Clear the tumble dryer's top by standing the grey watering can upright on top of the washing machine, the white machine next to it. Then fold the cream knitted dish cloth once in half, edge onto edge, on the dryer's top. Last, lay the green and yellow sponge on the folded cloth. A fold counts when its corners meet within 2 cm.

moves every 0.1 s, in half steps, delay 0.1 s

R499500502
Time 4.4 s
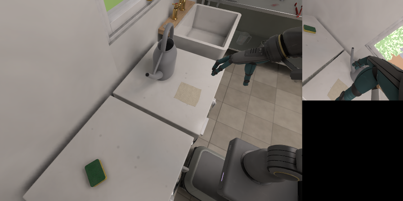C558 R562583323500600500413500549080t513490603i520589604m505590605e635573265

hold
Ri501500500
Rm501500500
Ri502500500m502500500
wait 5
R496500505
R490502516504504501500
R479504535509510505500
R468508563518518508500
R455512593525524513500
R446514621533530516500
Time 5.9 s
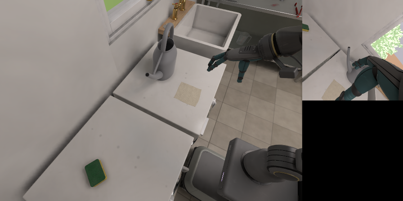C558 R559583329497600506416495554080t513490603i520589604m505590605e633573265

R440516642540532520500
R438518661549532523500
R441518670554528527500
R446518674558522528500
R453520668559516531500
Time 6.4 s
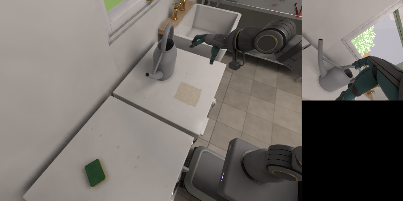C558 R546586360487592536431466564080t513490603i520589604m505590605e623572270

R459524657559510531500e447512556
R464530640557502532500
R471534621551494530500
R477538598546486531500
R482538576541482529500
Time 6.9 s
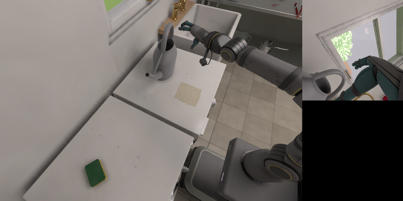C558 R538591390472568568445431547080t513490603i520589604m505590605e612575282

R489538556535480527500
R493536538528480524500
R498532525520480522500
R499526515514484515500
R502518507509488511500
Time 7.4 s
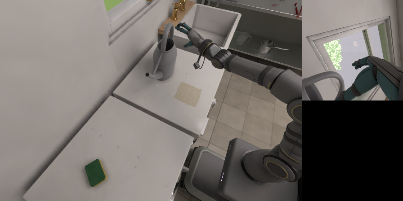C558 R535598400452546575454414523080t513490603i520589604m505590605e609580293

hold
hold
hold
hold
R487502514510498508500t500504501i500493501m500496500
R476504528520496515500t500509501i500487501m500490500
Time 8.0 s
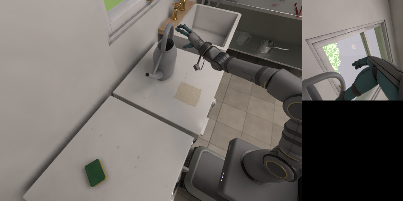C558 R535599401448542574457412519080t513490603i520589604m505590605e608581296

R465510541529494525500t500511501i500486501m500488500
R464510545533494528500t500513500i500489500m500488500
R463510546534494529500t500511500i500489500m500488500
R461510546533494528500t500512500i500490500m500488500
R458510547526494522500t500506500i500496500m500490500
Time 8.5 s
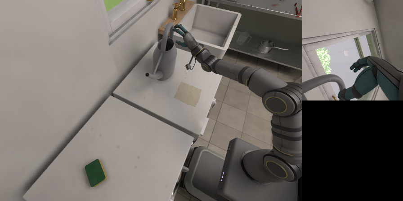C558 R529600408440520578470405501055t513505605i520571606m505574605e602591307

R454508548516496514500t500507500i500495500
R458506543508498507500t500510500i500494500m500495500
R463504534m500495500
R478502520t500504500i500495500m500495500
Ri500498500m500499500
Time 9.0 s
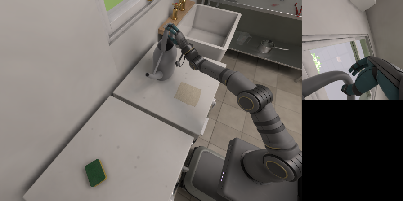C558 R520601417437504578480403489032t513517605i520561606m505563605e595609319

R497498503t500506499i500495499m500497499
Rt500502500i500497500m500498500
Rt500504500i500495500m500495500
Rt500503500i500496500m500496500
Rt500504500i500494500m500495500
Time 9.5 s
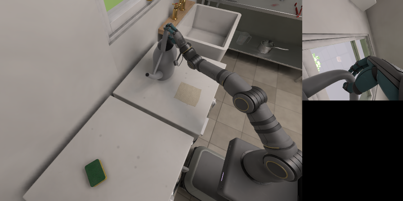C558 R518601418437504578480403489023t513521604i520556605m505558605e594612320

Rt500504500i500495500m500495500
Rt500504500i500495500m500495500
Rt500502499i500498499m500499499
Rt501515495i499492497m500494497
Rt503528488i497487494m499488494
Rt504533483i497483492m499484492
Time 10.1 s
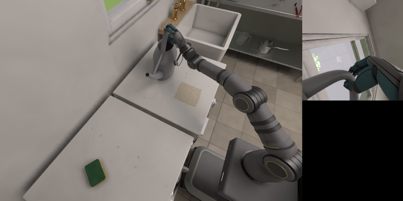C558 R518601418437504578480403489013t513526604i520550605m505553605e594612320

Rt504532484
Ri497483493
hold
Rt505531484
hold
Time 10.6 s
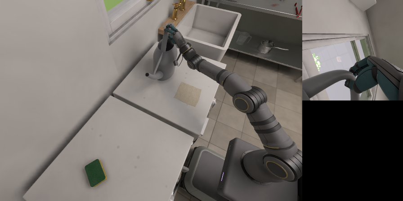C558 R518601418437504578480403489011t512528604i519550605m505552604e594612320

hold
hold
hold
R500496500
hold
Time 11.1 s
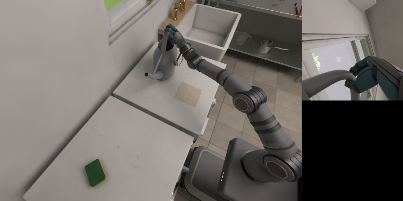C558 R518601418437504578480403489011t512528604i519550605m505552604e594612320

hold
hold
R502480494
R503462486
R500440475
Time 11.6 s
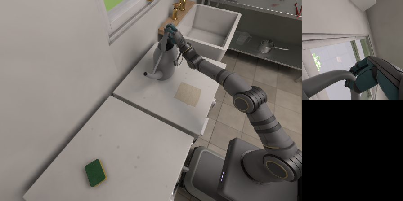C558 R518600418437504578480403489011t512527604i519550605m505552604e594612320

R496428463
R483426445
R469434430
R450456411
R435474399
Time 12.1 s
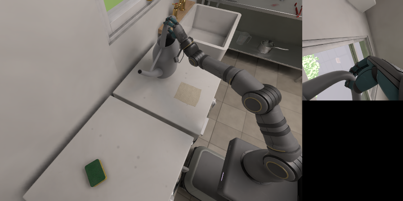C558 R516587409437504578480403489011t511527604i519549605m505552604e595601313

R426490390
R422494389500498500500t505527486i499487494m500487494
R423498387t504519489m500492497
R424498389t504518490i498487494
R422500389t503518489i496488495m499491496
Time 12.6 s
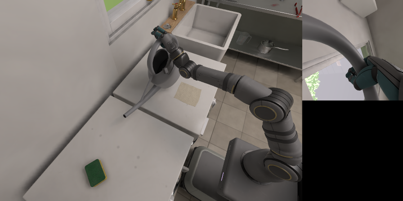C558 R500586387437503577481403488000t514542599i521542603m505543601e592592303

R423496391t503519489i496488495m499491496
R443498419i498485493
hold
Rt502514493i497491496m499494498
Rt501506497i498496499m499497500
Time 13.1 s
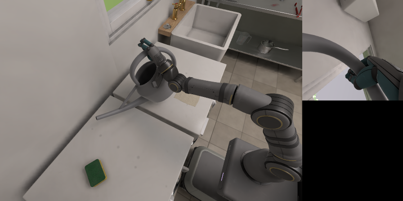C558 R489586369436503577480403488000t513541600i520540603m505542602e589590296

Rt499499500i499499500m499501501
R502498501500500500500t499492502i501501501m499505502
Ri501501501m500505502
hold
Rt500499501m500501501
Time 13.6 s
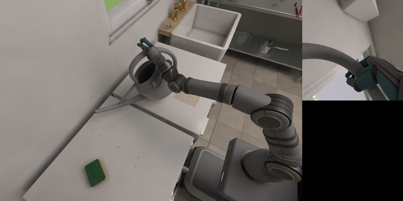C558 R488586369437503577481403488000t512533602i521544606m504546604e588590296

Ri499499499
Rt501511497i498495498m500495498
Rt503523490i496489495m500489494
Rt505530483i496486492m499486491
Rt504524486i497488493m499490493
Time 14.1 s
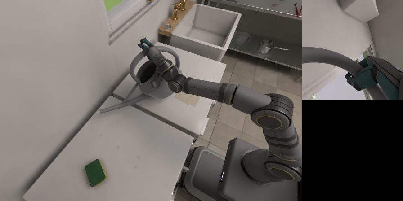C558 R489586369436503577481403488000t512539601i519541604m505542603e588590296

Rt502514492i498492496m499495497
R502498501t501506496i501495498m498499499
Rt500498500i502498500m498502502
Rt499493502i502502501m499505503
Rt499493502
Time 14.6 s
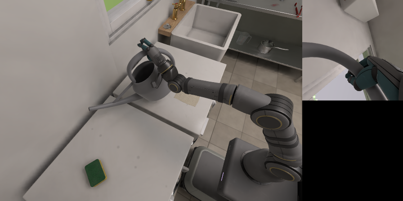C558 R488586369436503577481403488000t513538600i520542605m504543604e588590296

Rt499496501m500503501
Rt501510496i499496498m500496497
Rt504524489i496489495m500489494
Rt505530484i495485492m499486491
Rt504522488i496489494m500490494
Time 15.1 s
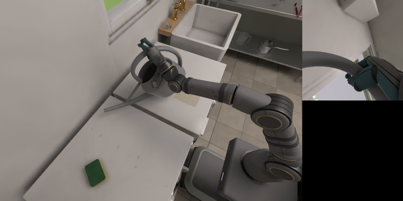C558 R489586369436503577481403488000t512540600i520540604m504543603e588590296

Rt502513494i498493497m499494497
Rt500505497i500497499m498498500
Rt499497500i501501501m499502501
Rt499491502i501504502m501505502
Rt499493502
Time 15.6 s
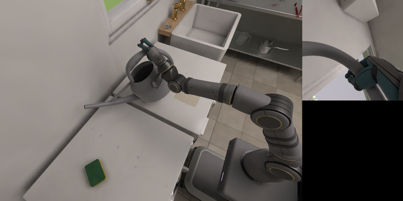C558 R488586369436503577481403488000t512539600i521541605m504543603e588590296

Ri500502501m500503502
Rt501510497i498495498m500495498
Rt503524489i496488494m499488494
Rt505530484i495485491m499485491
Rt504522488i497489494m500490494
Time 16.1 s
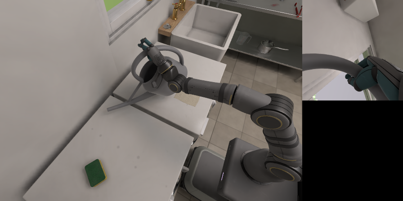C558 R489586369436503577481403488000t511540600i520539604m503542603e588590296

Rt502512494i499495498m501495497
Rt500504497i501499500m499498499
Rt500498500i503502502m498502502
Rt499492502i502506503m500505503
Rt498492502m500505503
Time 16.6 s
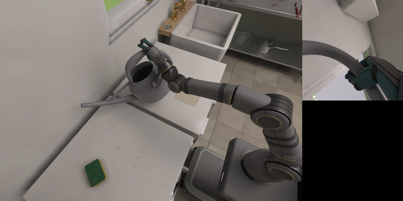C558 R488586369436503577481403488000t512540600i521540605m504543603e588590296

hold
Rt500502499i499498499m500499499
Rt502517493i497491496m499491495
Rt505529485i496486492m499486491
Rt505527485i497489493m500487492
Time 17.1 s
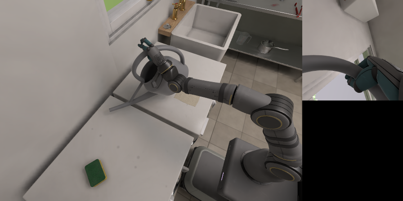C558 R489586369436503577481403488000t511537600i519538604m504543603e588590296

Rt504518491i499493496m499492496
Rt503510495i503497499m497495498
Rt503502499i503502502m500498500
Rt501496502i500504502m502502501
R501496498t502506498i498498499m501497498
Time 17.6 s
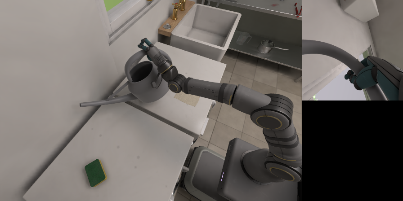C558 R488586369436503577481403488000t513543598i521539604m503541603e588590296

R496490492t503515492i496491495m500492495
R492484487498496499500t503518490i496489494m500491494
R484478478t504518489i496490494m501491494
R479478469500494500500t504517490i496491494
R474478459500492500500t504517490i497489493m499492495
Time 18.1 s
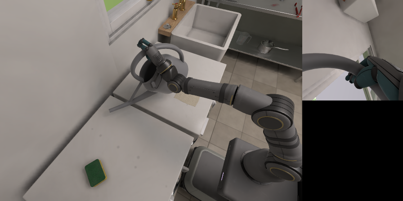C558 R487584367435503576481403488000t513546598i517535602m505537600e588590295

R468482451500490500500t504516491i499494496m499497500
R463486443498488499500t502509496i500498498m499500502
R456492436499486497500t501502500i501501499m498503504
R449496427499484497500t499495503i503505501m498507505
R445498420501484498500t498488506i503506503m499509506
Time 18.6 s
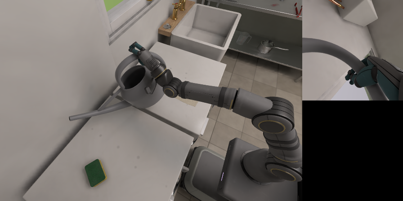C558 R479581356430503571482403486000t513547598i519536602m504536601e587590292

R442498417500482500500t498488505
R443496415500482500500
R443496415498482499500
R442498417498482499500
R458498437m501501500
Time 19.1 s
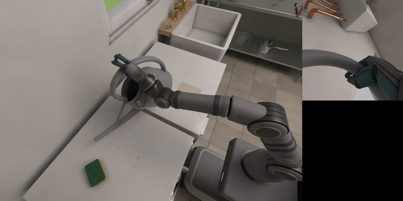C558 R467581339422503562484403484000t511537603i522541604m503544606e583592289

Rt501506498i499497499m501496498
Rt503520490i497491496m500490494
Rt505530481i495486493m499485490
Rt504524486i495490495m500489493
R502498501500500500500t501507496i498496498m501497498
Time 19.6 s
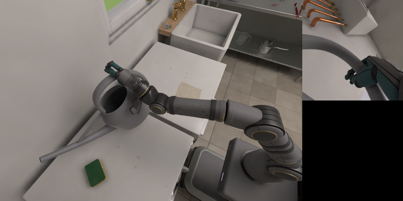C558 R462581332419503559485403484000t513548597i519537602m504536600e580593288

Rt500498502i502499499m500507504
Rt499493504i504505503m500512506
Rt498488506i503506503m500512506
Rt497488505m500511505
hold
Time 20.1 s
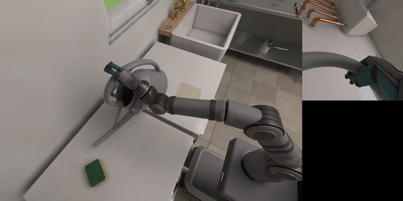C558 R462581332419502559485403483000t513546600i521540604m504536600e580593288

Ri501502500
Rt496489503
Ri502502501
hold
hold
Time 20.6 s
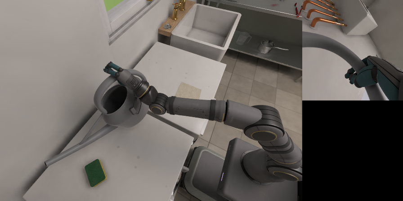C558 R462581332419502559485403483000t514545599i522540604m504537600e580593288

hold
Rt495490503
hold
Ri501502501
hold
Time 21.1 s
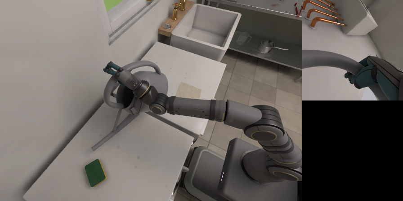C558 R462581332419502559485403483000t514544599i522540605m504537600e580593288

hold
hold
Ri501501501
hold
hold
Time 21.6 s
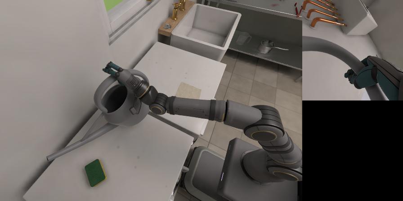C558 R462581332419502559485403483000t514543599i523541605m504537600e580593288

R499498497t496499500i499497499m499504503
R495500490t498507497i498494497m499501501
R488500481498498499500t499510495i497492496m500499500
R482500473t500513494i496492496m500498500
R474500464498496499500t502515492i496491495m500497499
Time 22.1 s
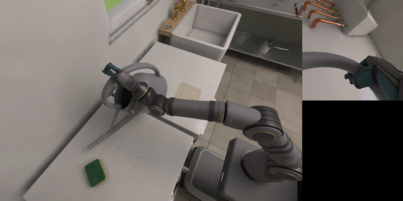C558 R461581330419502558485403483000t513544599i521538604m504536599e579594288

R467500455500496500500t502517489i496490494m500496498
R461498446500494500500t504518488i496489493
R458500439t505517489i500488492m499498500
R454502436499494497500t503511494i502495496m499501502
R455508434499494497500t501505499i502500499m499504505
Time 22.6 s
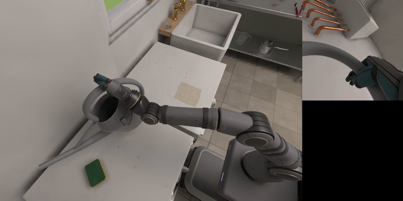C558 R453582320417502556486402483000t512545599i517534601m504533598e575598285

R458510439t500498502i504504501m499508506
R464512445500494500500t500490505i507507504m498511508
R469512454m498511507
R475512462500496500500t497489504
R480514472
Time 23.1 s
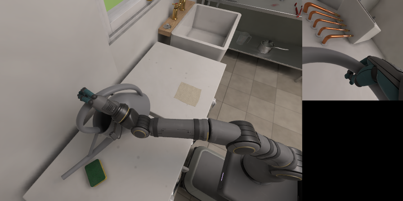C558 R445585308415502553486403482000t513544601i522540604m503538603e568605281

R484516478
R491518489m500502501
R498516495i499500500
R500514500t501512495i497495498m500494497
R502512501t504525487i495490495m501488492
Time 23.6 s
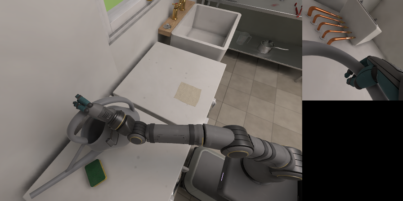C558 R442589304415502552486403482000t510535604i522541605m502544606e565610279

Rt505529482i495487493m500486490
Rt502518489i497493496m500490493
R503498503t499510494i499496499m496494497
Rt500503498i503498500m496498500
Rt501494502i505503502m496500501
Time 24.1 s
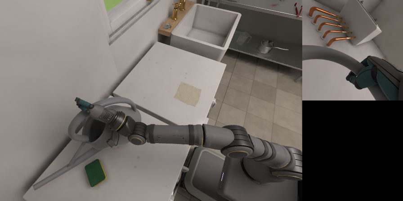C558 R442590304415502552486403482000t510541601i518537603m505544606e565610279

R501500503500498500500t501493502
Rt501500500i500501501m501498499
Rt503514493i497494497m500491494
Rt505526485i495487493m500485490
R502498501t505525485i495488493
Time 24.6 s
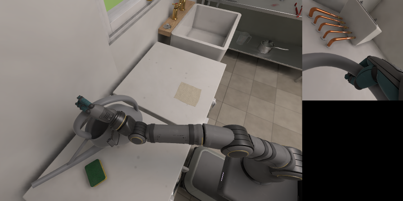C558 R442590304414503552486403482000t511541600i520537604m502541604e565610279

Ri496489494
R507496504497500501500t504519488i497488493
R513496511495500502500t503519487i498488494
R523498520494500506500t501514491i499491496m498493496
R531500528490500509500t500507495i501495498m498497499
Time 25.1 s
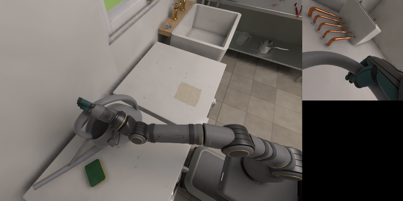C558 R443590305414502552487402483000t513545599i518538604m505539603e566609280

R539502535489500513500t499500498i503498499m498503503
R544504538487500514500t500493501i506503501m498510508
R547508542484500516500t499493502
R550510545484500516500t498493502i502504501
R550514547483500518500t498494502m499508504
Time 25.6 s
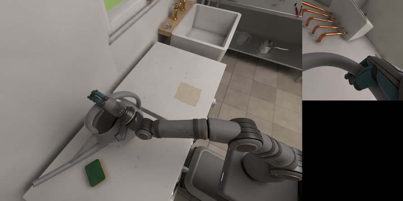C558 R451591312414498551497400492000t513542599i521538604m503538604e570604282

R551514547483500518500t498494501
R550518547483500518500
R548518544484500516500i503504501
R545522541486502516500
R541520540486502516500t500504499i501501501m501497498
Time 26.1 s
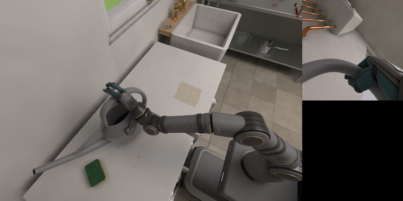C558 R461595321414494552509400503000t510536600i521538604m503544606e574600286

R539520535487502514500t503517493i499495498m501490494
R532518530489500513500t505527486i496489495m500485490
R529516525490500509500t504521490i496490496m501487492
R524512521493500508500t501505498i501500500m501496497
R518510517494500506500t499488503i505508502m500508501
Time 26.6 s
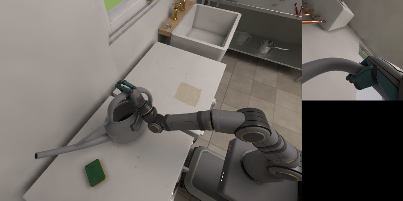C558 R468599327415490553518402511000t511545598i516539604m504541604e575599289

Rt499476505i506518503m500514502
Rt498470505i505525504m500520503
Rt498470504i504526503m499524503
Rt500478501i502521500m501519500
Ri500514499
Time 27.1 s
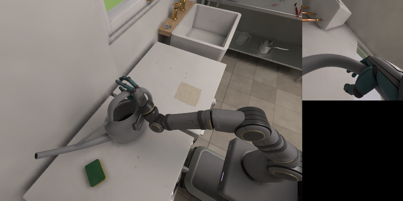C558 R470599329416489553520403513038t510514602i523563609m503566607e576599290

Rt501493501i499508498
Ri498504498
Ri499503498
Rt501500501i499502498
hold
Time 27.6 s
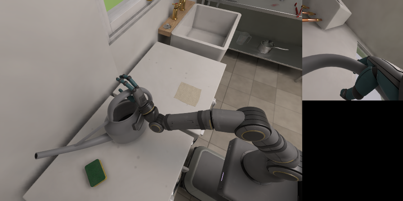C558 R470600329416489553520403513051t511507603i522571607m505571606e576599289

Ri499500499m501500500
hold
Rt501500500
hold
Ri499500500
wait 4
R501502503
hold
hold
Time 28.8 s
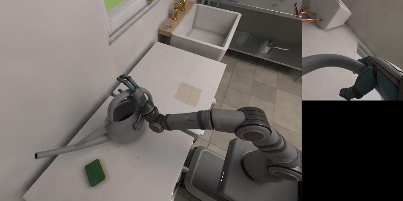C558 R470600329416489553520403513051t512507604i520571606m506571606e576599289

hold
R502498501
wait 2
R521502488
R545506473
R573508455
R593510445t500501501i500499500m500499500
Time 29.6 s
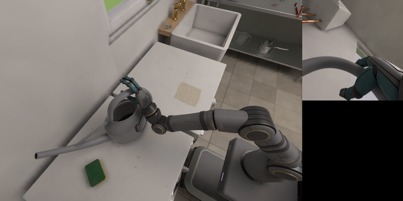C558 R474600326416490553520403513051t512507604i520571606m506571606e577597289

R607510440
R617512449t500503500m500497499
R611506498t500504500m500498499
R597500555t501512499i500496500m500495499
R586494601t500503500m500497500
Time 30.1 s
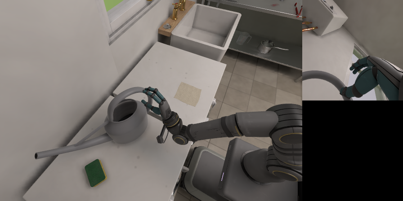C558 R495602318416490553520403513047t513510605i520570606m505569605e589584284

R581492621t500508499i500496500m500496500
R580492623t500499500m500499501
R577492620t500503500i500498500m500499500
R570492609t500509499i500494499m500495499
R559494594t500501500i500498500m500499500
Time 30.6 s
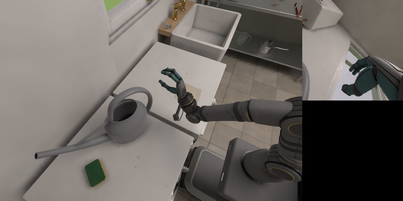C558 R512601342416489553520403513036t513517604i520565606m505565605e598581287

R540494562t500497500i500499500m500499500
R521498532
hold
hold
hold
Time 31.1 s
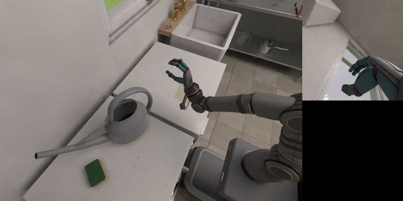C558 R518600352416489553520403513035t513516604i520563605m505563605e600581290

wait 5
R497500501
R493500502497498497500
R486500504494494492500
R479502505492488487500
R473502510488484481500
R466506514483482475500
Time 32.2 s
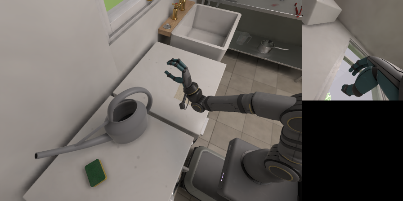C558 R516601352414494551517403516035t513516604i520563605m505563605e601580289

R463510517478480467500
R463516521472482459500
R472518526468486453500
R484524535465492448500e521486476
R502524543462500445500e521486471
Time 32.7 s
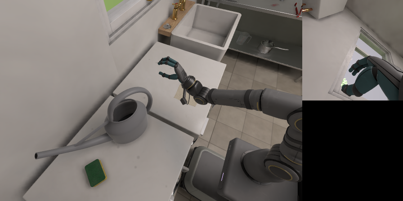C558 R509604355410521538491406532035t513516604i520563605m505563605e604579287

R523528550461512442500e522486472
R549528561459524441500e526486473
R578524569459538441500e528486474
R605518576460550444500e527488476
R609542569452560448500e515494486
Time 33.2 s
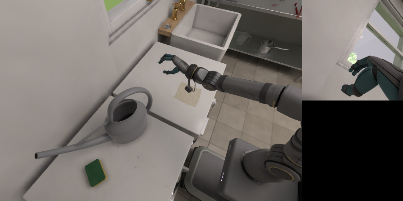C558 R514611365430563533462428558035t513516604i520563605m505563605e609576282

R595586550439568456500e494502506
R577624529428574463500e473512523
R569638509428580469500e464516532
R569628496438580472500e463520534
R573608485448580474500e466520533
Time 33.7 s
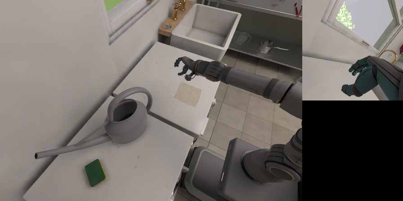C558 R534629374468592522481471594035t513516604i520563605m505563605e608576283

R572588480460576474500e469520529
R569568477469570474500e472518526
R559552476476560477500e477516524
R550538479484550480500e481514519
R539526484489538483500e486512516
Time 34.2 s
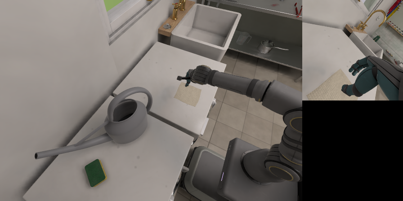C558 R549647370491600505530498595035t513516604i520563605m505563605e602580289

R527516488494526487500
R515508493496516492500
hold
hold
hold
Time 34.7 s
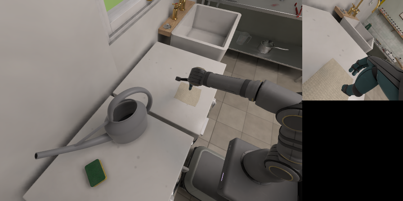C558 R555651367500600500547500588035t513516604i520563605m505563605e600582291

hold
R499522504
R500546506499498502500
R499566508
R499570510
R497562508
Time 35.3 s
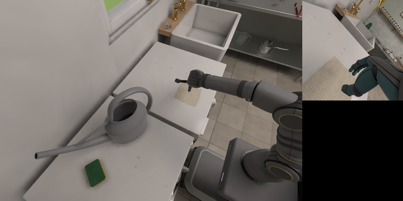C558 R555656368500600500547500588035t513516604i520563605m505563605e598583292

R498552506
R499542504
R499538502
R499532502
R500528500
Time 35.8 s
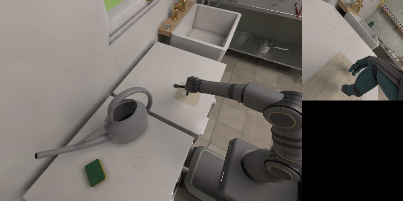C558 R555667369500600500547500588035t513516604i520563605m505563605e595586295

R500520500
hold
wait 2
R500506500t500501500i500499500
R500504500t500505500i500497500m500498500
Rt500510498i500495499m500496499
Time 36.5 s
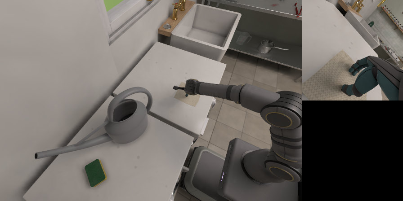C558 R555670369499600501547500588035t513516604i520563605m505563605e594586295

Rt501511498i500494499m500495499
Rt501509498i500495499m500495499
Ri500496500
R500502500t500504500i500496500m500497500
Rm500497500
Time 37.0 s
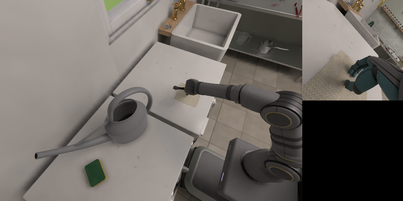C558 R555670369500600500547500588017t514527602i520557604m505557604e594587295

Rt499496502i500499501m500498501
Rt499496502i500502501m500501501
Rt500501500i500499500m500499500
Rt500497501i500502501m500501501
Rt500501500i500499500m500499500
Rt500505499i500497500m500497500
Rt500508498i500496499m500496499
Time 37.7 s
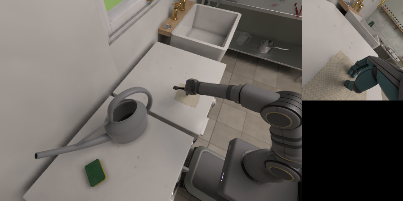C558 R555670369500600500547500588015t513527604i520554605m505555605e594586295

Rt500508498m500496499
Ri500497499m500497499
Rt500503499
Rt500502499i500498500m500498499
Rm500498500
Rt500501500
Rt500501500i500499500
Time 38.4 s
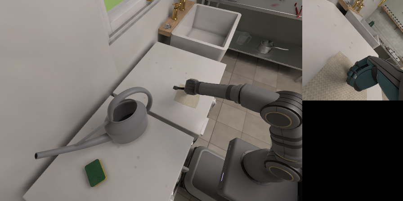C558 R555670369500600500547500588000t513536601i520548604m505549603e594587295

Rt499493504i500503502m500501502
Rt499496503i501500502m500498502
Rt499498502
Rt500502501i501497501m500496501
Rt500503500i500496500m500495500
Rt500504500i500495500m500495500
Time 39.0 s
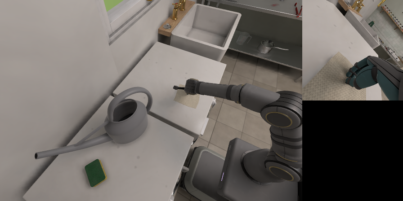C558 R555670369500600500547500588000t513534604i520546605m505545605e594586295

Rt500504500i500495500m500495500
Rt500505500i500495499m500495500
Rt500506500i500495499
Ri499497499m500498499
Rt501510497i498496499m499496498
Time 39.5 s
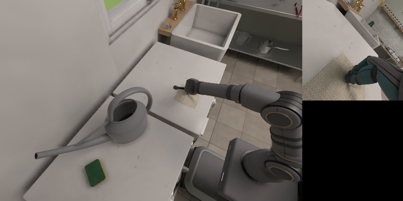C558 R555670369499600500547500588000t512536606i521541605m506540606e594586295

Rt501515495i497492497m499493497
Rt501515495
hold
Rt501514495
hold
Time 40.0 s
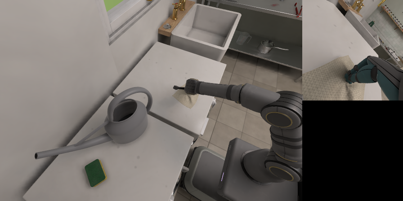C558 R555670369499600500547500588000t514537605i522540605m506538605e594586295

Rt500513496i497494498m499496498
Rt499505498i498499500m499502499
Rt499494499i498507500m500509500
Ri499508500m500511500
Rt499490499i499506500m500510501
Rt499489499i500507500
Rt499490500i499506501
Rt499492500i499506501m500503501
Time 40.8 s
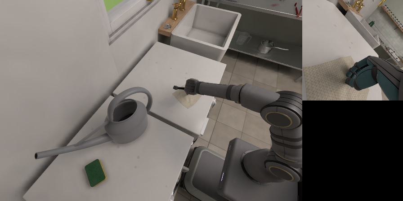C558 R555670369499600500547500588003t513531604i520546605m506548605e594586295

Rt500496501i499509501m500507501
Rt500500501m500508501
Rt500498501i500511500m499511501
Ri501510500m499509500
Rt500496500m499508500
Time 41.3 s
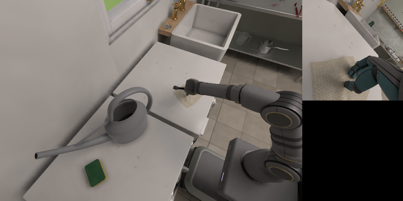C558 R555670369499600500547500588016t512526604i519555605m505554605e594586295

Rt501496500
Rt501492500i501505500m500506500
Rt501491501i501504500m501505501
Rt500488501i500506500m501507501
Rt500489500i500505500
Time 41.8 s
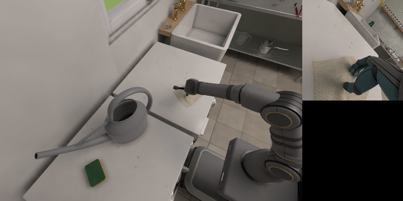C558 R555670369500600500547500588029t513521604i520563605m505563605e594586295

Rt500487500i500503500m501507500
Rt500488500i500498501
Rt500496501i500500501m500505501
Rt500507500i500498500m500498500
Rt500515499i500496500m499493500
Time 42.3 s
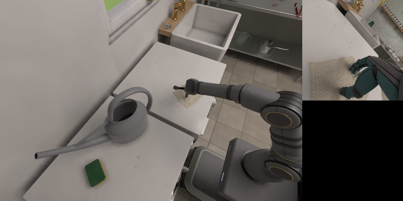C558 R555670369500600500547500588046t513509604i520567605m506569605e594586295

Rt501516498i500495499m500492499
Rt501512498
Ri500497500m500496500
Rt500501500m500498500
Rt499499501
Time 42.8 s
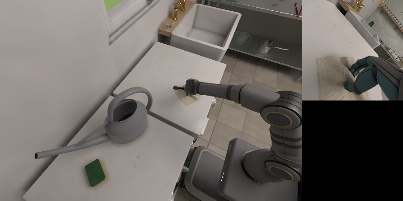C558 R555670369500600500547500588024t514526603i520563605m505561604e594586295

Rt499498501
Rt499498501
Rm500500501
Rt500498500
hold
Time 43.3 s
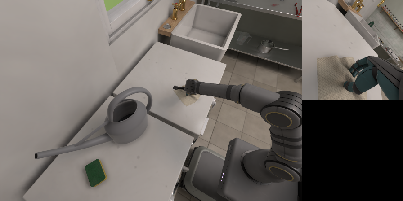C558 R555670369500600500547500588025t513524604i520562605m505560605e594586295

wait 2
R500494500
R500486500
R500472500t500499501
R499460502t500494501i500501500m500503500
R499450502t500493501i500503500m500504500
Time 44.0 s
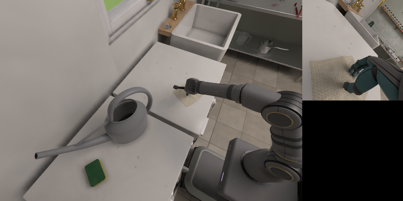C558 R555668369500600500547500588026t513522604i520562605m505560605e595586295

R499444502t500494500m500504500
R500442500
R500446500
R500462500
R500480500
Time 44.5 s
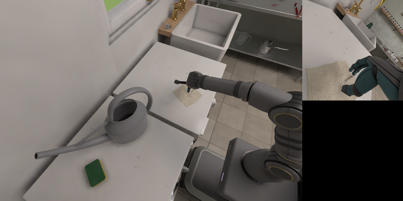C558 R555657369499600500547500588036t512515604i520564605m505564605e597583293

hold
hold
hold
R500504500501488498500
R500508500501476498500
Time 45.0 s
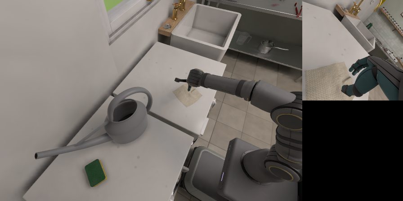C558 R555655369500600500547500588037t512515604i520564605m505564605e598583292

R500512500503464499500
R500514500502458501500
R500516500502454501500
R500516500502452501500t500499500
R500516500502452501500
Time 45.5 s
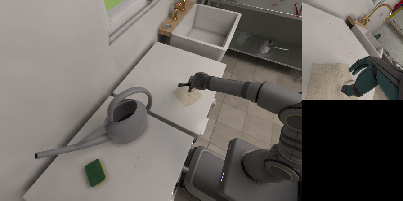C558 R554657369500600501522499597037t512515604i520564605m505564605e601581290

R500516500502452501500
R498516499502452501500
R500516500502452501500m500501500
R500516500502452501500
R500516500500452500500
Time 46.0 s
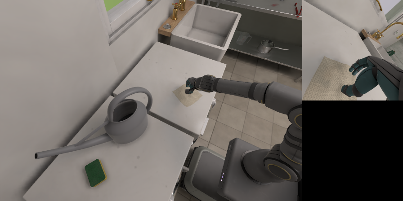C558 R554661369499600502488498599038t512514604i520564605m505565605e606579289

R498516499500452500500
R499516502502452501500t500499500i500501500
R500516500502454501500
R500516500502458501500
R500512500502464501500
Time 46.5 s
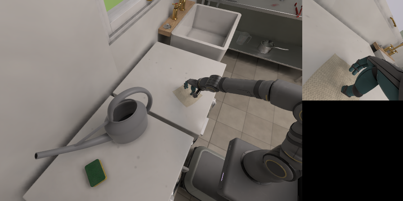C558 R554664369498600503456497590039t512513604i520565605m505565605e610578292

R499510502502472501500
R499514502502482501500
R500522500
R500526500
R500524500
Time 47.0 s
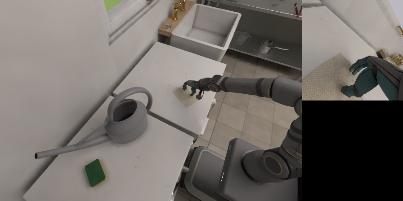C558 R554668369497600504442496582039t512513604i520565605m505565605e614580296

R500518500
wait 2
Rt501500500
hold
Rt502500501
Rt501502500i500499500m500499499
Rt501506500i500497500m500497499
R499506502500500500500t502510499i499495500m500495499
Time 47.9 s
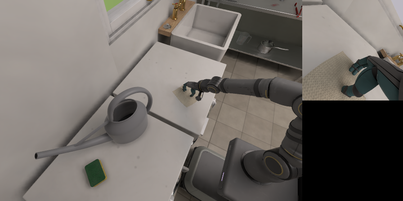C558 R554670369498600503442496581038t512514604i520565605m505564605e613580297

Rt502511498i499495499m500495499
Rt501510498i500495499m500495499
Ri500496500m500496500
Rt500501501i500499501m500498501
Rt500498502
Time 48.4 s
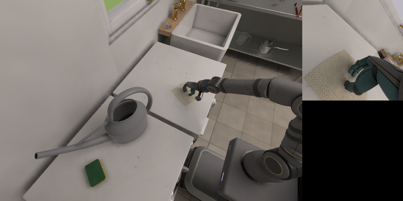C558 R554670369498600503442496581019t513526602i519558605m505557604e613580297

Ri500499500
Rt500497501i500499500
Rt500495501i501500500m500501500
Rt500493501i501502500m500502500
Rm500503500
Rt499492501i500502500
Rt499492501
Rt500499501i500499500m500499500
Rt500505500i499497500m500497500
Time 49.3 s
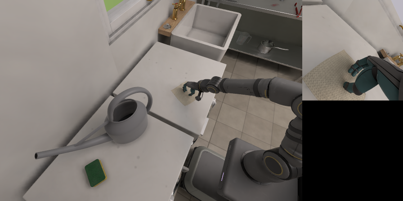C558 R554670369497600503442496581026t513522604i520560605m505560605e613580297

Rt501509498i499495499m500495499
Rt501509498i499495499
Rt501507498i500496499m500496499
hold
Ri500498500
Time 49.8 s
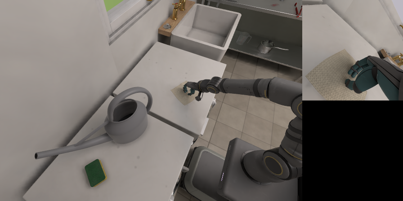C558 R554670369498600503442496581012t514530602i519554604m505555604e613580297

Rt500500501
Rt499498502i500500501
Rt499497502i500501501m500501501
hold
Rt499496501m500500501
hold
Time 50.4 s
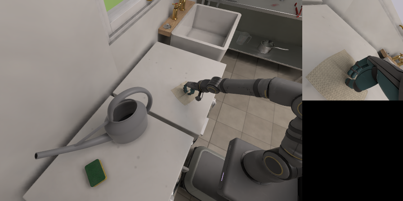C558 R554670369497600503442496581010t514531603i519554605m505555604e613580297

R500500500
R502496501t499496501
R500490500
R499482504t500495501i501502500m500502500
R496474505t500494501i501503500m500503500
R492470510498500499500t500488500i501509500m500509500
R491468514t500495500i500503500m500503500
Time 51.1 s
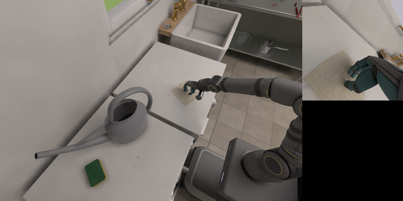C558 R554668369498600503442496581017t513525604i520555605m505556605e614580296

R490470516t500492500i500507500m500507500
R492474512t500491500i500508500m500508500
Ri500508500
hold
hold
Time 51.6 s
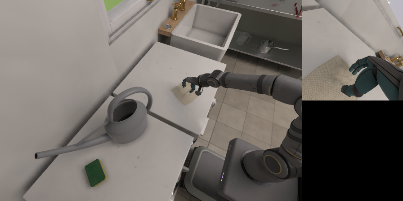C558 R552662371498600502442497581041t513512604i520566605m506567605e615580297

hold
hold
R494518498498502499500
R491534497
R491544497
R494538498501502498500
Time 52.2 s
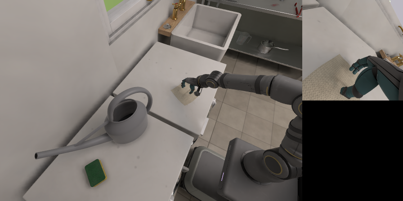C558 R551665371498600502443498582045t513510604i520568605m506568605e614580297

R498530499
R500520500
R499512502
hold
hold
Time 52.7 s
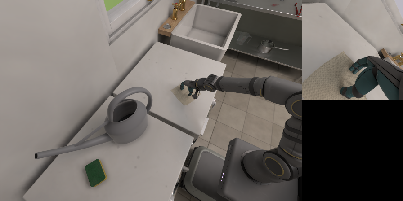C558 R551670371499600502443498582046t513510604i520568605m506568605e611582299

hold
Rt500504500i500499500m500499500
Rt500508500i499497500m500497500
Rt501512499i499494499m500495499
Rt501512499m500495499
Rt501510499i500495500m500495500
R500504500t500495501i501502501m500501501
Rt499494501i501501501m500501501
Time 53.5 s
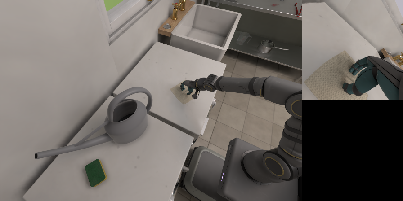C558 R551670371499600502443498582029t513521603i519562604m506563604e611582299

Rt499492501
Rt500496501i500498500m500498500
Rt500502500
Rt501507499i499496499m500496499
Rt501510498i499495499m500496499
Rm500496499
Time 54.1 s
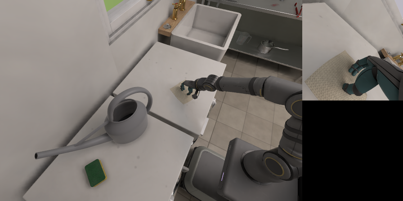C558 R551670371499600502443498582029t513520604i520561605m506562605e611582299

Rt500507499i500497500
Rt500503500i500498500m500498500
Rt500500501
Rt500498501
Rt499497501
hold
Rt499496502i501500501m500500501
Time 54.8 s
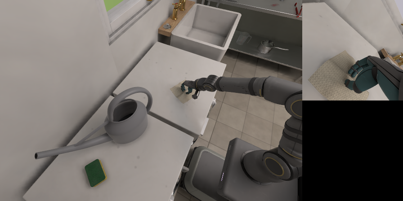C558 R551670371499600502443498582015t513529603i519556604m505557604e611582299

Ri501501501m500501501
Rt500496501
Rt500497501i500499500m500499500
hold
R500500500
R500494500500502500500
R499486502t500496501i500501500m500501500e510498501
R496478505498502499500i500501500m500500501e512498502
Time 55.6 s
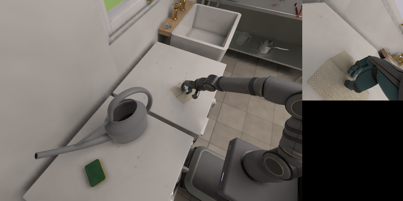C558 R551670371499600502444498583016t513527604i520556605m505556605e611582299

R494476511t500492500i500505500m500505500
R490484516496500499500t500486500i500511500m500511500
R490498518t500485500i500512500m500512500
R491510514i500509500
R492516510t500495500
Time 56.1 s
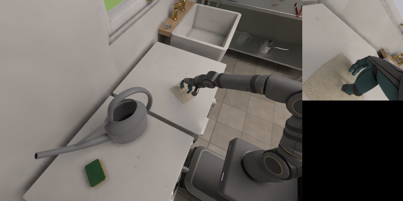C558 R550666373500600500444499583039t513514605i520565605m506566605e612582300

R497520503
R497518501
R500514500
hold
hold
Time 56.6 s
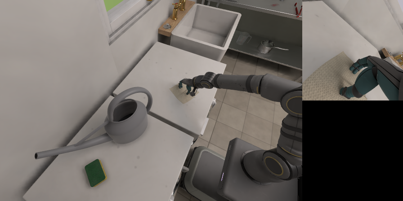C558 R549670374500600500444499583048t513509605i520569605m506569605e611584302

Rt500502500i500499500m500499500
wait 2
Rt500503500
Rt500507500i500497500m500497500
Rt501511499i500495500m500495499
Rt501512499i499494500m500494499
Rt501511498i499494499m500494499
Rt500509498i500494499m500495499
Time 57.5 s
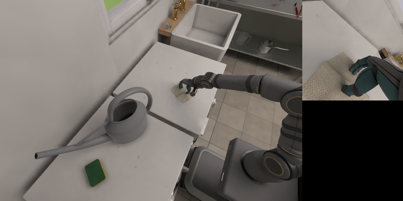C558 R549670374500600500444500583035t513517604i520565605m506565605e611584302

Rt500505499m500495499
Rt500501500m500498500
Rt500501500i500498500m500498500
Rt500500501m500499501
Rt500498501
Ri500500501m500500501
Ri500500501
hold
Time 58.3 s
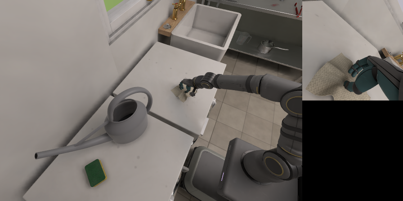C558 R549670374499600501444499583022t513524603i520558605m505558605e611584302

Rt499498501
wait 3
Ri500499500
Rt500501500m500499500
Rt500505499i500497499m500497499
Rt500509498i500495499m500495499
Rt500509498
Ri500496499m500497499
Rt501504499i500497500m500497500
Rt500503500
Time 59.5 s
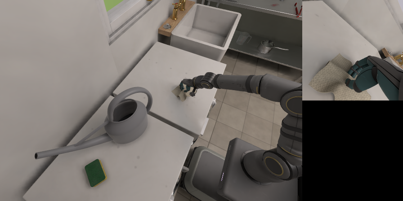C558 R549670374499600500444499583009t513532602i520553604m505554604e611584302

Ri500498500m500498500
Rt500503499i500498499m500498499
Rt500503499i499497499m500497499
hold
R499500502i500498500
hold
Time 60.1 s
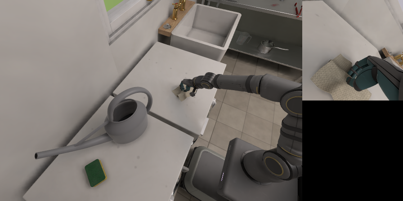C558 R549670374500600500444499583001t513536602i519549603m505549603e611584302

hold
R500500500t500502499
Ri500499500
Rt500502500
hold
Rm500499500
Rt500502500i499498500
Rm500498500
hold
Rt501503499i500497499
Rm500498500
hold
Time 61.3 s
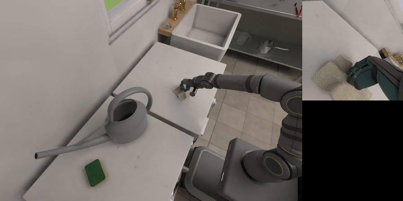C558 R549670374500600500444499583000t513537602i519548604m506548604e611584302

hold
R500494500i499497499
R500488500
R499482502t500504499
R499476502
R499472502m499498499
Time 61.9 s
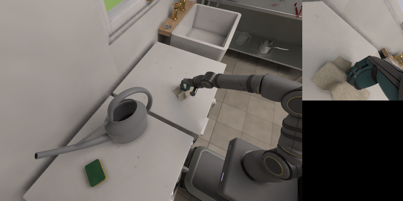C558 R549669374500600500444500583000t513537602i519548604m506547604e611584302

R500466500
R500462500500506500500i500496499
R500458500500514500500
R500456500500524500500
R498456499502534501500
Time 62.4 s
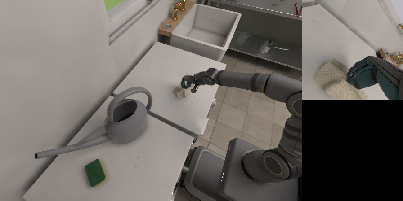C558 R549662374500600500446500584000t513538602i520547604m505547604e612582300

R500458500506542502500m500498499
R500462500509546503500
R500468500513548505500
R499474497518546504500
R499482497522546503500
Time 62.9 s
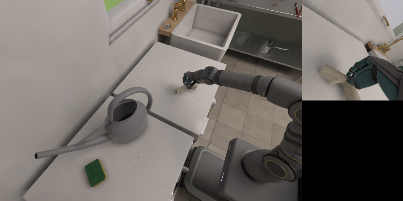C558 R549654374499600505472495596000t513537602i520547604m505547604e608579293

R499488496527544503500
R499494496533540503500
R499496496538534500500
R498502495542530500500
R498504495545524499500
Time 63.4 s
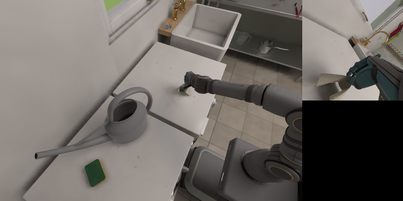C558 R549651374501597524501476597000t513537602i520547604m505547604e602579287

R497506497546520497500
R497504497548516495500e463518504
R497506497549514494500t501504498
R498506495549510492500
R498508495549508492500
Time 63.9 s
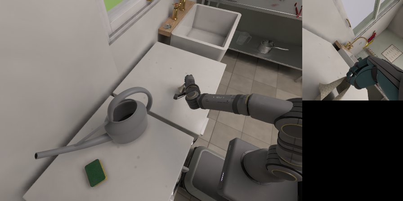C558 R549652374509584553513446583000t513537602i520547604m505547604e595582287

R498508495548504491500
R497506497534502495500
R498504499520500496500
hold
hold
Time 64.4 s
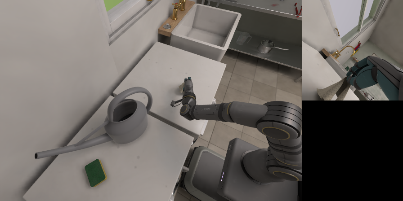C558 R549652373514565574513424564000t513537602i520547604m505546603e587587287

hold
hold
hold
R502500501
R504500501
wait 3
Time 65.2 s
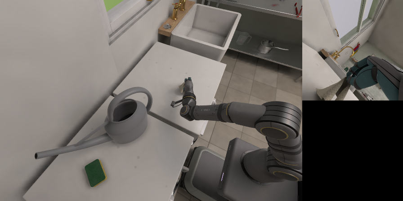C558 R549653374515564575512424563000t513537602i520547604m505546603e587588288

R499498502487500502500
R501498504473500505500
R501496504461502508500
R501496504457500508500
R501496504455500508500
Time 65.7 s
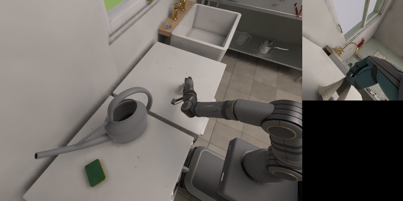C558 R549653374513575565515434573000t513537602i520547604m505546603e590585287

R500494506454500510500
R500494506454500510500
R502494507456500510500
R502496507456500510500
R502498507454500510500
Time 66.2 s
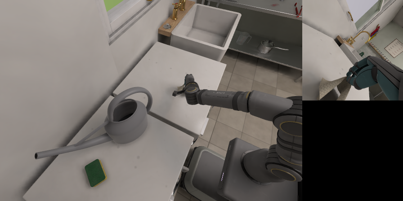C558 R549653374508592538518461590000t513537602i520547604m505546603e596582288

R502496507454500510500
R500496506455498508500
R500498506459498509500
R500498506463498508500
hold
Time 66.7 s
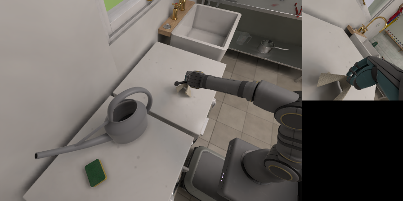C558 R549652374502600508519492598000t513537602i520547604m505546603e600582292

hold
R500500500496500501500
hold
hold
hold
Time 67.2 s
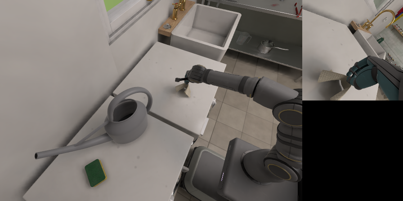C558 R549652374500600500519500598000t513537602i520547604m505546603e600583295

hold
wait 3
R501484503489500502500
R501470504475500504500
R502460507466500505500
R502462505466500507500
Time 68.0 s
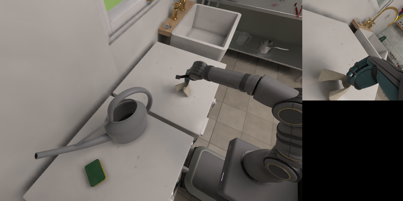C558 R549650374499600493519507598000t513537602i520547604m505546603e601583296

R501472503477500507500
hold
hold
R500498500498500499500
hold
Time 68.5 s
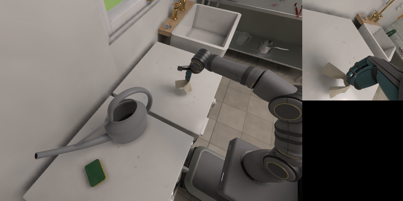C558 R549645374495598480519521596000t513537602i520547604m505546603e601585300

hold
hold
hold
hold
hold
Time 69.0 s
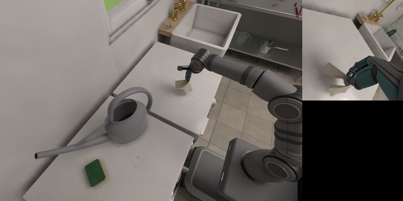C558 R549645374496598479519521596000t513537602i520547604m505546603e601585300

R500500494495502502500
R499500485488506504500
R498500474480512508500
R497502465474516508500
R495502458469518510500
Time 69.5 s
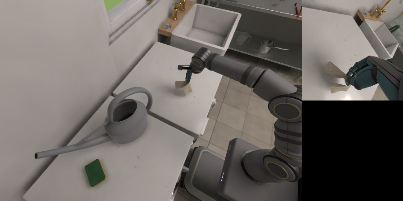C558 R549645371492596473522528593000t513537602i520547604m505546603e602585300

R496502456466518512500
R497502454466518514500
R497502454466518514500
R495502452466518514500
R497502454466518512500
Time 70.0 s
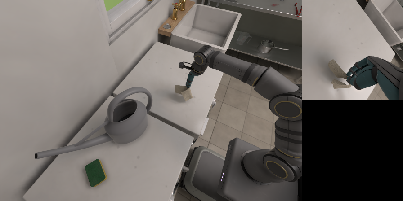C558 R548646361480586454530551581000t513537602i520547604m505546603e603586301

R496502456469518510500
R498502463471516509500
R498500468476512509500
R498500474481510506500
R499500485488506504500
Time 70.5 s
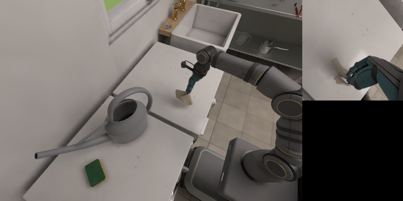C558 R547646353468573440534568565000t513537602i520547604m505546603e605585302

hold
hold
hold
hold
hold
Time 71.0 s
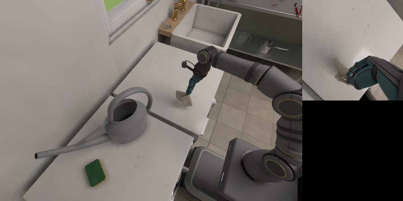C558 R547646351466571438534571562000t513537602i520547604m505546603e605585302

R498500499
hold
hold
hold
hold
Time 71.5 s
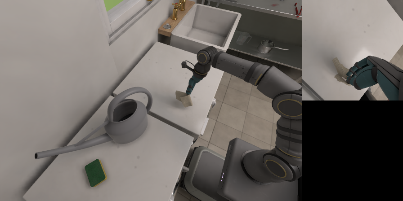C558 R546646351466571438534571562000t513537602i520547604m505546603e605585302

hold
R500498500502496505500
R500498500503490510500
R500498500507484517500
R502500501508482520500
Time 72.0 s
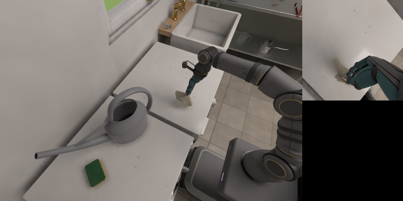C558 R546645351465570438530571564000t513537602i520547604m505546603e606585301

R502500501509478522500
R500500500509476524500
R499500502510474527500
R499500502510474527500
R501500503510474527500
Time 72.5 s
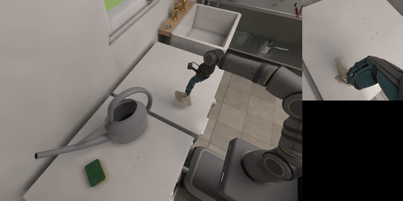C558 R546646351464568436507570571000t513538602i520547604m505546603e610582299

R500500500510476527500
R502500501510476527500
R500500500510476527500e525498502
R499500502509476524500
R499500502507478522500
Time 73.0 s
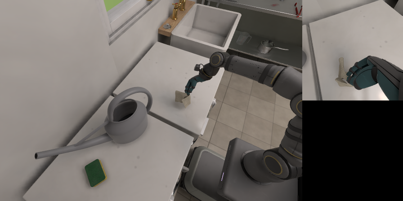C558 R546646351463566435482564575000t513538602i520547604m505546603e614581298

R499500502506482519500
R500500500506488515500
R500500500503492510500
hold
hold
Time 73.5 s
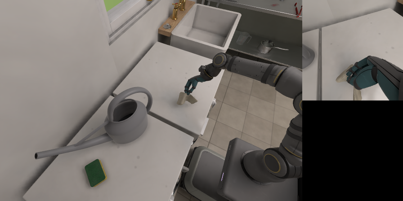C558 R546646351462564433467558574000t513538602i520547604m505546603e617581299

hold
hold
hold
hold
hold
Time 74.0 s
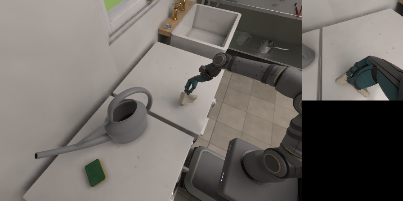C558 R546646351463564433466558574000t513538602i520547604m505546603e617581300

hold
hold
hold
hold
hold
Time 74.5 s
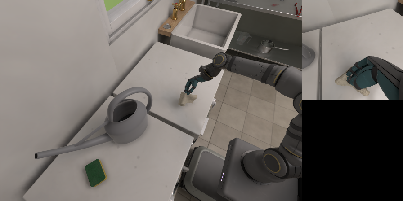C558 R546646351463564433466558574000t513538602i520547604m505546603e617581300

hold
hold
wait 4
R505500510
R511500523
R519500536
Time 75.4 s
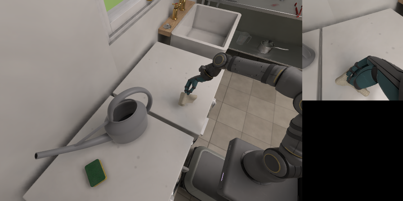C558 R547646351463564433466558574000t513538602i520547604m505546603e617581300

R524500546
R529500558
R534500567
R538500574
R539500577
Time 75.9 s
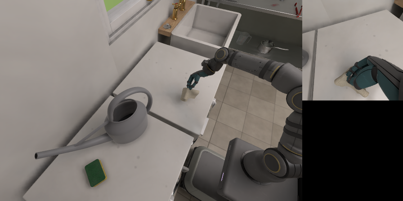C558 R552646361463564433466558574000t513538602i520547604m505546603e618585306

R539500577
R536500574
R533500564
R528500554
R521500543
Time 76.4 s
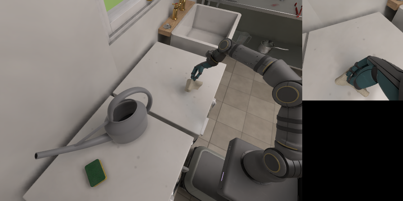C558 R559646376463564433466558574000t513538602i520547604m505546603e618594316

R516500533
R510500520
R505500510503500499500
R497506497513500494500
R489514488524500487500
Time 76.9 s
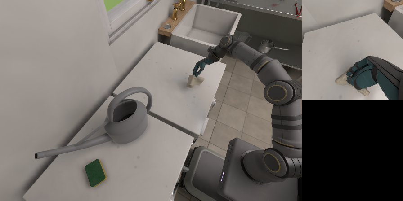C558 R563646382463564433466558574000t513538602i520547604m505546603e617600320

R484522478534500482500
R483524475539500478500
R482522473540500476500
R484516473542500476500
R484514473542500476500
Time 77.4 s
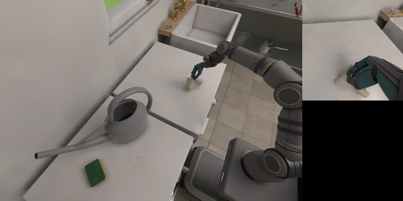C558 R560650379471581449472544585000t513538602i520547604m505546603e616589311

R484510473542500476500
R481510475542500476500
R481510475542500476500
R482510473542500476500
R482510473542500476500
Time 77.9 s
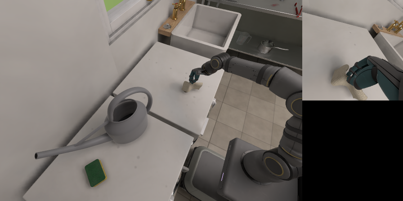C558 R558654375486596475478521595000t513538602i520547604m505546603e612581298

R481510470542500476500
R479514469540500476500
R478516467540500476500
R476520466540500476500
R474520464542500476500
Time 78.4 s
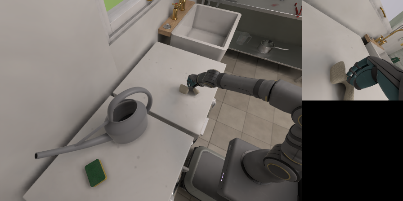C558 R554656370503600504480497598000t513538602i520547604m505546603e607578288

R474522464542500476500
R473524463541498478500e464508488
R471526462541498480500
R469532460536498481500
R466536457533500484500
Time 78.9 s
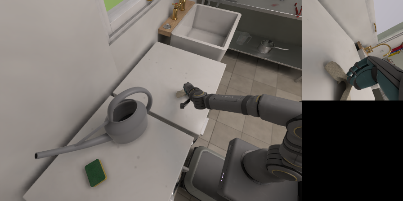C558 R550661363519593532477472593000t513537602i520547604m505546603e600579283

R468536457528500486500
R473532461523500489500
R483522475515500493500
hold
hold
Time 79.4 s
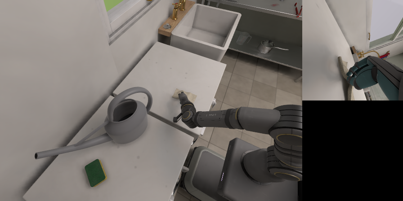C558 R544667355527583550473457586000t513537602i520547604m505546603e590583282

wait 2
R500498500t500503499i499498499m500499500
R499494497498500499500t500498501i500501500m501502501
R489488483495500502500t500487502i500509501m501509502
R479482469490500505500t500490502i501505501m501505501
R470474458480500510500t500486502i500509501m500509501
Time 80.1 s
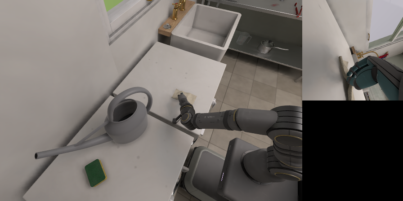C558 R544667354528582550473457586001t513535603i520549604m505549604e590584282

R472468459471500516500t500495500i500502500m500502500
R480458472464500519500t500492500i500506500m500507500
R489450488461500522500t500498500i500501500m500501500
R501442504461500522500t500493500i500506500m500506500
R507436515462500523500t500498500i500502500m500502500
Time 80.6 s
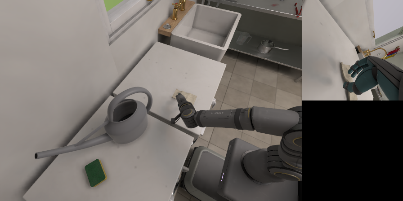C558 R539661347519593533477472593023t513521604i520557605m506558605e597579280

R511438518466500520500t500493500i500507500m500507500
R511444518468500519500t500494500i500506500m500506500
R506462513476500513500
R504478508
hold
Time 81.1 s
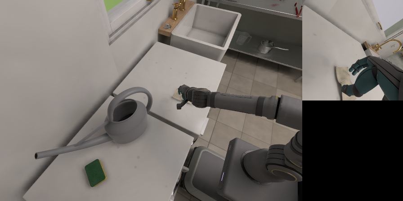C558 R540650349505599509479492598038t513514604i520565605m506565605e606576279

hold
hold
R501502504500484500500
R501504509500470500500
R502504513499458502500
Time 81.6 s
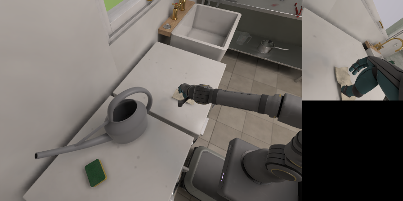C558 R540649349504600507478494597040t513513604i520566605m506566605e607575279

R501504515499454502500
R501504515497452501500
R501502515499452502500t500501500
R503502516499452502500i500499500m500499500
R503502516499452504500
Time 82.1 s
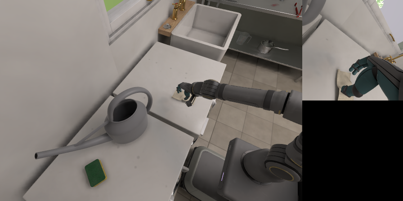C558 R540650351501600507449495586039t513513604i520566605m506566605e610575280

R503504516499452502500
R500504517499450502500
R500504517499450502500
R501504515497450501500
R501504515497452501500
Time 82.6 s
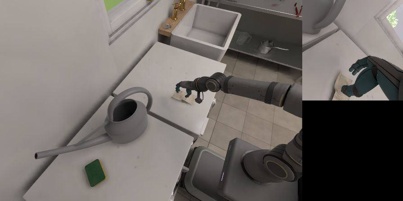C558 R540650354497600506423494564038t513514604i520565605m506565605e613575284

R499504515497452503500
R499504515499450504500
R500506513499450504500
R502508513499454510500
R503510516498458518500
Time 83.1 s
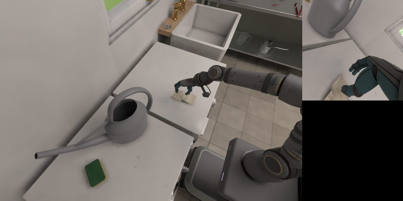C558 R540651357494600502406494534038t513514604i520565605m506565605e615578294

R504512518497462527500t500505500i500498500m500498500
R504512518495464532500t500500501i500499500m499500500
R504512518495466534500t500500501
R505514516495466534500t500499500m499500500
R507514517495466534500m500499500
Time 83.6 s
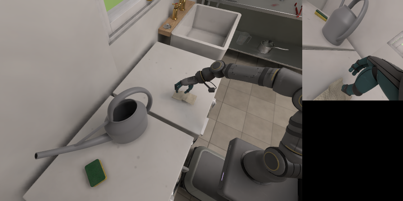C558 R540653360477597496403477508036t513515605i520564605m505564605e621584305

R506516519496466535500m501499500
R504516518496466535500
R504518518495466534500
R503516516495464532500
R503518516495464532500
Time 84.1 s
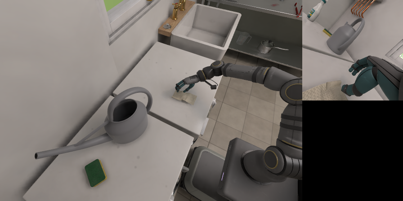C558 R541656363456589485412455486035t513515604i520564605m506563605e626597319

R503518516495466532500
R502518518495466534500
R502516518495468532500
R501516515497472528500
R501512509498480518500
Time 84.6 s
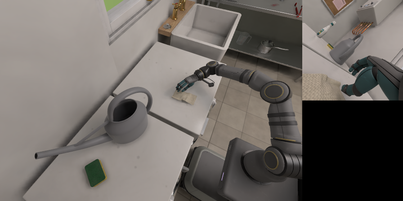C558 R541659366442576470431435468035t513515604i520564605m506563605e624615329

hold
hold
hold
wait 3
R497496503507500504500
R491490508516502510500
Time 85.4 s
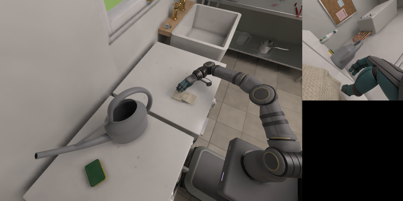C558 R541661367439571464439429463035t513515604i520564605m506563605e621623331

R487488514525502515500
R481486517531502519500
R480490521535502521500
R476492519539500522500
R476498521541500523500
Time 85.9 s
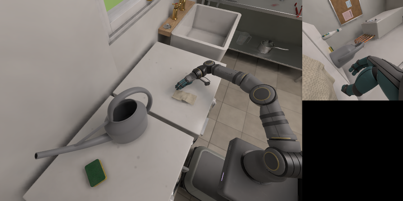C558 R538659370432569476446431452035t513515604i520564605m506563605e620623331

R474502521540502524500
R474506521536502523500
R477508517531502519500
R482508515526502515500
R485508512521500512500
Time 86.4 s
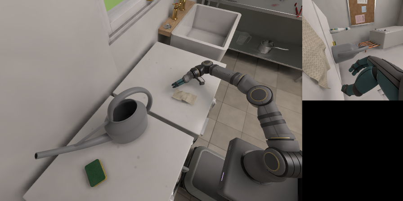C558 R533659375421561494456438435035t513515604i520564605m506563605e618626332

hold
R494502504507500504500
hold
R500500500
hold
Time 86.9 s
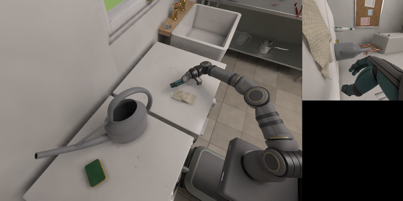C558 R531660377418557500460442429035t513515604i520564605m506563605e617628332

hold
R508494496497508501500
R518488491494514504500
R530482487490524505500
R537480483487528506500
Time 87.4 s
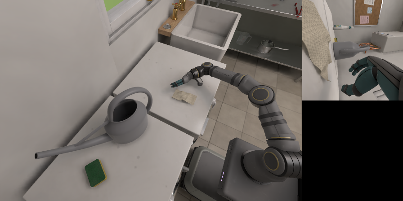C558 R532659376417556503457440432035t513515604i520564605m506563605e620626332

R543482479485532507500
R546486478484534509500e600466473
R548490476484534509500
R546494476486534510500
R544498477487530508500
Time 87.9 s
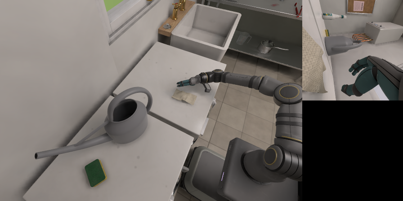C558 R541655373416552517447431451035t513515604i520564605m506563605e640617328

R538502481487528506500
R531502485490522505500
R523504489492516504500
R513504492495510502500
hold
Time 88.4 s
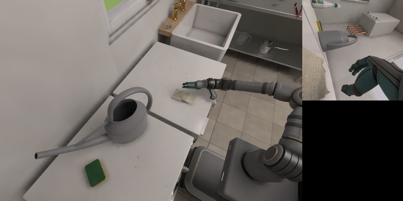C558 R549656370418550528443426466035t513515604i520564605m506563605e653616322

R501500498
hold
hold
R500498500494504494500t500499500m500501500
R498496499487510487500t500498500i500501500
R498494499479516480500
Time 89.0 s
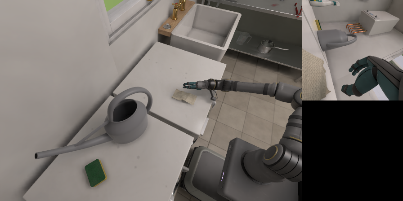C558 R549656370419552528441425469036t513515604i520564605m506564605e655616321

R498494499475520474500t500498500i500502500m500502500
R498494499472522471500
R498494499470524471500t500498500i500502500m500502500
R497494501470522471500
R497494501471522469500t500498500i500502500m500502500
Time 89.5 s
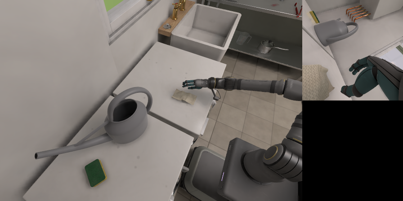C558 R550655369434570528425434491041t513513604i520566605m506566605e653605316

R497494501471522469500
R497496501471522469500t500498500i500502500m500502500
R497496501472524471500
R497496503472524471500t500498500i500502500m500502500
R497496503472522471500t500498500
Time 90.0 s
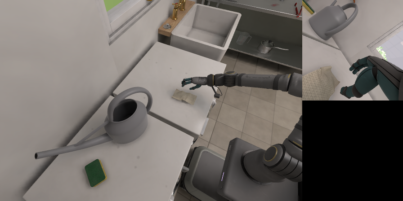C558 R550655369455587519414452516045t512511604i520568605m506568605e642590309

R497498501472520469500
R497510501476516464500i500501500
R500522500480510461500
R500534500482504460500
R500538500486502461500
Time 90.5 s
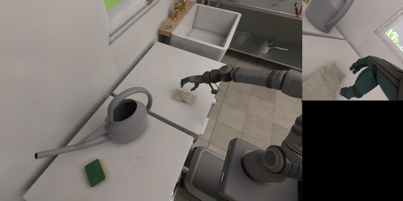C558 R550658369479598507408478532048t512509604i520570605m506570605e626582303

R500538500488502466500
R500534500492502474500
R500534500
R500536500498500493500
R500538500
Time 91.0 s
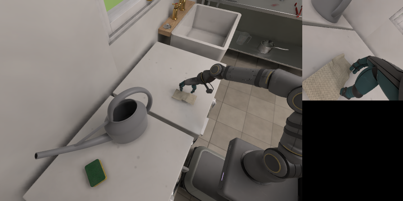C558 R551665369499600501406498534048t512509604i520570605m506570605e617584304

R500534500
R498522499
hold
R500506500
Rt501500500
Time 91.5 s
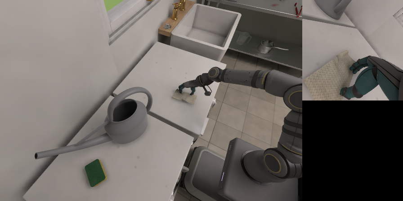C558 R551670369499600500406499534048t512509604i520570605m506570605e617585306

hold
Rm499500500
Rt501502500i500499500m499499500
Rt501507500i500497500m500497500
Rt501511500i500495500m500495500
Rt501512499i500494500m500494499
Rt501511499i499494500m500495499
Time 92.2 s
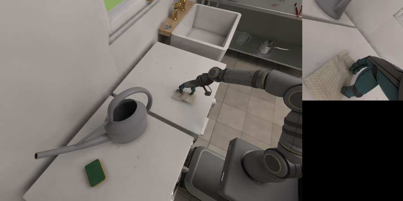C558 R552670369499600500406499534040t512514604i520567605m505566605e617585306

Rt501509498i500494499m500495499
Rt501507499i500494499m500495500
R500504500t500504500
Rt500500501i500498500m500498500
Rt500498501
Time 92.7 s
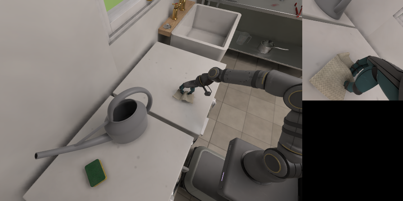C558 R551670369499600500406499534022t513525603i520560604m505559604e617586307

Rt500497501m500501501
Rt499494501i500501501m500502501
Ri500500501m500501501
hold
Rt500495501
hold
Rt500496501
Rt500496501
Rt500496501
Rt500496501
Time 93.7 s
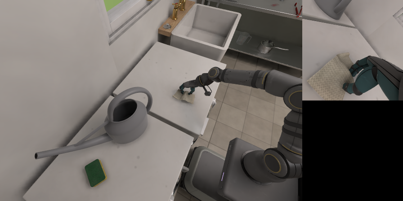C558 R551670369499600500406499534027t513520604i520559605m505560605e617585306

R500502500t500496501
R500490500
R500476500t500496501i501501500
R499464502
R501460503500496500500t500501500i500500499
R501470503499490502500t500503499i499500500
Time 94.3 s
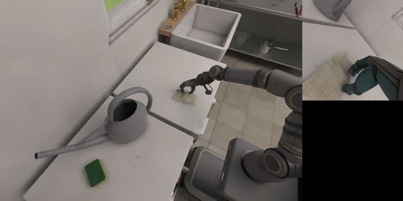C558 R551666369499600500406499534032t512516605i521560605m505560605e617584305

R502480501501482504500
R504488501501474509500
R503490503501466511500
R505490504500460513500
R505490504500458513500
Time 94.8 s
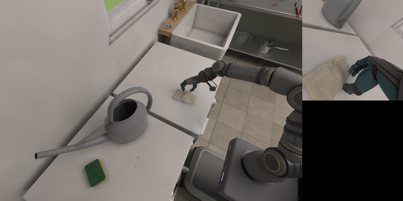C558 R552662369495600500402495518028t512519604i520560605m505560605e619585306

R505490504500456513500
R505490504502456513500
R507492504501456515500
R506492506499456516500
R506496506494462523500
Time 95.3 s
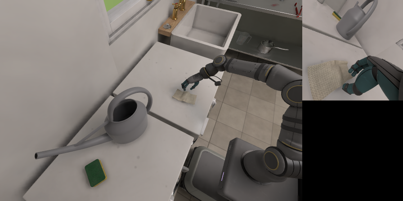C558 R553660370485599498402485488028t512519604i520560605m505560605e623591313

R506498506490468528500
R508502507488474534500
R508504507487476538500t500499500
R508506507485476537500
R506506506484476539500
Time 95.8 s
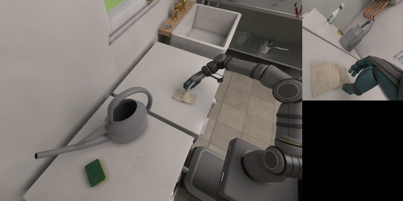C558 R553660371466593486412463469029t512518604i520560605m505560605e626601322

R508506507485476537500
R506510506485478537500i500501500m500501500
R507516504485482537500
R505522504484488533500
R503524503486492529500
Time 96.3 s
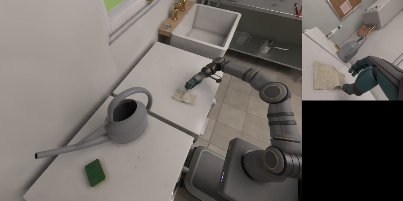C558 R554661371446579470431439462030t512518604i520561605m505561605e627617330

R501520503487496521500
R500514500491498514500
hold
hold
hold
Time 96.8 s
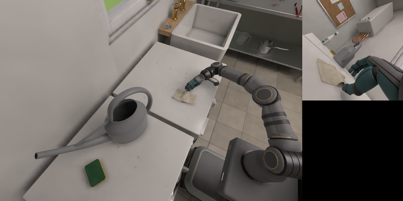C558 R555664372438569463440428465030t512518604i520561605m505561605e627627332

R492504497
R487508495
R482510492
R481510489
R481506487
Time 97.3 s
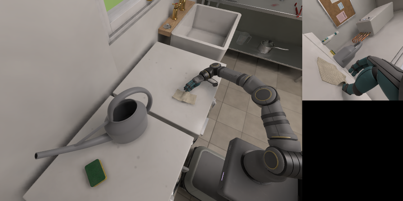C558 R553666371438569463440428465030t512518604i520561605m505561605e626627332

R482502485
R482500483
R484500484
R489500490
hold
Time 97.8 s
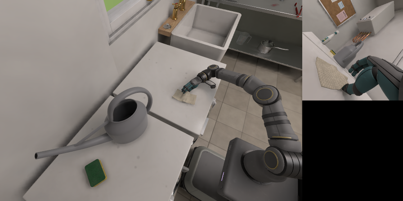C558 R549666368438569463440428465030t512518604i520561605m505561605e626626332

hold
R498500499
hold
Rt501499500
R500500500t500501500i500498500m500498500
R502500501t501505499m500498499
R504498501t501509499i500496499m500496499
R505498504t501511498i500495499m500495499
R505498504t500507499
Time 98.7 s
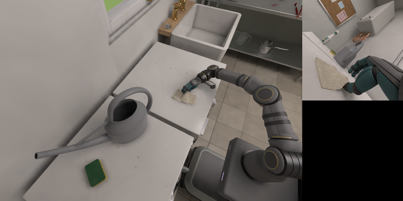C558 R549666367438569463440428465022t513524604i520558605m505558604e626625332

R505498504t499499501i500497501m500498501
Rt499498502i500498501m500497501
Rt499499502i500497501m500497501
R501496498506496502500t500503500i500495500m500495500
R498490495514494503500t500505500i500494500m500495500
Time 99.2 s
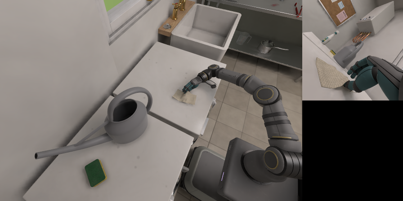C558 R550666368438569463440428465014t513526605i520553606m505553605e626625332

R496482492526490505500t500506500i500494500m500495500
R495476490534488505500i500494500m500495500
R494474485539484505500t500505500i500494500m500495500
R494474485540484505500t500506500i500493499m500495500
R493474483542484506500t500506500i500493499m500495500
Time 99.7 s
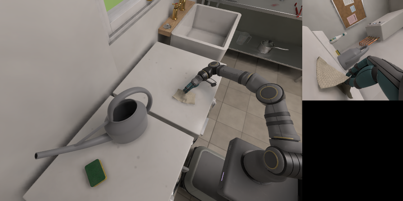C558 R549662366438574473446435447000t513533605i520545606m505545605e626621331

R493476483542484508500t500506499i500494498m500494499
R494476481542484506500t500507499m500494499
R493478478540484505500t501508498i499497499m500497498
R493480478540484505500t501514496i498495498m499495497
R491482476540484507500t502519494i497492497m499492496
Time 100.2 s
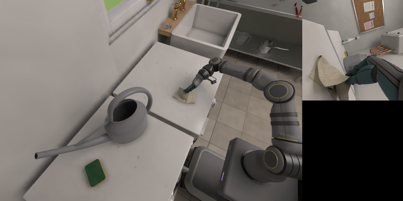C558 R548657363437577489457454422000t512534606i521541605m506543606e628611327

R491482476541484504500
R488482473542488500500
R487482470542492493500
R485484465542496489500i496493497
R485486463539498486500m497492496
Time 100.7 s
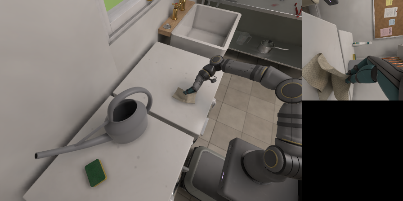C558 R546654358437577505464476410000t513535606i522540605m507542607e629603323

R485490463537500485500
R488492473530500487500
R493496483
hold
R498500499503500499500
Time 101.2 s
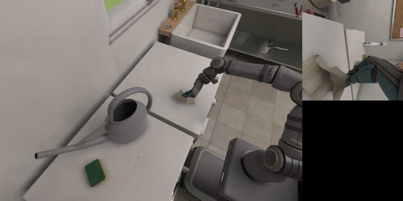C558 R544653353443579522463499407000t512535606i521541605m504541606e628591313

hold
hold
hold
R500498500
hold
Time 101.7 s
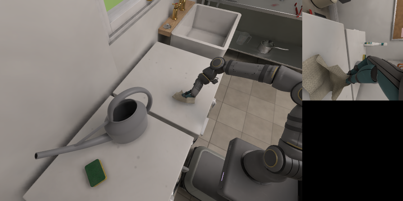C558 R544653353443579523463500407000t512535606i521541605m504541606e628591313

hold
R500500500
hold
hold
hold
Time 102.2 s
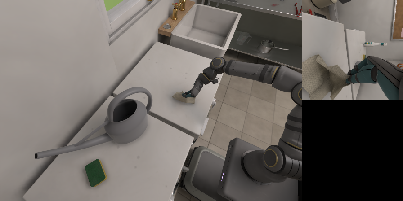C558 R544653353443579523463500407000t512535606i521541605m504541606e628591313

hold
R495502490510502497500
R490504480520502492500
R485506469532504488500
R483506464537504483500
R481508462540506482500
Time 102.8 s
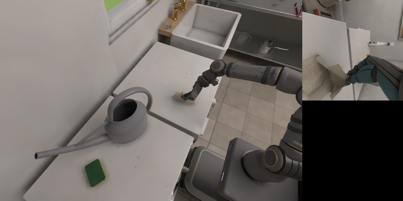C558 R542653350447579532462512408000t512535606i521541605m504541606e627587309

R482512460540506482500
R482514460540504482500
R482516460540502482500
R482518460541500480500
R482520460541500480500
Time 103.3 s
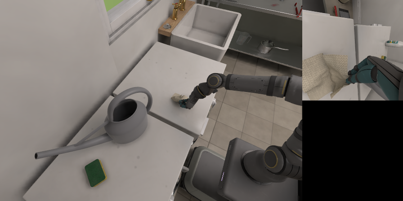C558 R539656343458572555463542417000t512535606i521541605m504541606e622578295

R480520459540500482500
R479518457537500485500
R478516454532500488500
R479512457525500489500
R485508469517500493500
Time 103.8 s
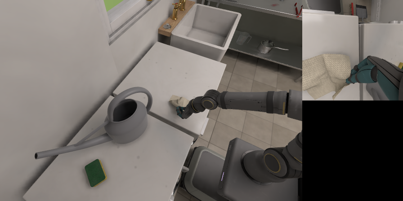C558 R535660335466559573469566432000t512535606i521541605m504541606e616575284

hold
hold
hold
hold
hold
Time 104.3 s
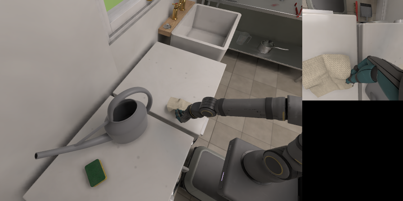C558 R534660332467556576471571436000t512535606i521541605m504541606e614574282

hold
hold
hold
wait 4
R502496505489498502500
R503494510478498509500
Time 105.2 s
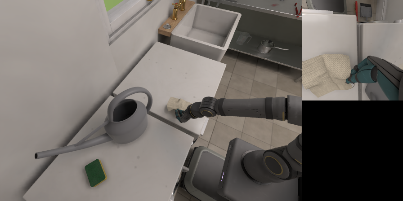C558 R534660332467556576471571436000t512535606i521541605m504541606e614574282

R504492514466496514500
R503492516461496516500
R503492516458496517500
R503490516457496519500
R502490518457496519500
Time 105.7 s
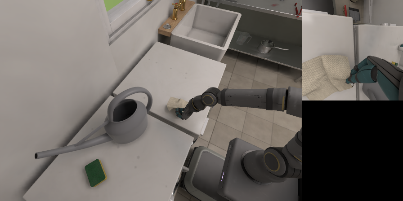C558 R535659333461568562467553422000t512535606i521541605m504541606e617576288

R504492518457496519500
R505494521457496519500
R505494521457498519500
R507494522456498519500
R507496522456500517500
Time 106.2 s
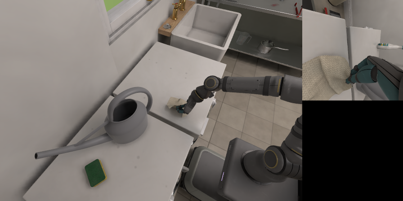C558 R535658336450577539464522409000t512535606i521541605m504541606e623581301

R507498523456500517500
R505498523458500517500
R507500523458500517500
R507500522456500517500
R507502522457504513500
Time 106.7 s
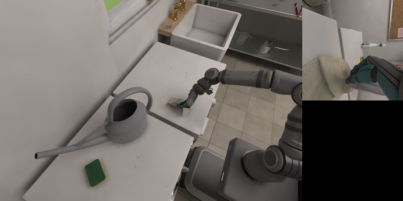C558 R536657340440579515464490407000t512535606i521541605m504540606e628591313

R505502521458510511500
R504504518460516505500
R504504518462522500500
R504504518463526496500
R505504516463528496500
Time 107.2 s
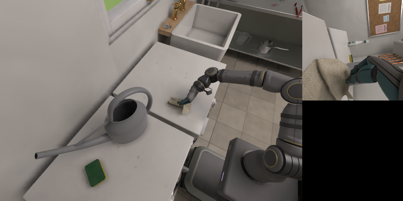C558 R537658343435576496459461418000t512535606i521541605m504540606e630600321

R505506516463528496500
R505508516461526495500
R504508518461526495500
R504506518463526496500
R503506516466526495500
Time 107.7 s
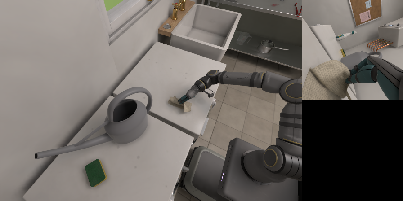C558 R538659347437577488443444440000t512535606i521541605m504539606e632603322

R504506514470522496500
R501504509478516497500
hold
hold
R500500500
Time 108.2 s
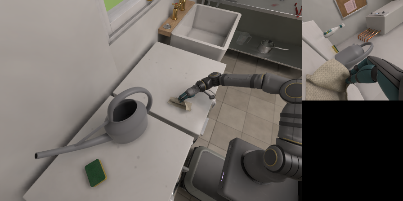C558 R539660349437575482434436460000t512535606i521541605m504540606e634604323

hold
hold
hold
R502500513494488500500
R504502525489476502500
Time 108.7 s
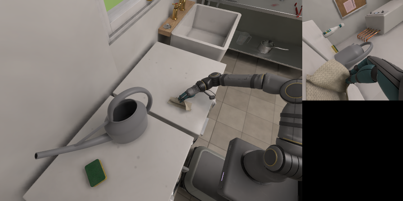C558 R539660349437575482434436461000t512535606i521541605m504539606e634604323

R507506536482466502500
R508512539480462504500
R508514537478460503500
R508518532480464502500
R505514523487474500500
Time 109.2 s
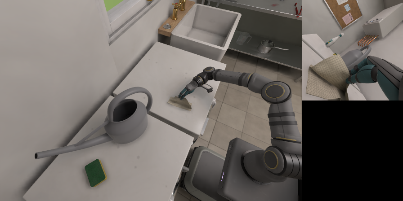C558 R541661355441571461445430455000t512535606i521541605m504540606e625617330

R502508511494486500500
hold
R500500500
hold
hold
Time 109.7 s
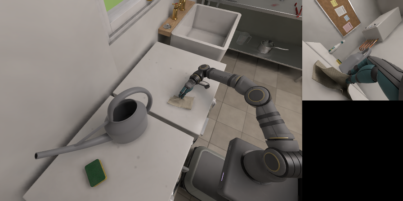C558 R541663357446568450450427453000t512535606i521540605m504540606e617627332

hold
hold
hold
R498504495
R497510490
R496516486
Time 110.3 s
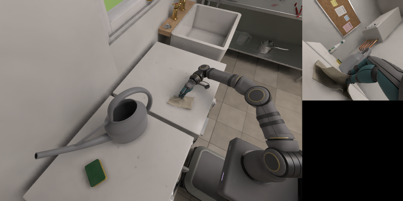C558 R541663357446568450450427453000t512535606i521540605m504540606e617627332

R496518486
R498520487
R498518489
R498514493
hold
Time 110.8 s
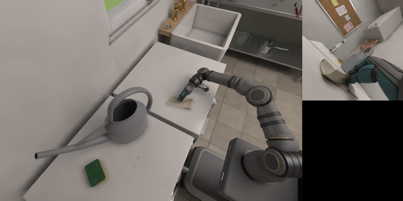C558 R541667354446568450450427453000t512535606i521540605m504540606e619626332

hold
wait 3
R497496497t502516495i498494498m500496497
R495492496t501511497i498496499m501498498
R492488493t501500498i500504500m501505499
R494486494t500501499i499502500m501501499
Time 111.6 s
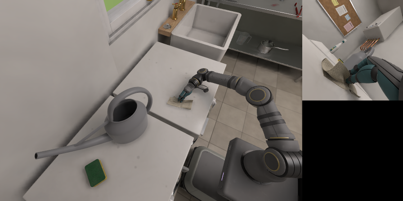C558 R541667354446568450450427453000t512535606i521541605m505540606e619626332

R503490503t500496498i499506500m500507500
R517492519t500500498i500507501m500503500
R526490528501506498500t501494498i500511498m500509500
R531482532501512496500t500497500i500504499m500503500
R528472529504520493500t500493500i500506499m500506500
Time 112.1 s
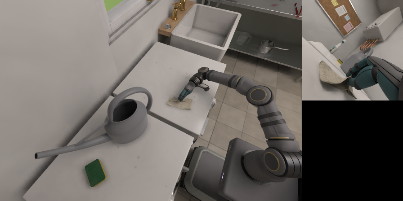C558 R542665355446568451450427454002t513533604i520548606m505547605e619626332

R524466523506524494500t500489501i500509501m500509500
R516472514504520493500t500488500i500511500m500512500
Ri500508500m500509500
R502494501501504498500t500495500i500504500
hold
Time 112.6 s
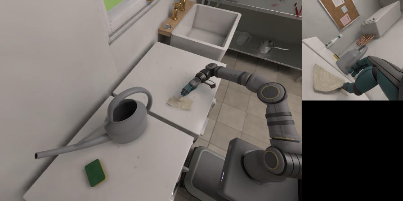C558 R546660360443572460441430459028t513519604i520560605m505560605e626618330

hold
hold
R500496500504504493500
R497494501506510487500
R497490501510516478500
R497490501512520472500
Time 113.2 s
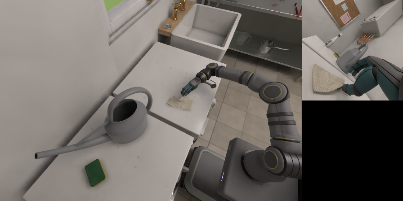C558 R546660360445575463437434459032t512517604i520561605m505562605e627614328

R496488501516522467500
R495486502516524465500
R493486502518524466500
R491486501518526466500
R491488501519526464500
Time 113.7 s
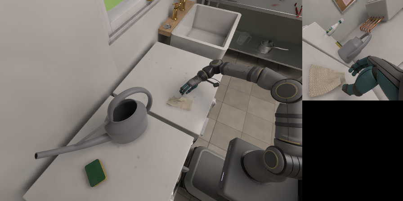C558 R546658361457588478420452464032t512517604i520561605m505562605e627602323

R490488499517526463500
R491490501511530468500
R492492499505536474500
R493492502501542479500
R491492501500544483500
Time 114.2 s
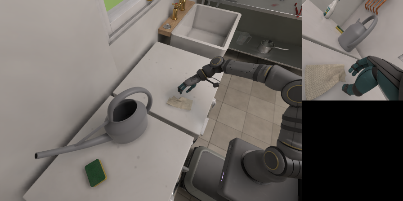C558 R545656361477597494405476478032t512517604i520561605m505562605e623591313

R491492501500544483500
R491494501500544483500
R491494501500544483500
R491496501500542483500
R491494501499540485500
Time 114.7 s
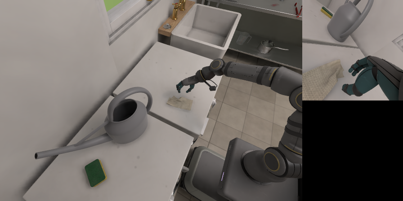C558 R543655362489599499401489512032t512517604i520561605m505562605e618583303

R491496501501536485500
R491496501500530487500
R494498500501524490500
R496496501
hold
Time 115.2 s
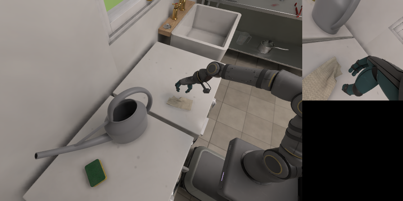C558 R542655362498600500406498533032t512517604i520561605m505562605e614581298

hold
hold
R498506489t500497500i500503500m500503500
R495512479
R492516468t500492500i500508500m500508500
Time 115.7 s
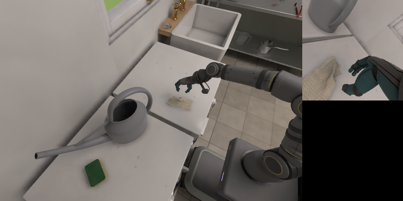C558 R542654362499600501407499536032t512517604i520562605m505562605e613580297

R489516464500498500500t500497500i500502500m500502500
R490518463t500493500i500506500m500506500
R490518463t500498500i500502500m500502500
R491520465t500493500i500507500m500507500
R492524468t501489500i500511500m500511500
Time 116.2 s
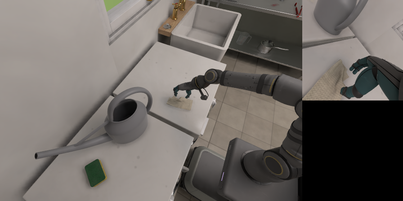C558 R540658355499600501406499535047t512509604i520569605m505569605e613579295

R494530475t501484500i500516500m500516500
R496534482t500485499i500512500m500515500
R498538489t500491499m500509500
R498540493500498500500i500503499
R499540497
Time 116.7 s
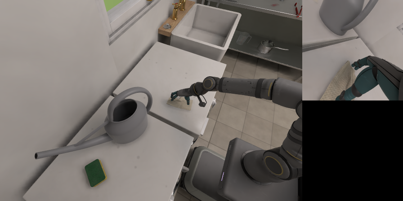C558 R539664349499600501406499535080t513492604i520586605m506587605e613579294

R498534499
R500524500
hold
hold
hold
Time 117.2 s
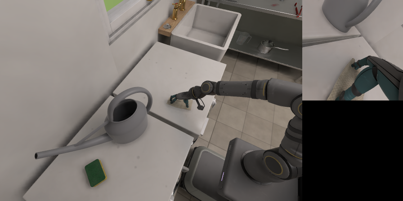C558 R539670349499600501406499534080t513491604i520585606m506588605e613580298

R500504500498500499500
Ri500504499
R499504497
R498504495
R495504490i500501500
R494504487
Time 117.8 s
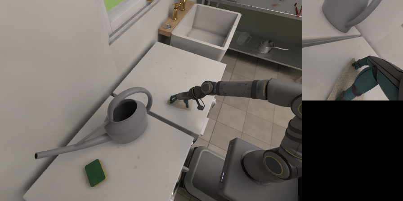C558 R539670349499600501406499535080t512491604i520588605m505588605e613580298

R494504485t501500500
R496504488
hold
R498502495
hold
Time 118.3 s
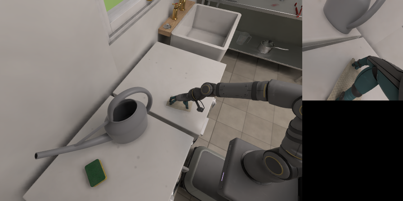C558 R538670347499600501406499535080t512490603i520588605m505589605e612580297

hold
Rm500499501
Rt501501501
R506504494500502500500
R515504486500506500500m501498501
R526504479498510499500t501502500
R534504476499512497500
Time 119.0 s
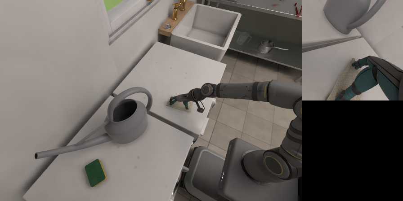C558 R538670346498600501407498536080t513490603i520588605m505590605e613579296

R537504473499512497500m500497500
R538504471499512497500
R535504472498512499500
R534502474498512499500t500499501m500497501
R525496481498510499500
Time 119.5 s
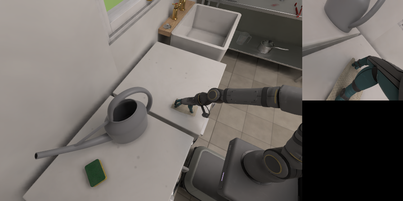C558 R545670340499600501410498543080t514492603i520588605m506589605e616576289

R517486489t499499500m500497501
R506474496
R503464499m500500499
R500460500499500497500m500502499
R499458502t500501500i500499500m500501499
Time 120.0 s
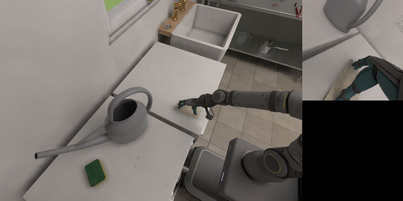C558 R548667338499600500412499547080t513491603i520588605m506586606e617574282

R499466504499492497500t500501501
R498474506500482500500i500498500m500499500
R498484506500470500500t500502501i500498501m500498501
R496486507500462500500t500506501i500496501m500496500
R496486507500456500500t500503500i500496500
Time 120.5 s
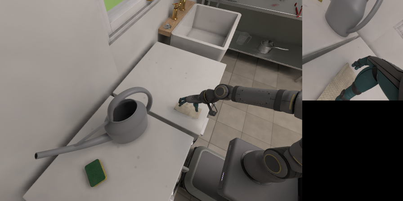C558 R548660338500600500408500540080t513493604i520586605m506587605e618574279

R495486509500452500500t500502500i500499500m500499500
R495486509500452500500t500499499m500499500
R495488509500452500500t500504500i500496500m500495500
R493488508500452500500t500505500i500496500
R493490508500450500500t500505500i500496500m500495500
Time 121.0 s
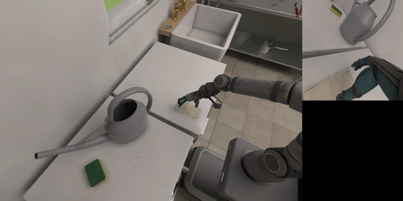C558 R547657340500600500400500509073t513497604i520583606m506583605e618575286

R492492510500450500500t500505500i500497500m500495500
R494494511500450500500t500505500i500496500m500495500
R492496512500452500500t500505500m500495500
R492498512500452500500t500505500i500497500m500495500
R489500513500452500500t500504500i500496500m500495500
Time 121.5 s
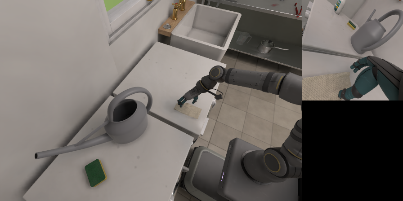C558 R546656341500600500404500474058t513505605i520576606m506575605e617579296

R489500513500452500500t500504500m500495500
R489502513500450500500t500504500i500497500m500496500
R489502513500450500500t500504500i500496500m500496500
R489504513500450500500t500504500i500496500m500496500
R489504513500452500500t500504500i500495500m500496500
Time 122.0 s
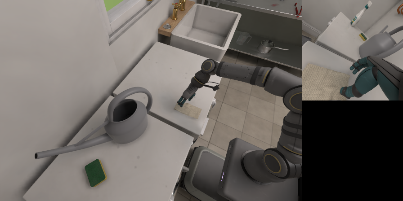C558 R544656344500600500419500442046t513510605i520571606m505568605e614586307

R487504513501452498500t500504500i500496500m500496500
R487504513501452498500t500504500i500495500m500496500
R487504513501452498500t500504500i500495500m500496500
R489504513500452500500t500504500i500494500m500496500
R490502511500452500500t500504500i500494500m500496500
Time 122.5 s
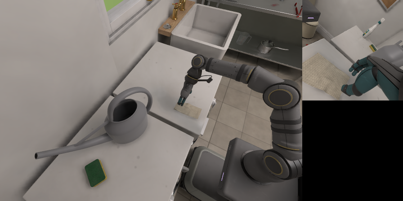C558 R542657347500600500443500418034t513516605i520564606m505562605e608595315

R490502511500454500500t500504500i500494500m500496500
R490502509500458500500t500504500m500497500
R492504510500464500500t500503499i500497499
R496502507500476500500t499500500i500499500
Rt500501500i500499500
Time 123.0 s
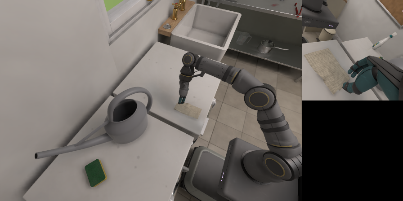C558 R540657349500600500472500404023t513521604i520556605m505557605e599606319

Rt500505499i500497499m500498499
Rt500501500i501500500m500500501
Ri500501500m500500501
Rm500501500
R496504499498498499500m500499499
R488518498496492499500
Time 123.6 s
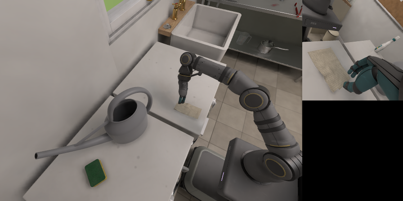C558 R539657349500600500477500403021t513523604i520556605m505556605e597608320

R480534495494484500500t500501500i500499500
R479544495493482502500t500505499i500497500m500498500
R480546495495482502500t500501500i500499500m500501500
R486542497m500500501
R492536497
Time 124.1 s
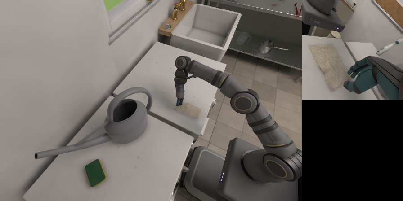C558 R536664348499600496486496401017t513525604i520554605m505555605e591616320

R496532499
R500526500
hold
hold
R500506500
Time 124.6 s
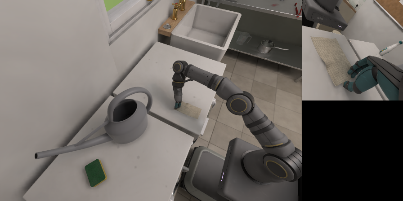C558 R535670348499600496488496401018t513524604i520555605m505555606e590619321

Rt500499500
Rm500501499
Rt500498500i500501500m500502499
R500506500498504499500t500497501i500502500m500503500
R499504497499508497500t500496501i500503500
R499504497501512498500t500494501i500505500m500503501
R498506495500512500500i500502500m500501500
R498506495500512500500t500492500i500503500m500503500
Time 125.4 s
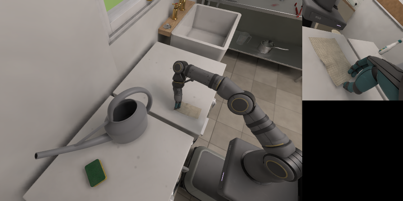C558 R535670348500600496485496401023t513522604i520558605m505558605e591618321

R498506495500512500500i501500500m500501500
R497506497500510500500t500490500i500504500m500505500
R497504497500510500500t500492501i500502500m500503500
R499504497500508500500t501490500i500505500m500507500
R499504497500508500500t500490500i500505500
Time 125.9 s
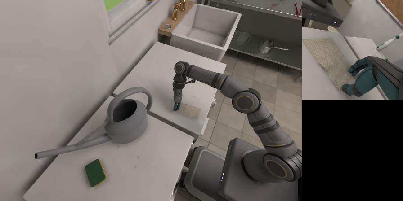C558 R534670347499600497478497403032t513517604i520561605m505561605e593614321

R499504497500506500500t500491500i500503500m500505500
Rm500503501
Rt500500501i500499500m500501500
Rt501508500i500497500m500497500
Rt501514499i500495499m500495499
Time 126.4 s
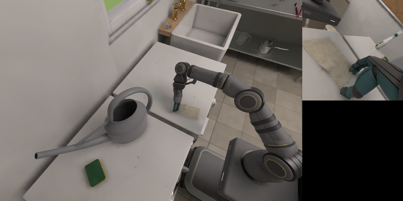C558 R534670346499600498474498403043t512510604i520565605m505566605e595612321

Rt501514498m500494499
Ri500497500
Rt500507499i500498500
Rt500502500
Rt500499501m500499501
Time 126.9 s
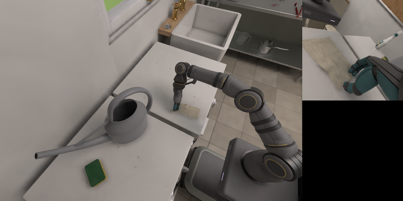C558 R534670346499600498474497403024t513523603i520559604m505561604e595613321

hold
R499496502t500497501
R499486502i500500501
R499472502
R500458500
R500448500t499493500i500505500m500505500
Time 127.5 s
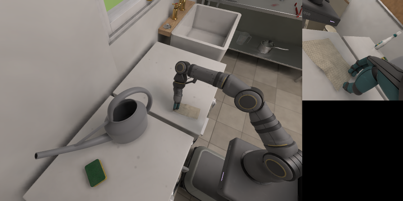C558 R534667346499600497474497403025t513521604i520559605m505560605e595612320

R500440500t500493501
R500446500
R501462498i500502500
Rt500499500
hold
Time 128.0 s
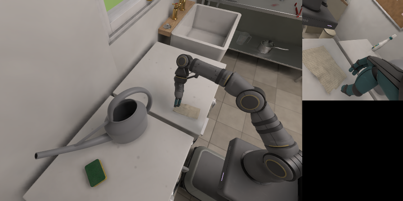C558 R534658346499600498474497403037t513514605i520564605m505565605e594610319

hold
hold
R516514497500508500500t500501500m500499500
R532530494498516499500i500499500
R542542489498520499500t500505499i500498500
R540544488497520501500t500501500i500499500
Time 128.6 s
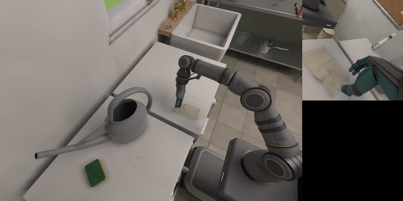C558 R537660345499600497469497405036t513515605i520564605m505564605e597607319

R529542491
R518538496
R509534499
R504530499
R502520501
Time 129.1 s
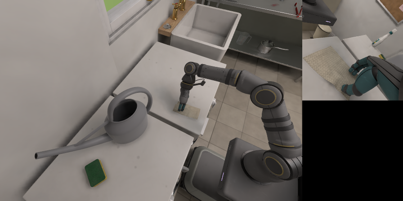C558 R542668344498600496463496407035t513516605i520563605m505564605e604602319

hold
R500506500
Rt500499500
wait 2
R500506500501500498500
Rt500502500i500498500m500498500
R499506497i500499500m500499500
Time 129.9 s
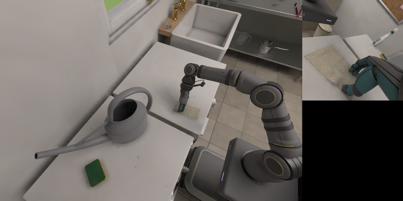C558 R542670344498600497462497407035t512516604i520563605m505564605e604603319

R497506497500500500500t501507500i500497500m500497500
R496504494i500497500
R496504494t501507499
Rt501506499i500497499m500497499
Ri500497499
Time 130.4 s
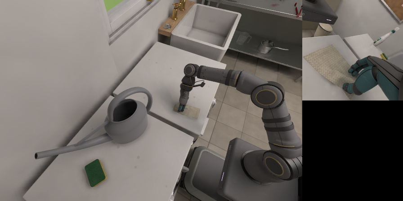C558 R542670343499600498462498407026t513521604i520559605m505561605e604602319

R499504497t500503500m500497500
hold
Rt500502500i500499500
Ri500499500m500499500
Rt500500501
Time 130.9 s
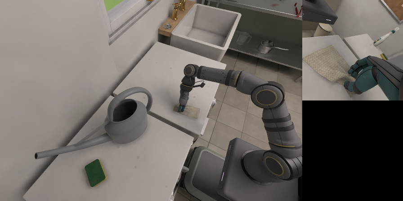C558 R541670343499600498462498407018t513526603i520556604m505557604e604602319

Rt500498501i500500501
R498502499505500498500
R498500495520500492500t500499500i500499500
R496500494527500490500i500499500
R496500494525500489500
R497500497515500493500
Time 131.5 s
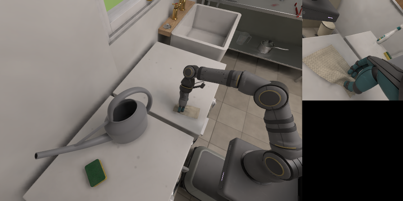C558 R541669342503600507462508408018t513525604i520555605m505557604e604599317

R498502495510500495500
R496502492
R496502492
R496504494496500501500
R498504499483500507500
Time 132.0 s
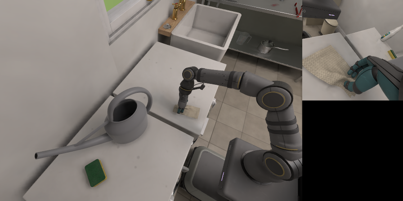C558 R541669341505599513463514408017t513525604i520553604m505556604e603596314

R499506502473500512500m500500501
R502506505468500514500
R501506503473500512500
R501504503
hold
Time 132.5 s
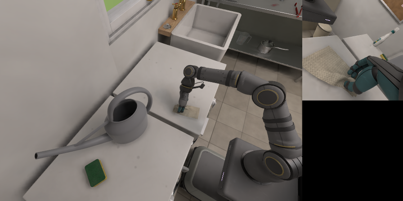C558 R541670341498600496462496408017t513525603i520554605m505556605e604601318

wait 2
Rt500500501i500499500m500497500
Rt500502501i500496500m500495500
hold
Rt500503500
Rt501501500i499500500
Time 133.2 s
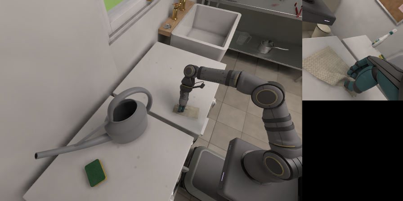C558 R541669341498600495462494408013t512526604i520552605m505552605e605602319

Rt501501500m500499500
hold
Ri501500500
R498506495503500499500t501499500i501500500m500501500
R495506490505500498500t500497500i501502500m500503500
R494506487506500496500t500494501i500505500m500506500
R495506490t500496501i500503500m500504500
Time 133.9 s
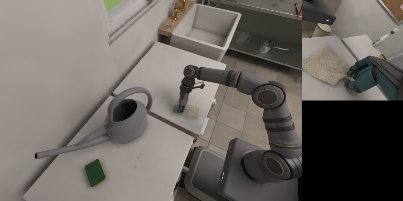C558 R540670340498600497462497408013t512527604i520553605m505552605e605601319

R494506492t501492501i500506500m500507500
R496506494t501494500i500503500m500503500
R496506494500500500500t501491500i500506500m500505500
R498506495i500502500m500502500
R498506495t501489501i500506501m500506501
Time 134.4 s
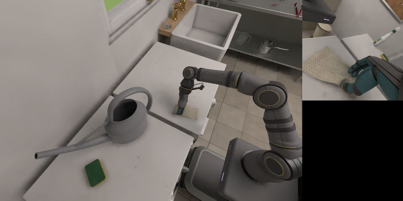C558 R540670339499600499462498408026t513520604i520559605m505559605e604600317

R498506495
Rt501489501i500508501m500508501
R499506497t501489500i500507500m500508500
Ri500507500
R498506499i500506500m500505500
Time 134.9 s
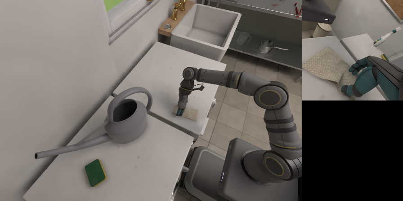C558 R539670338499600499462499408039t513513604i520565605m505566605e604599317

hold
Rt500496501i500503500
Rt500502501i500499500m500499500
Rt500504500
Ri500497500m500498500
hold
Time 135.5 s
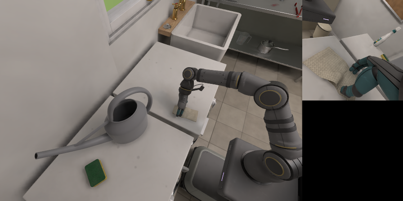C558 R539670338499600499462499408042t513512604i520566605m505568605e604599317

R500506500
Rt500502500m500499500
Rt500502500
Ri500499500
R500500500
R500492500m500499500
R500482500t500502500i500499500
R498474499t500502500i500499500
R498464499t500498500i500501500
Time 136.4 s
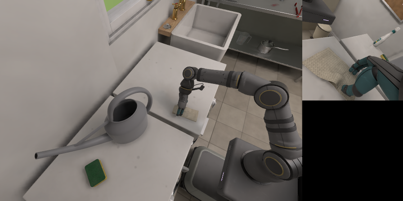C558 R539668338499600499462498408037t513515604i520564605m505566605e604599317

R500454500
R500448500
R500446500
R500458500
R500472500
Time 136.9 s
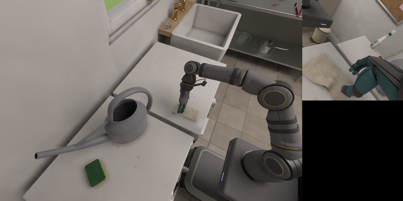C558 R539659338499600498462498408039t513514604i520565605m505566605e605596315

hold
hold
hold
R497500497t500499501
R484496473502502505500i500501500m500501500
R468490445505506510500t500497500i500503500m500502500
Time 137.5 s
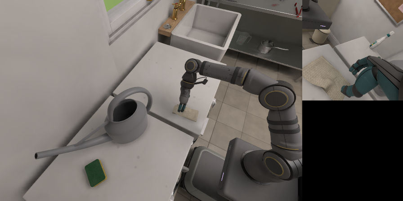C558 R539657337499600498462498408040t513513604i520565605m505566605e605596314

R452482413507510515500t500498500e519454458
R439480394509512518500t500498500m500502500
R432478384508512520500t500498500i500502500m500503500
R430478378507514522500t500497500i500502500
R430476377507514522500t500497500i500503500m500503500
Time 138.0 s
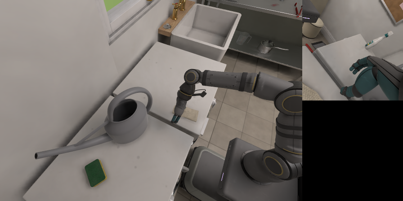C558 R528653319488599504456499410046t512510605i520569605m505569605e608587306

R428478378509514522500
R423480380509514522500t500497500i500503500m500503500
R417482385509514522500
R411482389509514522500t500496500i500504500m500504500
R406484393509514524500i500502500m500502500
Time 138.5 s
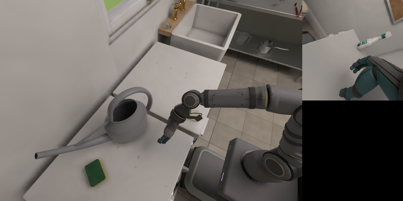C558 R512649295475596513447497415053t512506605i520572605m505573605e607580294

R399488400509514524500t500496500i500504500m500504500
R393490404509514524500
R389494411509514524500t500496500i500504500m500504500
R383496417509514524500
R378500424508516526500t500496500i500503500m500503500
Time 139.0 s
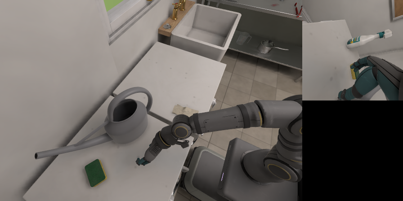C558 R490647275462590522440494421063t512501605i520578606m505578605e598581289

R374502429511516525500i500503500m500503500
R372504435511516525500t500497500i500503500m500503500
R372504437511514525500t500497500i500503500m500503500
R374506442511514525500i500503500m500503500
R380506444509512522500t501497500m500503500
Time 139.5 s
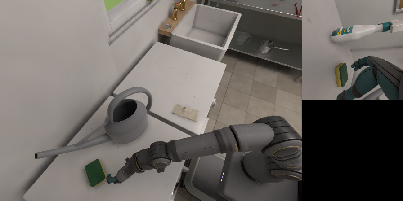C558 R465647261451581532433488427073t512496605i520582605m505582605e581589277

R394504451510512520500i500502500
R412502459509510516500i500501500
R444502472507506511500
hold
hold
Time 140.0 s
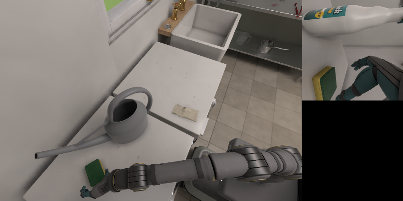C558 R446648252445573540429484431078t513494605i520585605m506584605e567605263

hold
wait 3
R501498504
R502498505
hold
hold
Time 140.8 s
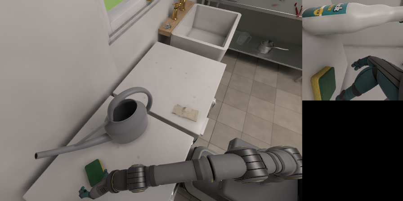C558 R445648252444573540430484431078t513494605i520585605m506584605e566607262

R501498503
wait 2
R496520507t500498500i500502500m500503500
R489542513
R481566517m500502500
R479576518
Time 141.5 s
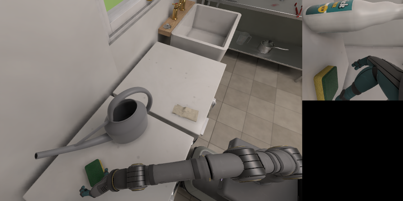C558 R444652253444573540429484431080t513492604i520587605m506586605e565608262

R481574517
R483564518
R485550512
R490540509
R494524506
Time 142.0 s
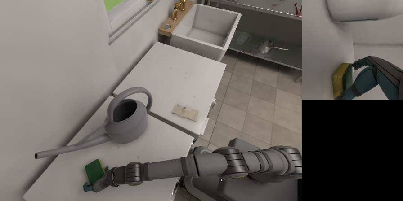C558 R440665256444573540430484431080t513492604i520587605m506587605e561619264

R498512506
hold
Rt499504500i500497500m500497500
Rt499510500i500492500m500491500
Rt500513500i500488500m500488500
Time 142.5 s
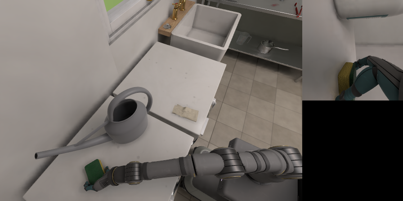C558 R440668256444573540430484431078t513494604i520585605m506585605e560622265

Rt500512500i500488500m500488500
Rt500511500i500488500m500488500
Rt500507500i500494500m500495500
Rt500507500i500494500m500495500
Rt500501500i500495500m500495500
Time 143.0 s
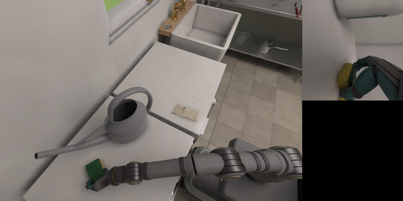C558 R440668256444573540430484431054t512506604i520573605m506571605e560622265

hold
Rt500503500i500499500m500499500
Rt501509500i500498500m500499499
Rt501514500i500496500m500497499
R501496503t501514500i500494500m500495499
R508478503t501513499
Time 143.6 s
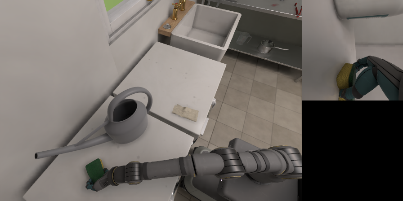C558 R440668256444573540430484431051t513507604i520572605m506569605e560622265

R513458505t501511499i500493500m499495499
R521436507t500511499i500493500m499494500
R524428510i500493500
R518442508t500510499i500493500m500495500
Rt501509499
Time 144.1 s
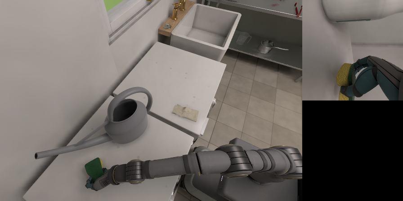C558 R442660257444572540430484431041t513513604i520568605m505566605e563614265

Rt501507499i500495499
Rt501505500i500496500m500497500
Rt500504500i500497500m500498500
Rt500503500
Ri499497500m500499500
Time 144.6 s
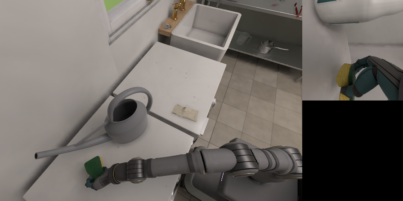C558 R443656258444573540430484431042t512511605i520567606m506565605e564611266

Rt501504500i499498500
R502498501
hold
Rt501509499i500495499m500496499
Rt501514498i500493499m500494498
Rt501515498i500492499
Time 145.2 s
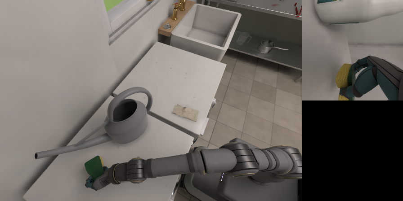C558 R444656257444573540430484431045t513509605i520568606m506566606e564611266

Rt500512499i500494500
Rt500507500i500496500m499498500
Rt500504500i500497500
R516496508497496497500
R540494518494494492500t501504500i500498500m500499500
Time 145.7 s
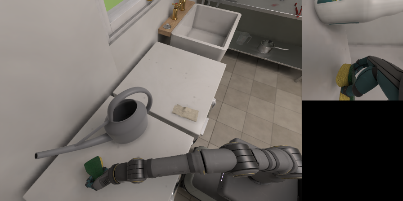C558 R444656257444573540430484431040t512512605i520566606m505564605e564611266

R572490531492490487500
R596488540490486480500
R614484544489482477500t500505500
R625484547488480473500
R631484549486480472500t500506499
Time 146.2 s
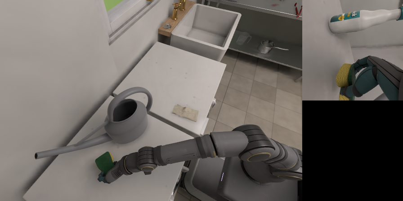C558 R457655263449580532433486427044t512510605i520567606m505565605e572598277

R634484553487480470500t501510499i499495499m500497499
R633486556485480469500t501514498i499493499m500495499e586458563
R629488561485478469500t501515498m500494499e582466551
R626490569485478469500t501511499i500495500m500496500
R623492574484478471500t501507500i500497500m500498500
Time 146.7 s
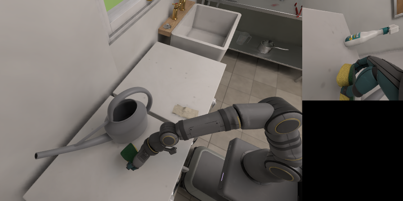C558 R484652273462591519442492419039t512513604i520566605m506563605e590588293

R620494582489480482500t501505500
R619496585494480498500t501504500
R617500591499480515500m499499499
R615502595502480524500t500504499i500497499
R609504601504482527500m500499500
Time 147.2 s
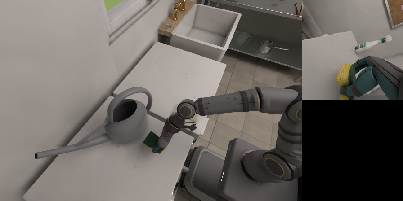C558 R509651289468594508453491412041t512511605i520566606m506564605e607583299

R606504604504482527500i500498500
R600506609504482527500
R597508612503482528500i500497500
R594508613503482528500t501507500
R595508611504482527500t501508499i499495499m499496499
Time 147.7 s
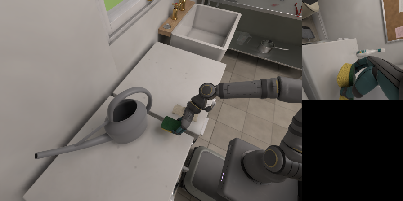C558 R529652309449586505467486406045t512509604i520568606m506565606e626585306

R589512605504482525500t501508500
R578516592505484523500
R561526574502486520500t501507500i500497500m500498500
R546534556502490513500t501506500
R530544536501494509500
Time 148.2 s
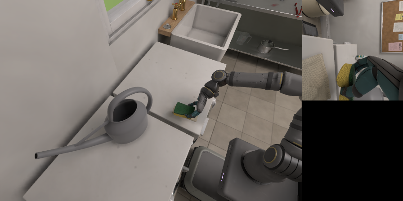C558 R546654330434575500482484403043t512510605i520567605m505564605e639594314

R517552523
R507552511t500507500i500496500
R502546505t500508499m500497499
R500532500t500509499i500495500
hold
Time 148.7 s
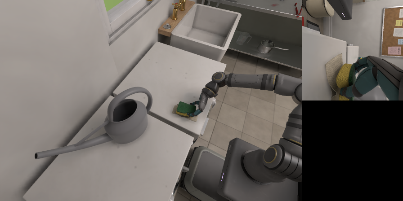C558 R550664335431572498485483403044t512509605i520567605m506565606e641601319

Rt501507500
Ri500497500
Rt501506500m500498500
Rt501506500
hold
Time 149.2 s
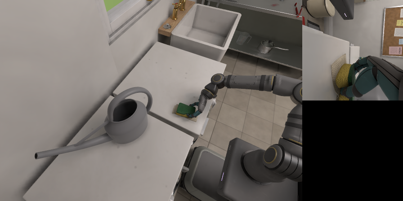C558 R550666334431572498485483403043t512510605i520567606m506564605e641602319

Rt501505500
R497500501t500506499
Rt500508499
Rt501511499i499495499m499496499
Rt501512499i499494499
Rt501509499i499495499
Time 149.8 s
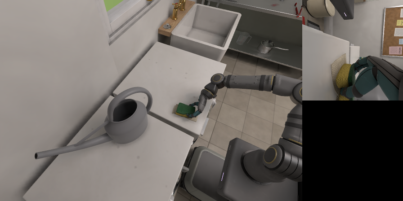C558 R550666335431572498485483403043t512510605i520567606m506565606e641602319

Rt501507500i500497500m500498500
Rt501505500
Ri500498500m500499500
Rt500499501i500504501m500505500
Rt500489501i500513501m500515501
Rt500485500i500517500m500519500
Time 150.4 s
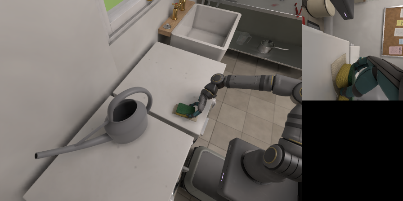C558 R550666335431572498485483403049t512507605i520570606m505568606e641602319

Rt501487499i500514499m500516499
Ri500508498
R500494500501500498500t500497499i500501499m500503499
R506478500499500496500
R511454499501500492500t500501500m500499500
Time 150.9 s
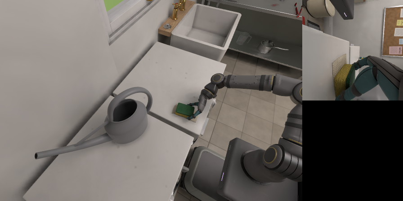C558 R550666335431572498485484403079t513493604i520583606m506586605e641602319

R519430500500500487500
R523410500501500485500i500503499
R527396501500500483500
R527388501500500483500e485442444
R525394500500500483500e483450450
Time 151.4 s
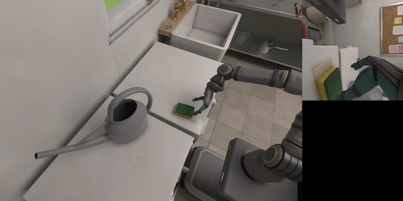C558 R555650335438579499483485402077t513494604i520582606m506585605e641593312

R522410499499500485500
R513442498
R506472500
hold
hold
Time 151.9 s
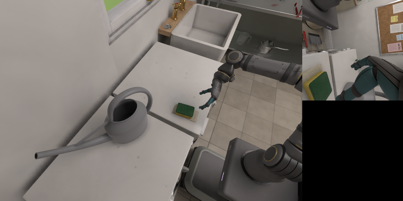C558 R559636334445583499482487403077t513494604i520582606m506585605e638586304

hold
R482506515500500494500
R462514529501500485500
R440524545501500477500
R429530552501500473500
R424532554501500473500
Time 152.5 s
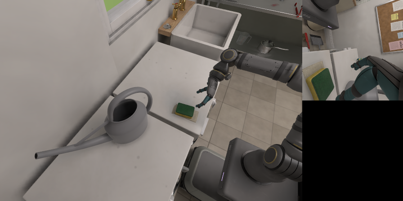C558 R554638338450586499482488402077t513494604i520582606m506585605e634589310

R424530554501500473500
R432528549502502475500
R441524541501502477500
R462516525
hold
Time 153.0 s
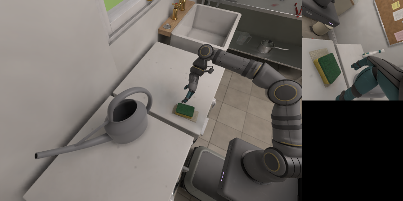C558 R541644348467594499480492402077t513494604i520582606m506585605e614600321

R494502504
hold
hold
hold
R514480503
R529458508
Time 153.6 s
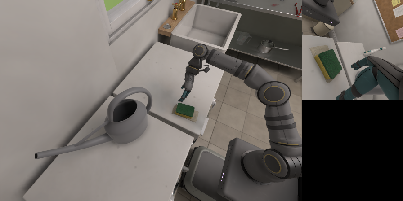C558 R538645350470595499479492403077t513494604i520582606m506585605e610603322

R545438511
R552428514
R552430514
R546438514
R531458509
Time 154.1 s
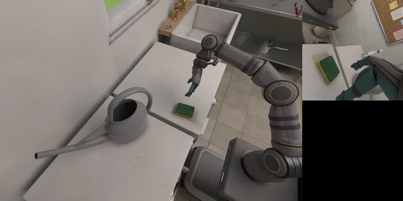C558 R546634352469595499479493403077t513494604i520582606m506585605e613600320

R515478505
hold
hold
hold
hold
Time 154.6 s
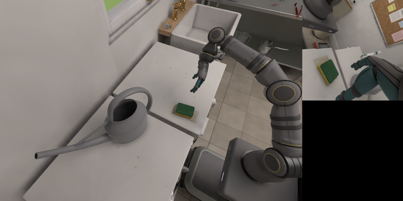C558 R550629354469595499479493402077t513494604i520582606m506585605e614599319

hold
hold
hold
hold
hold
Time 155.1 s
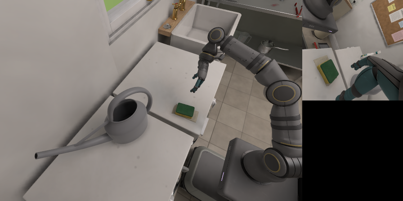C558 R550629354470595499479493403077t513494604i520582606m506585605e614599320

done
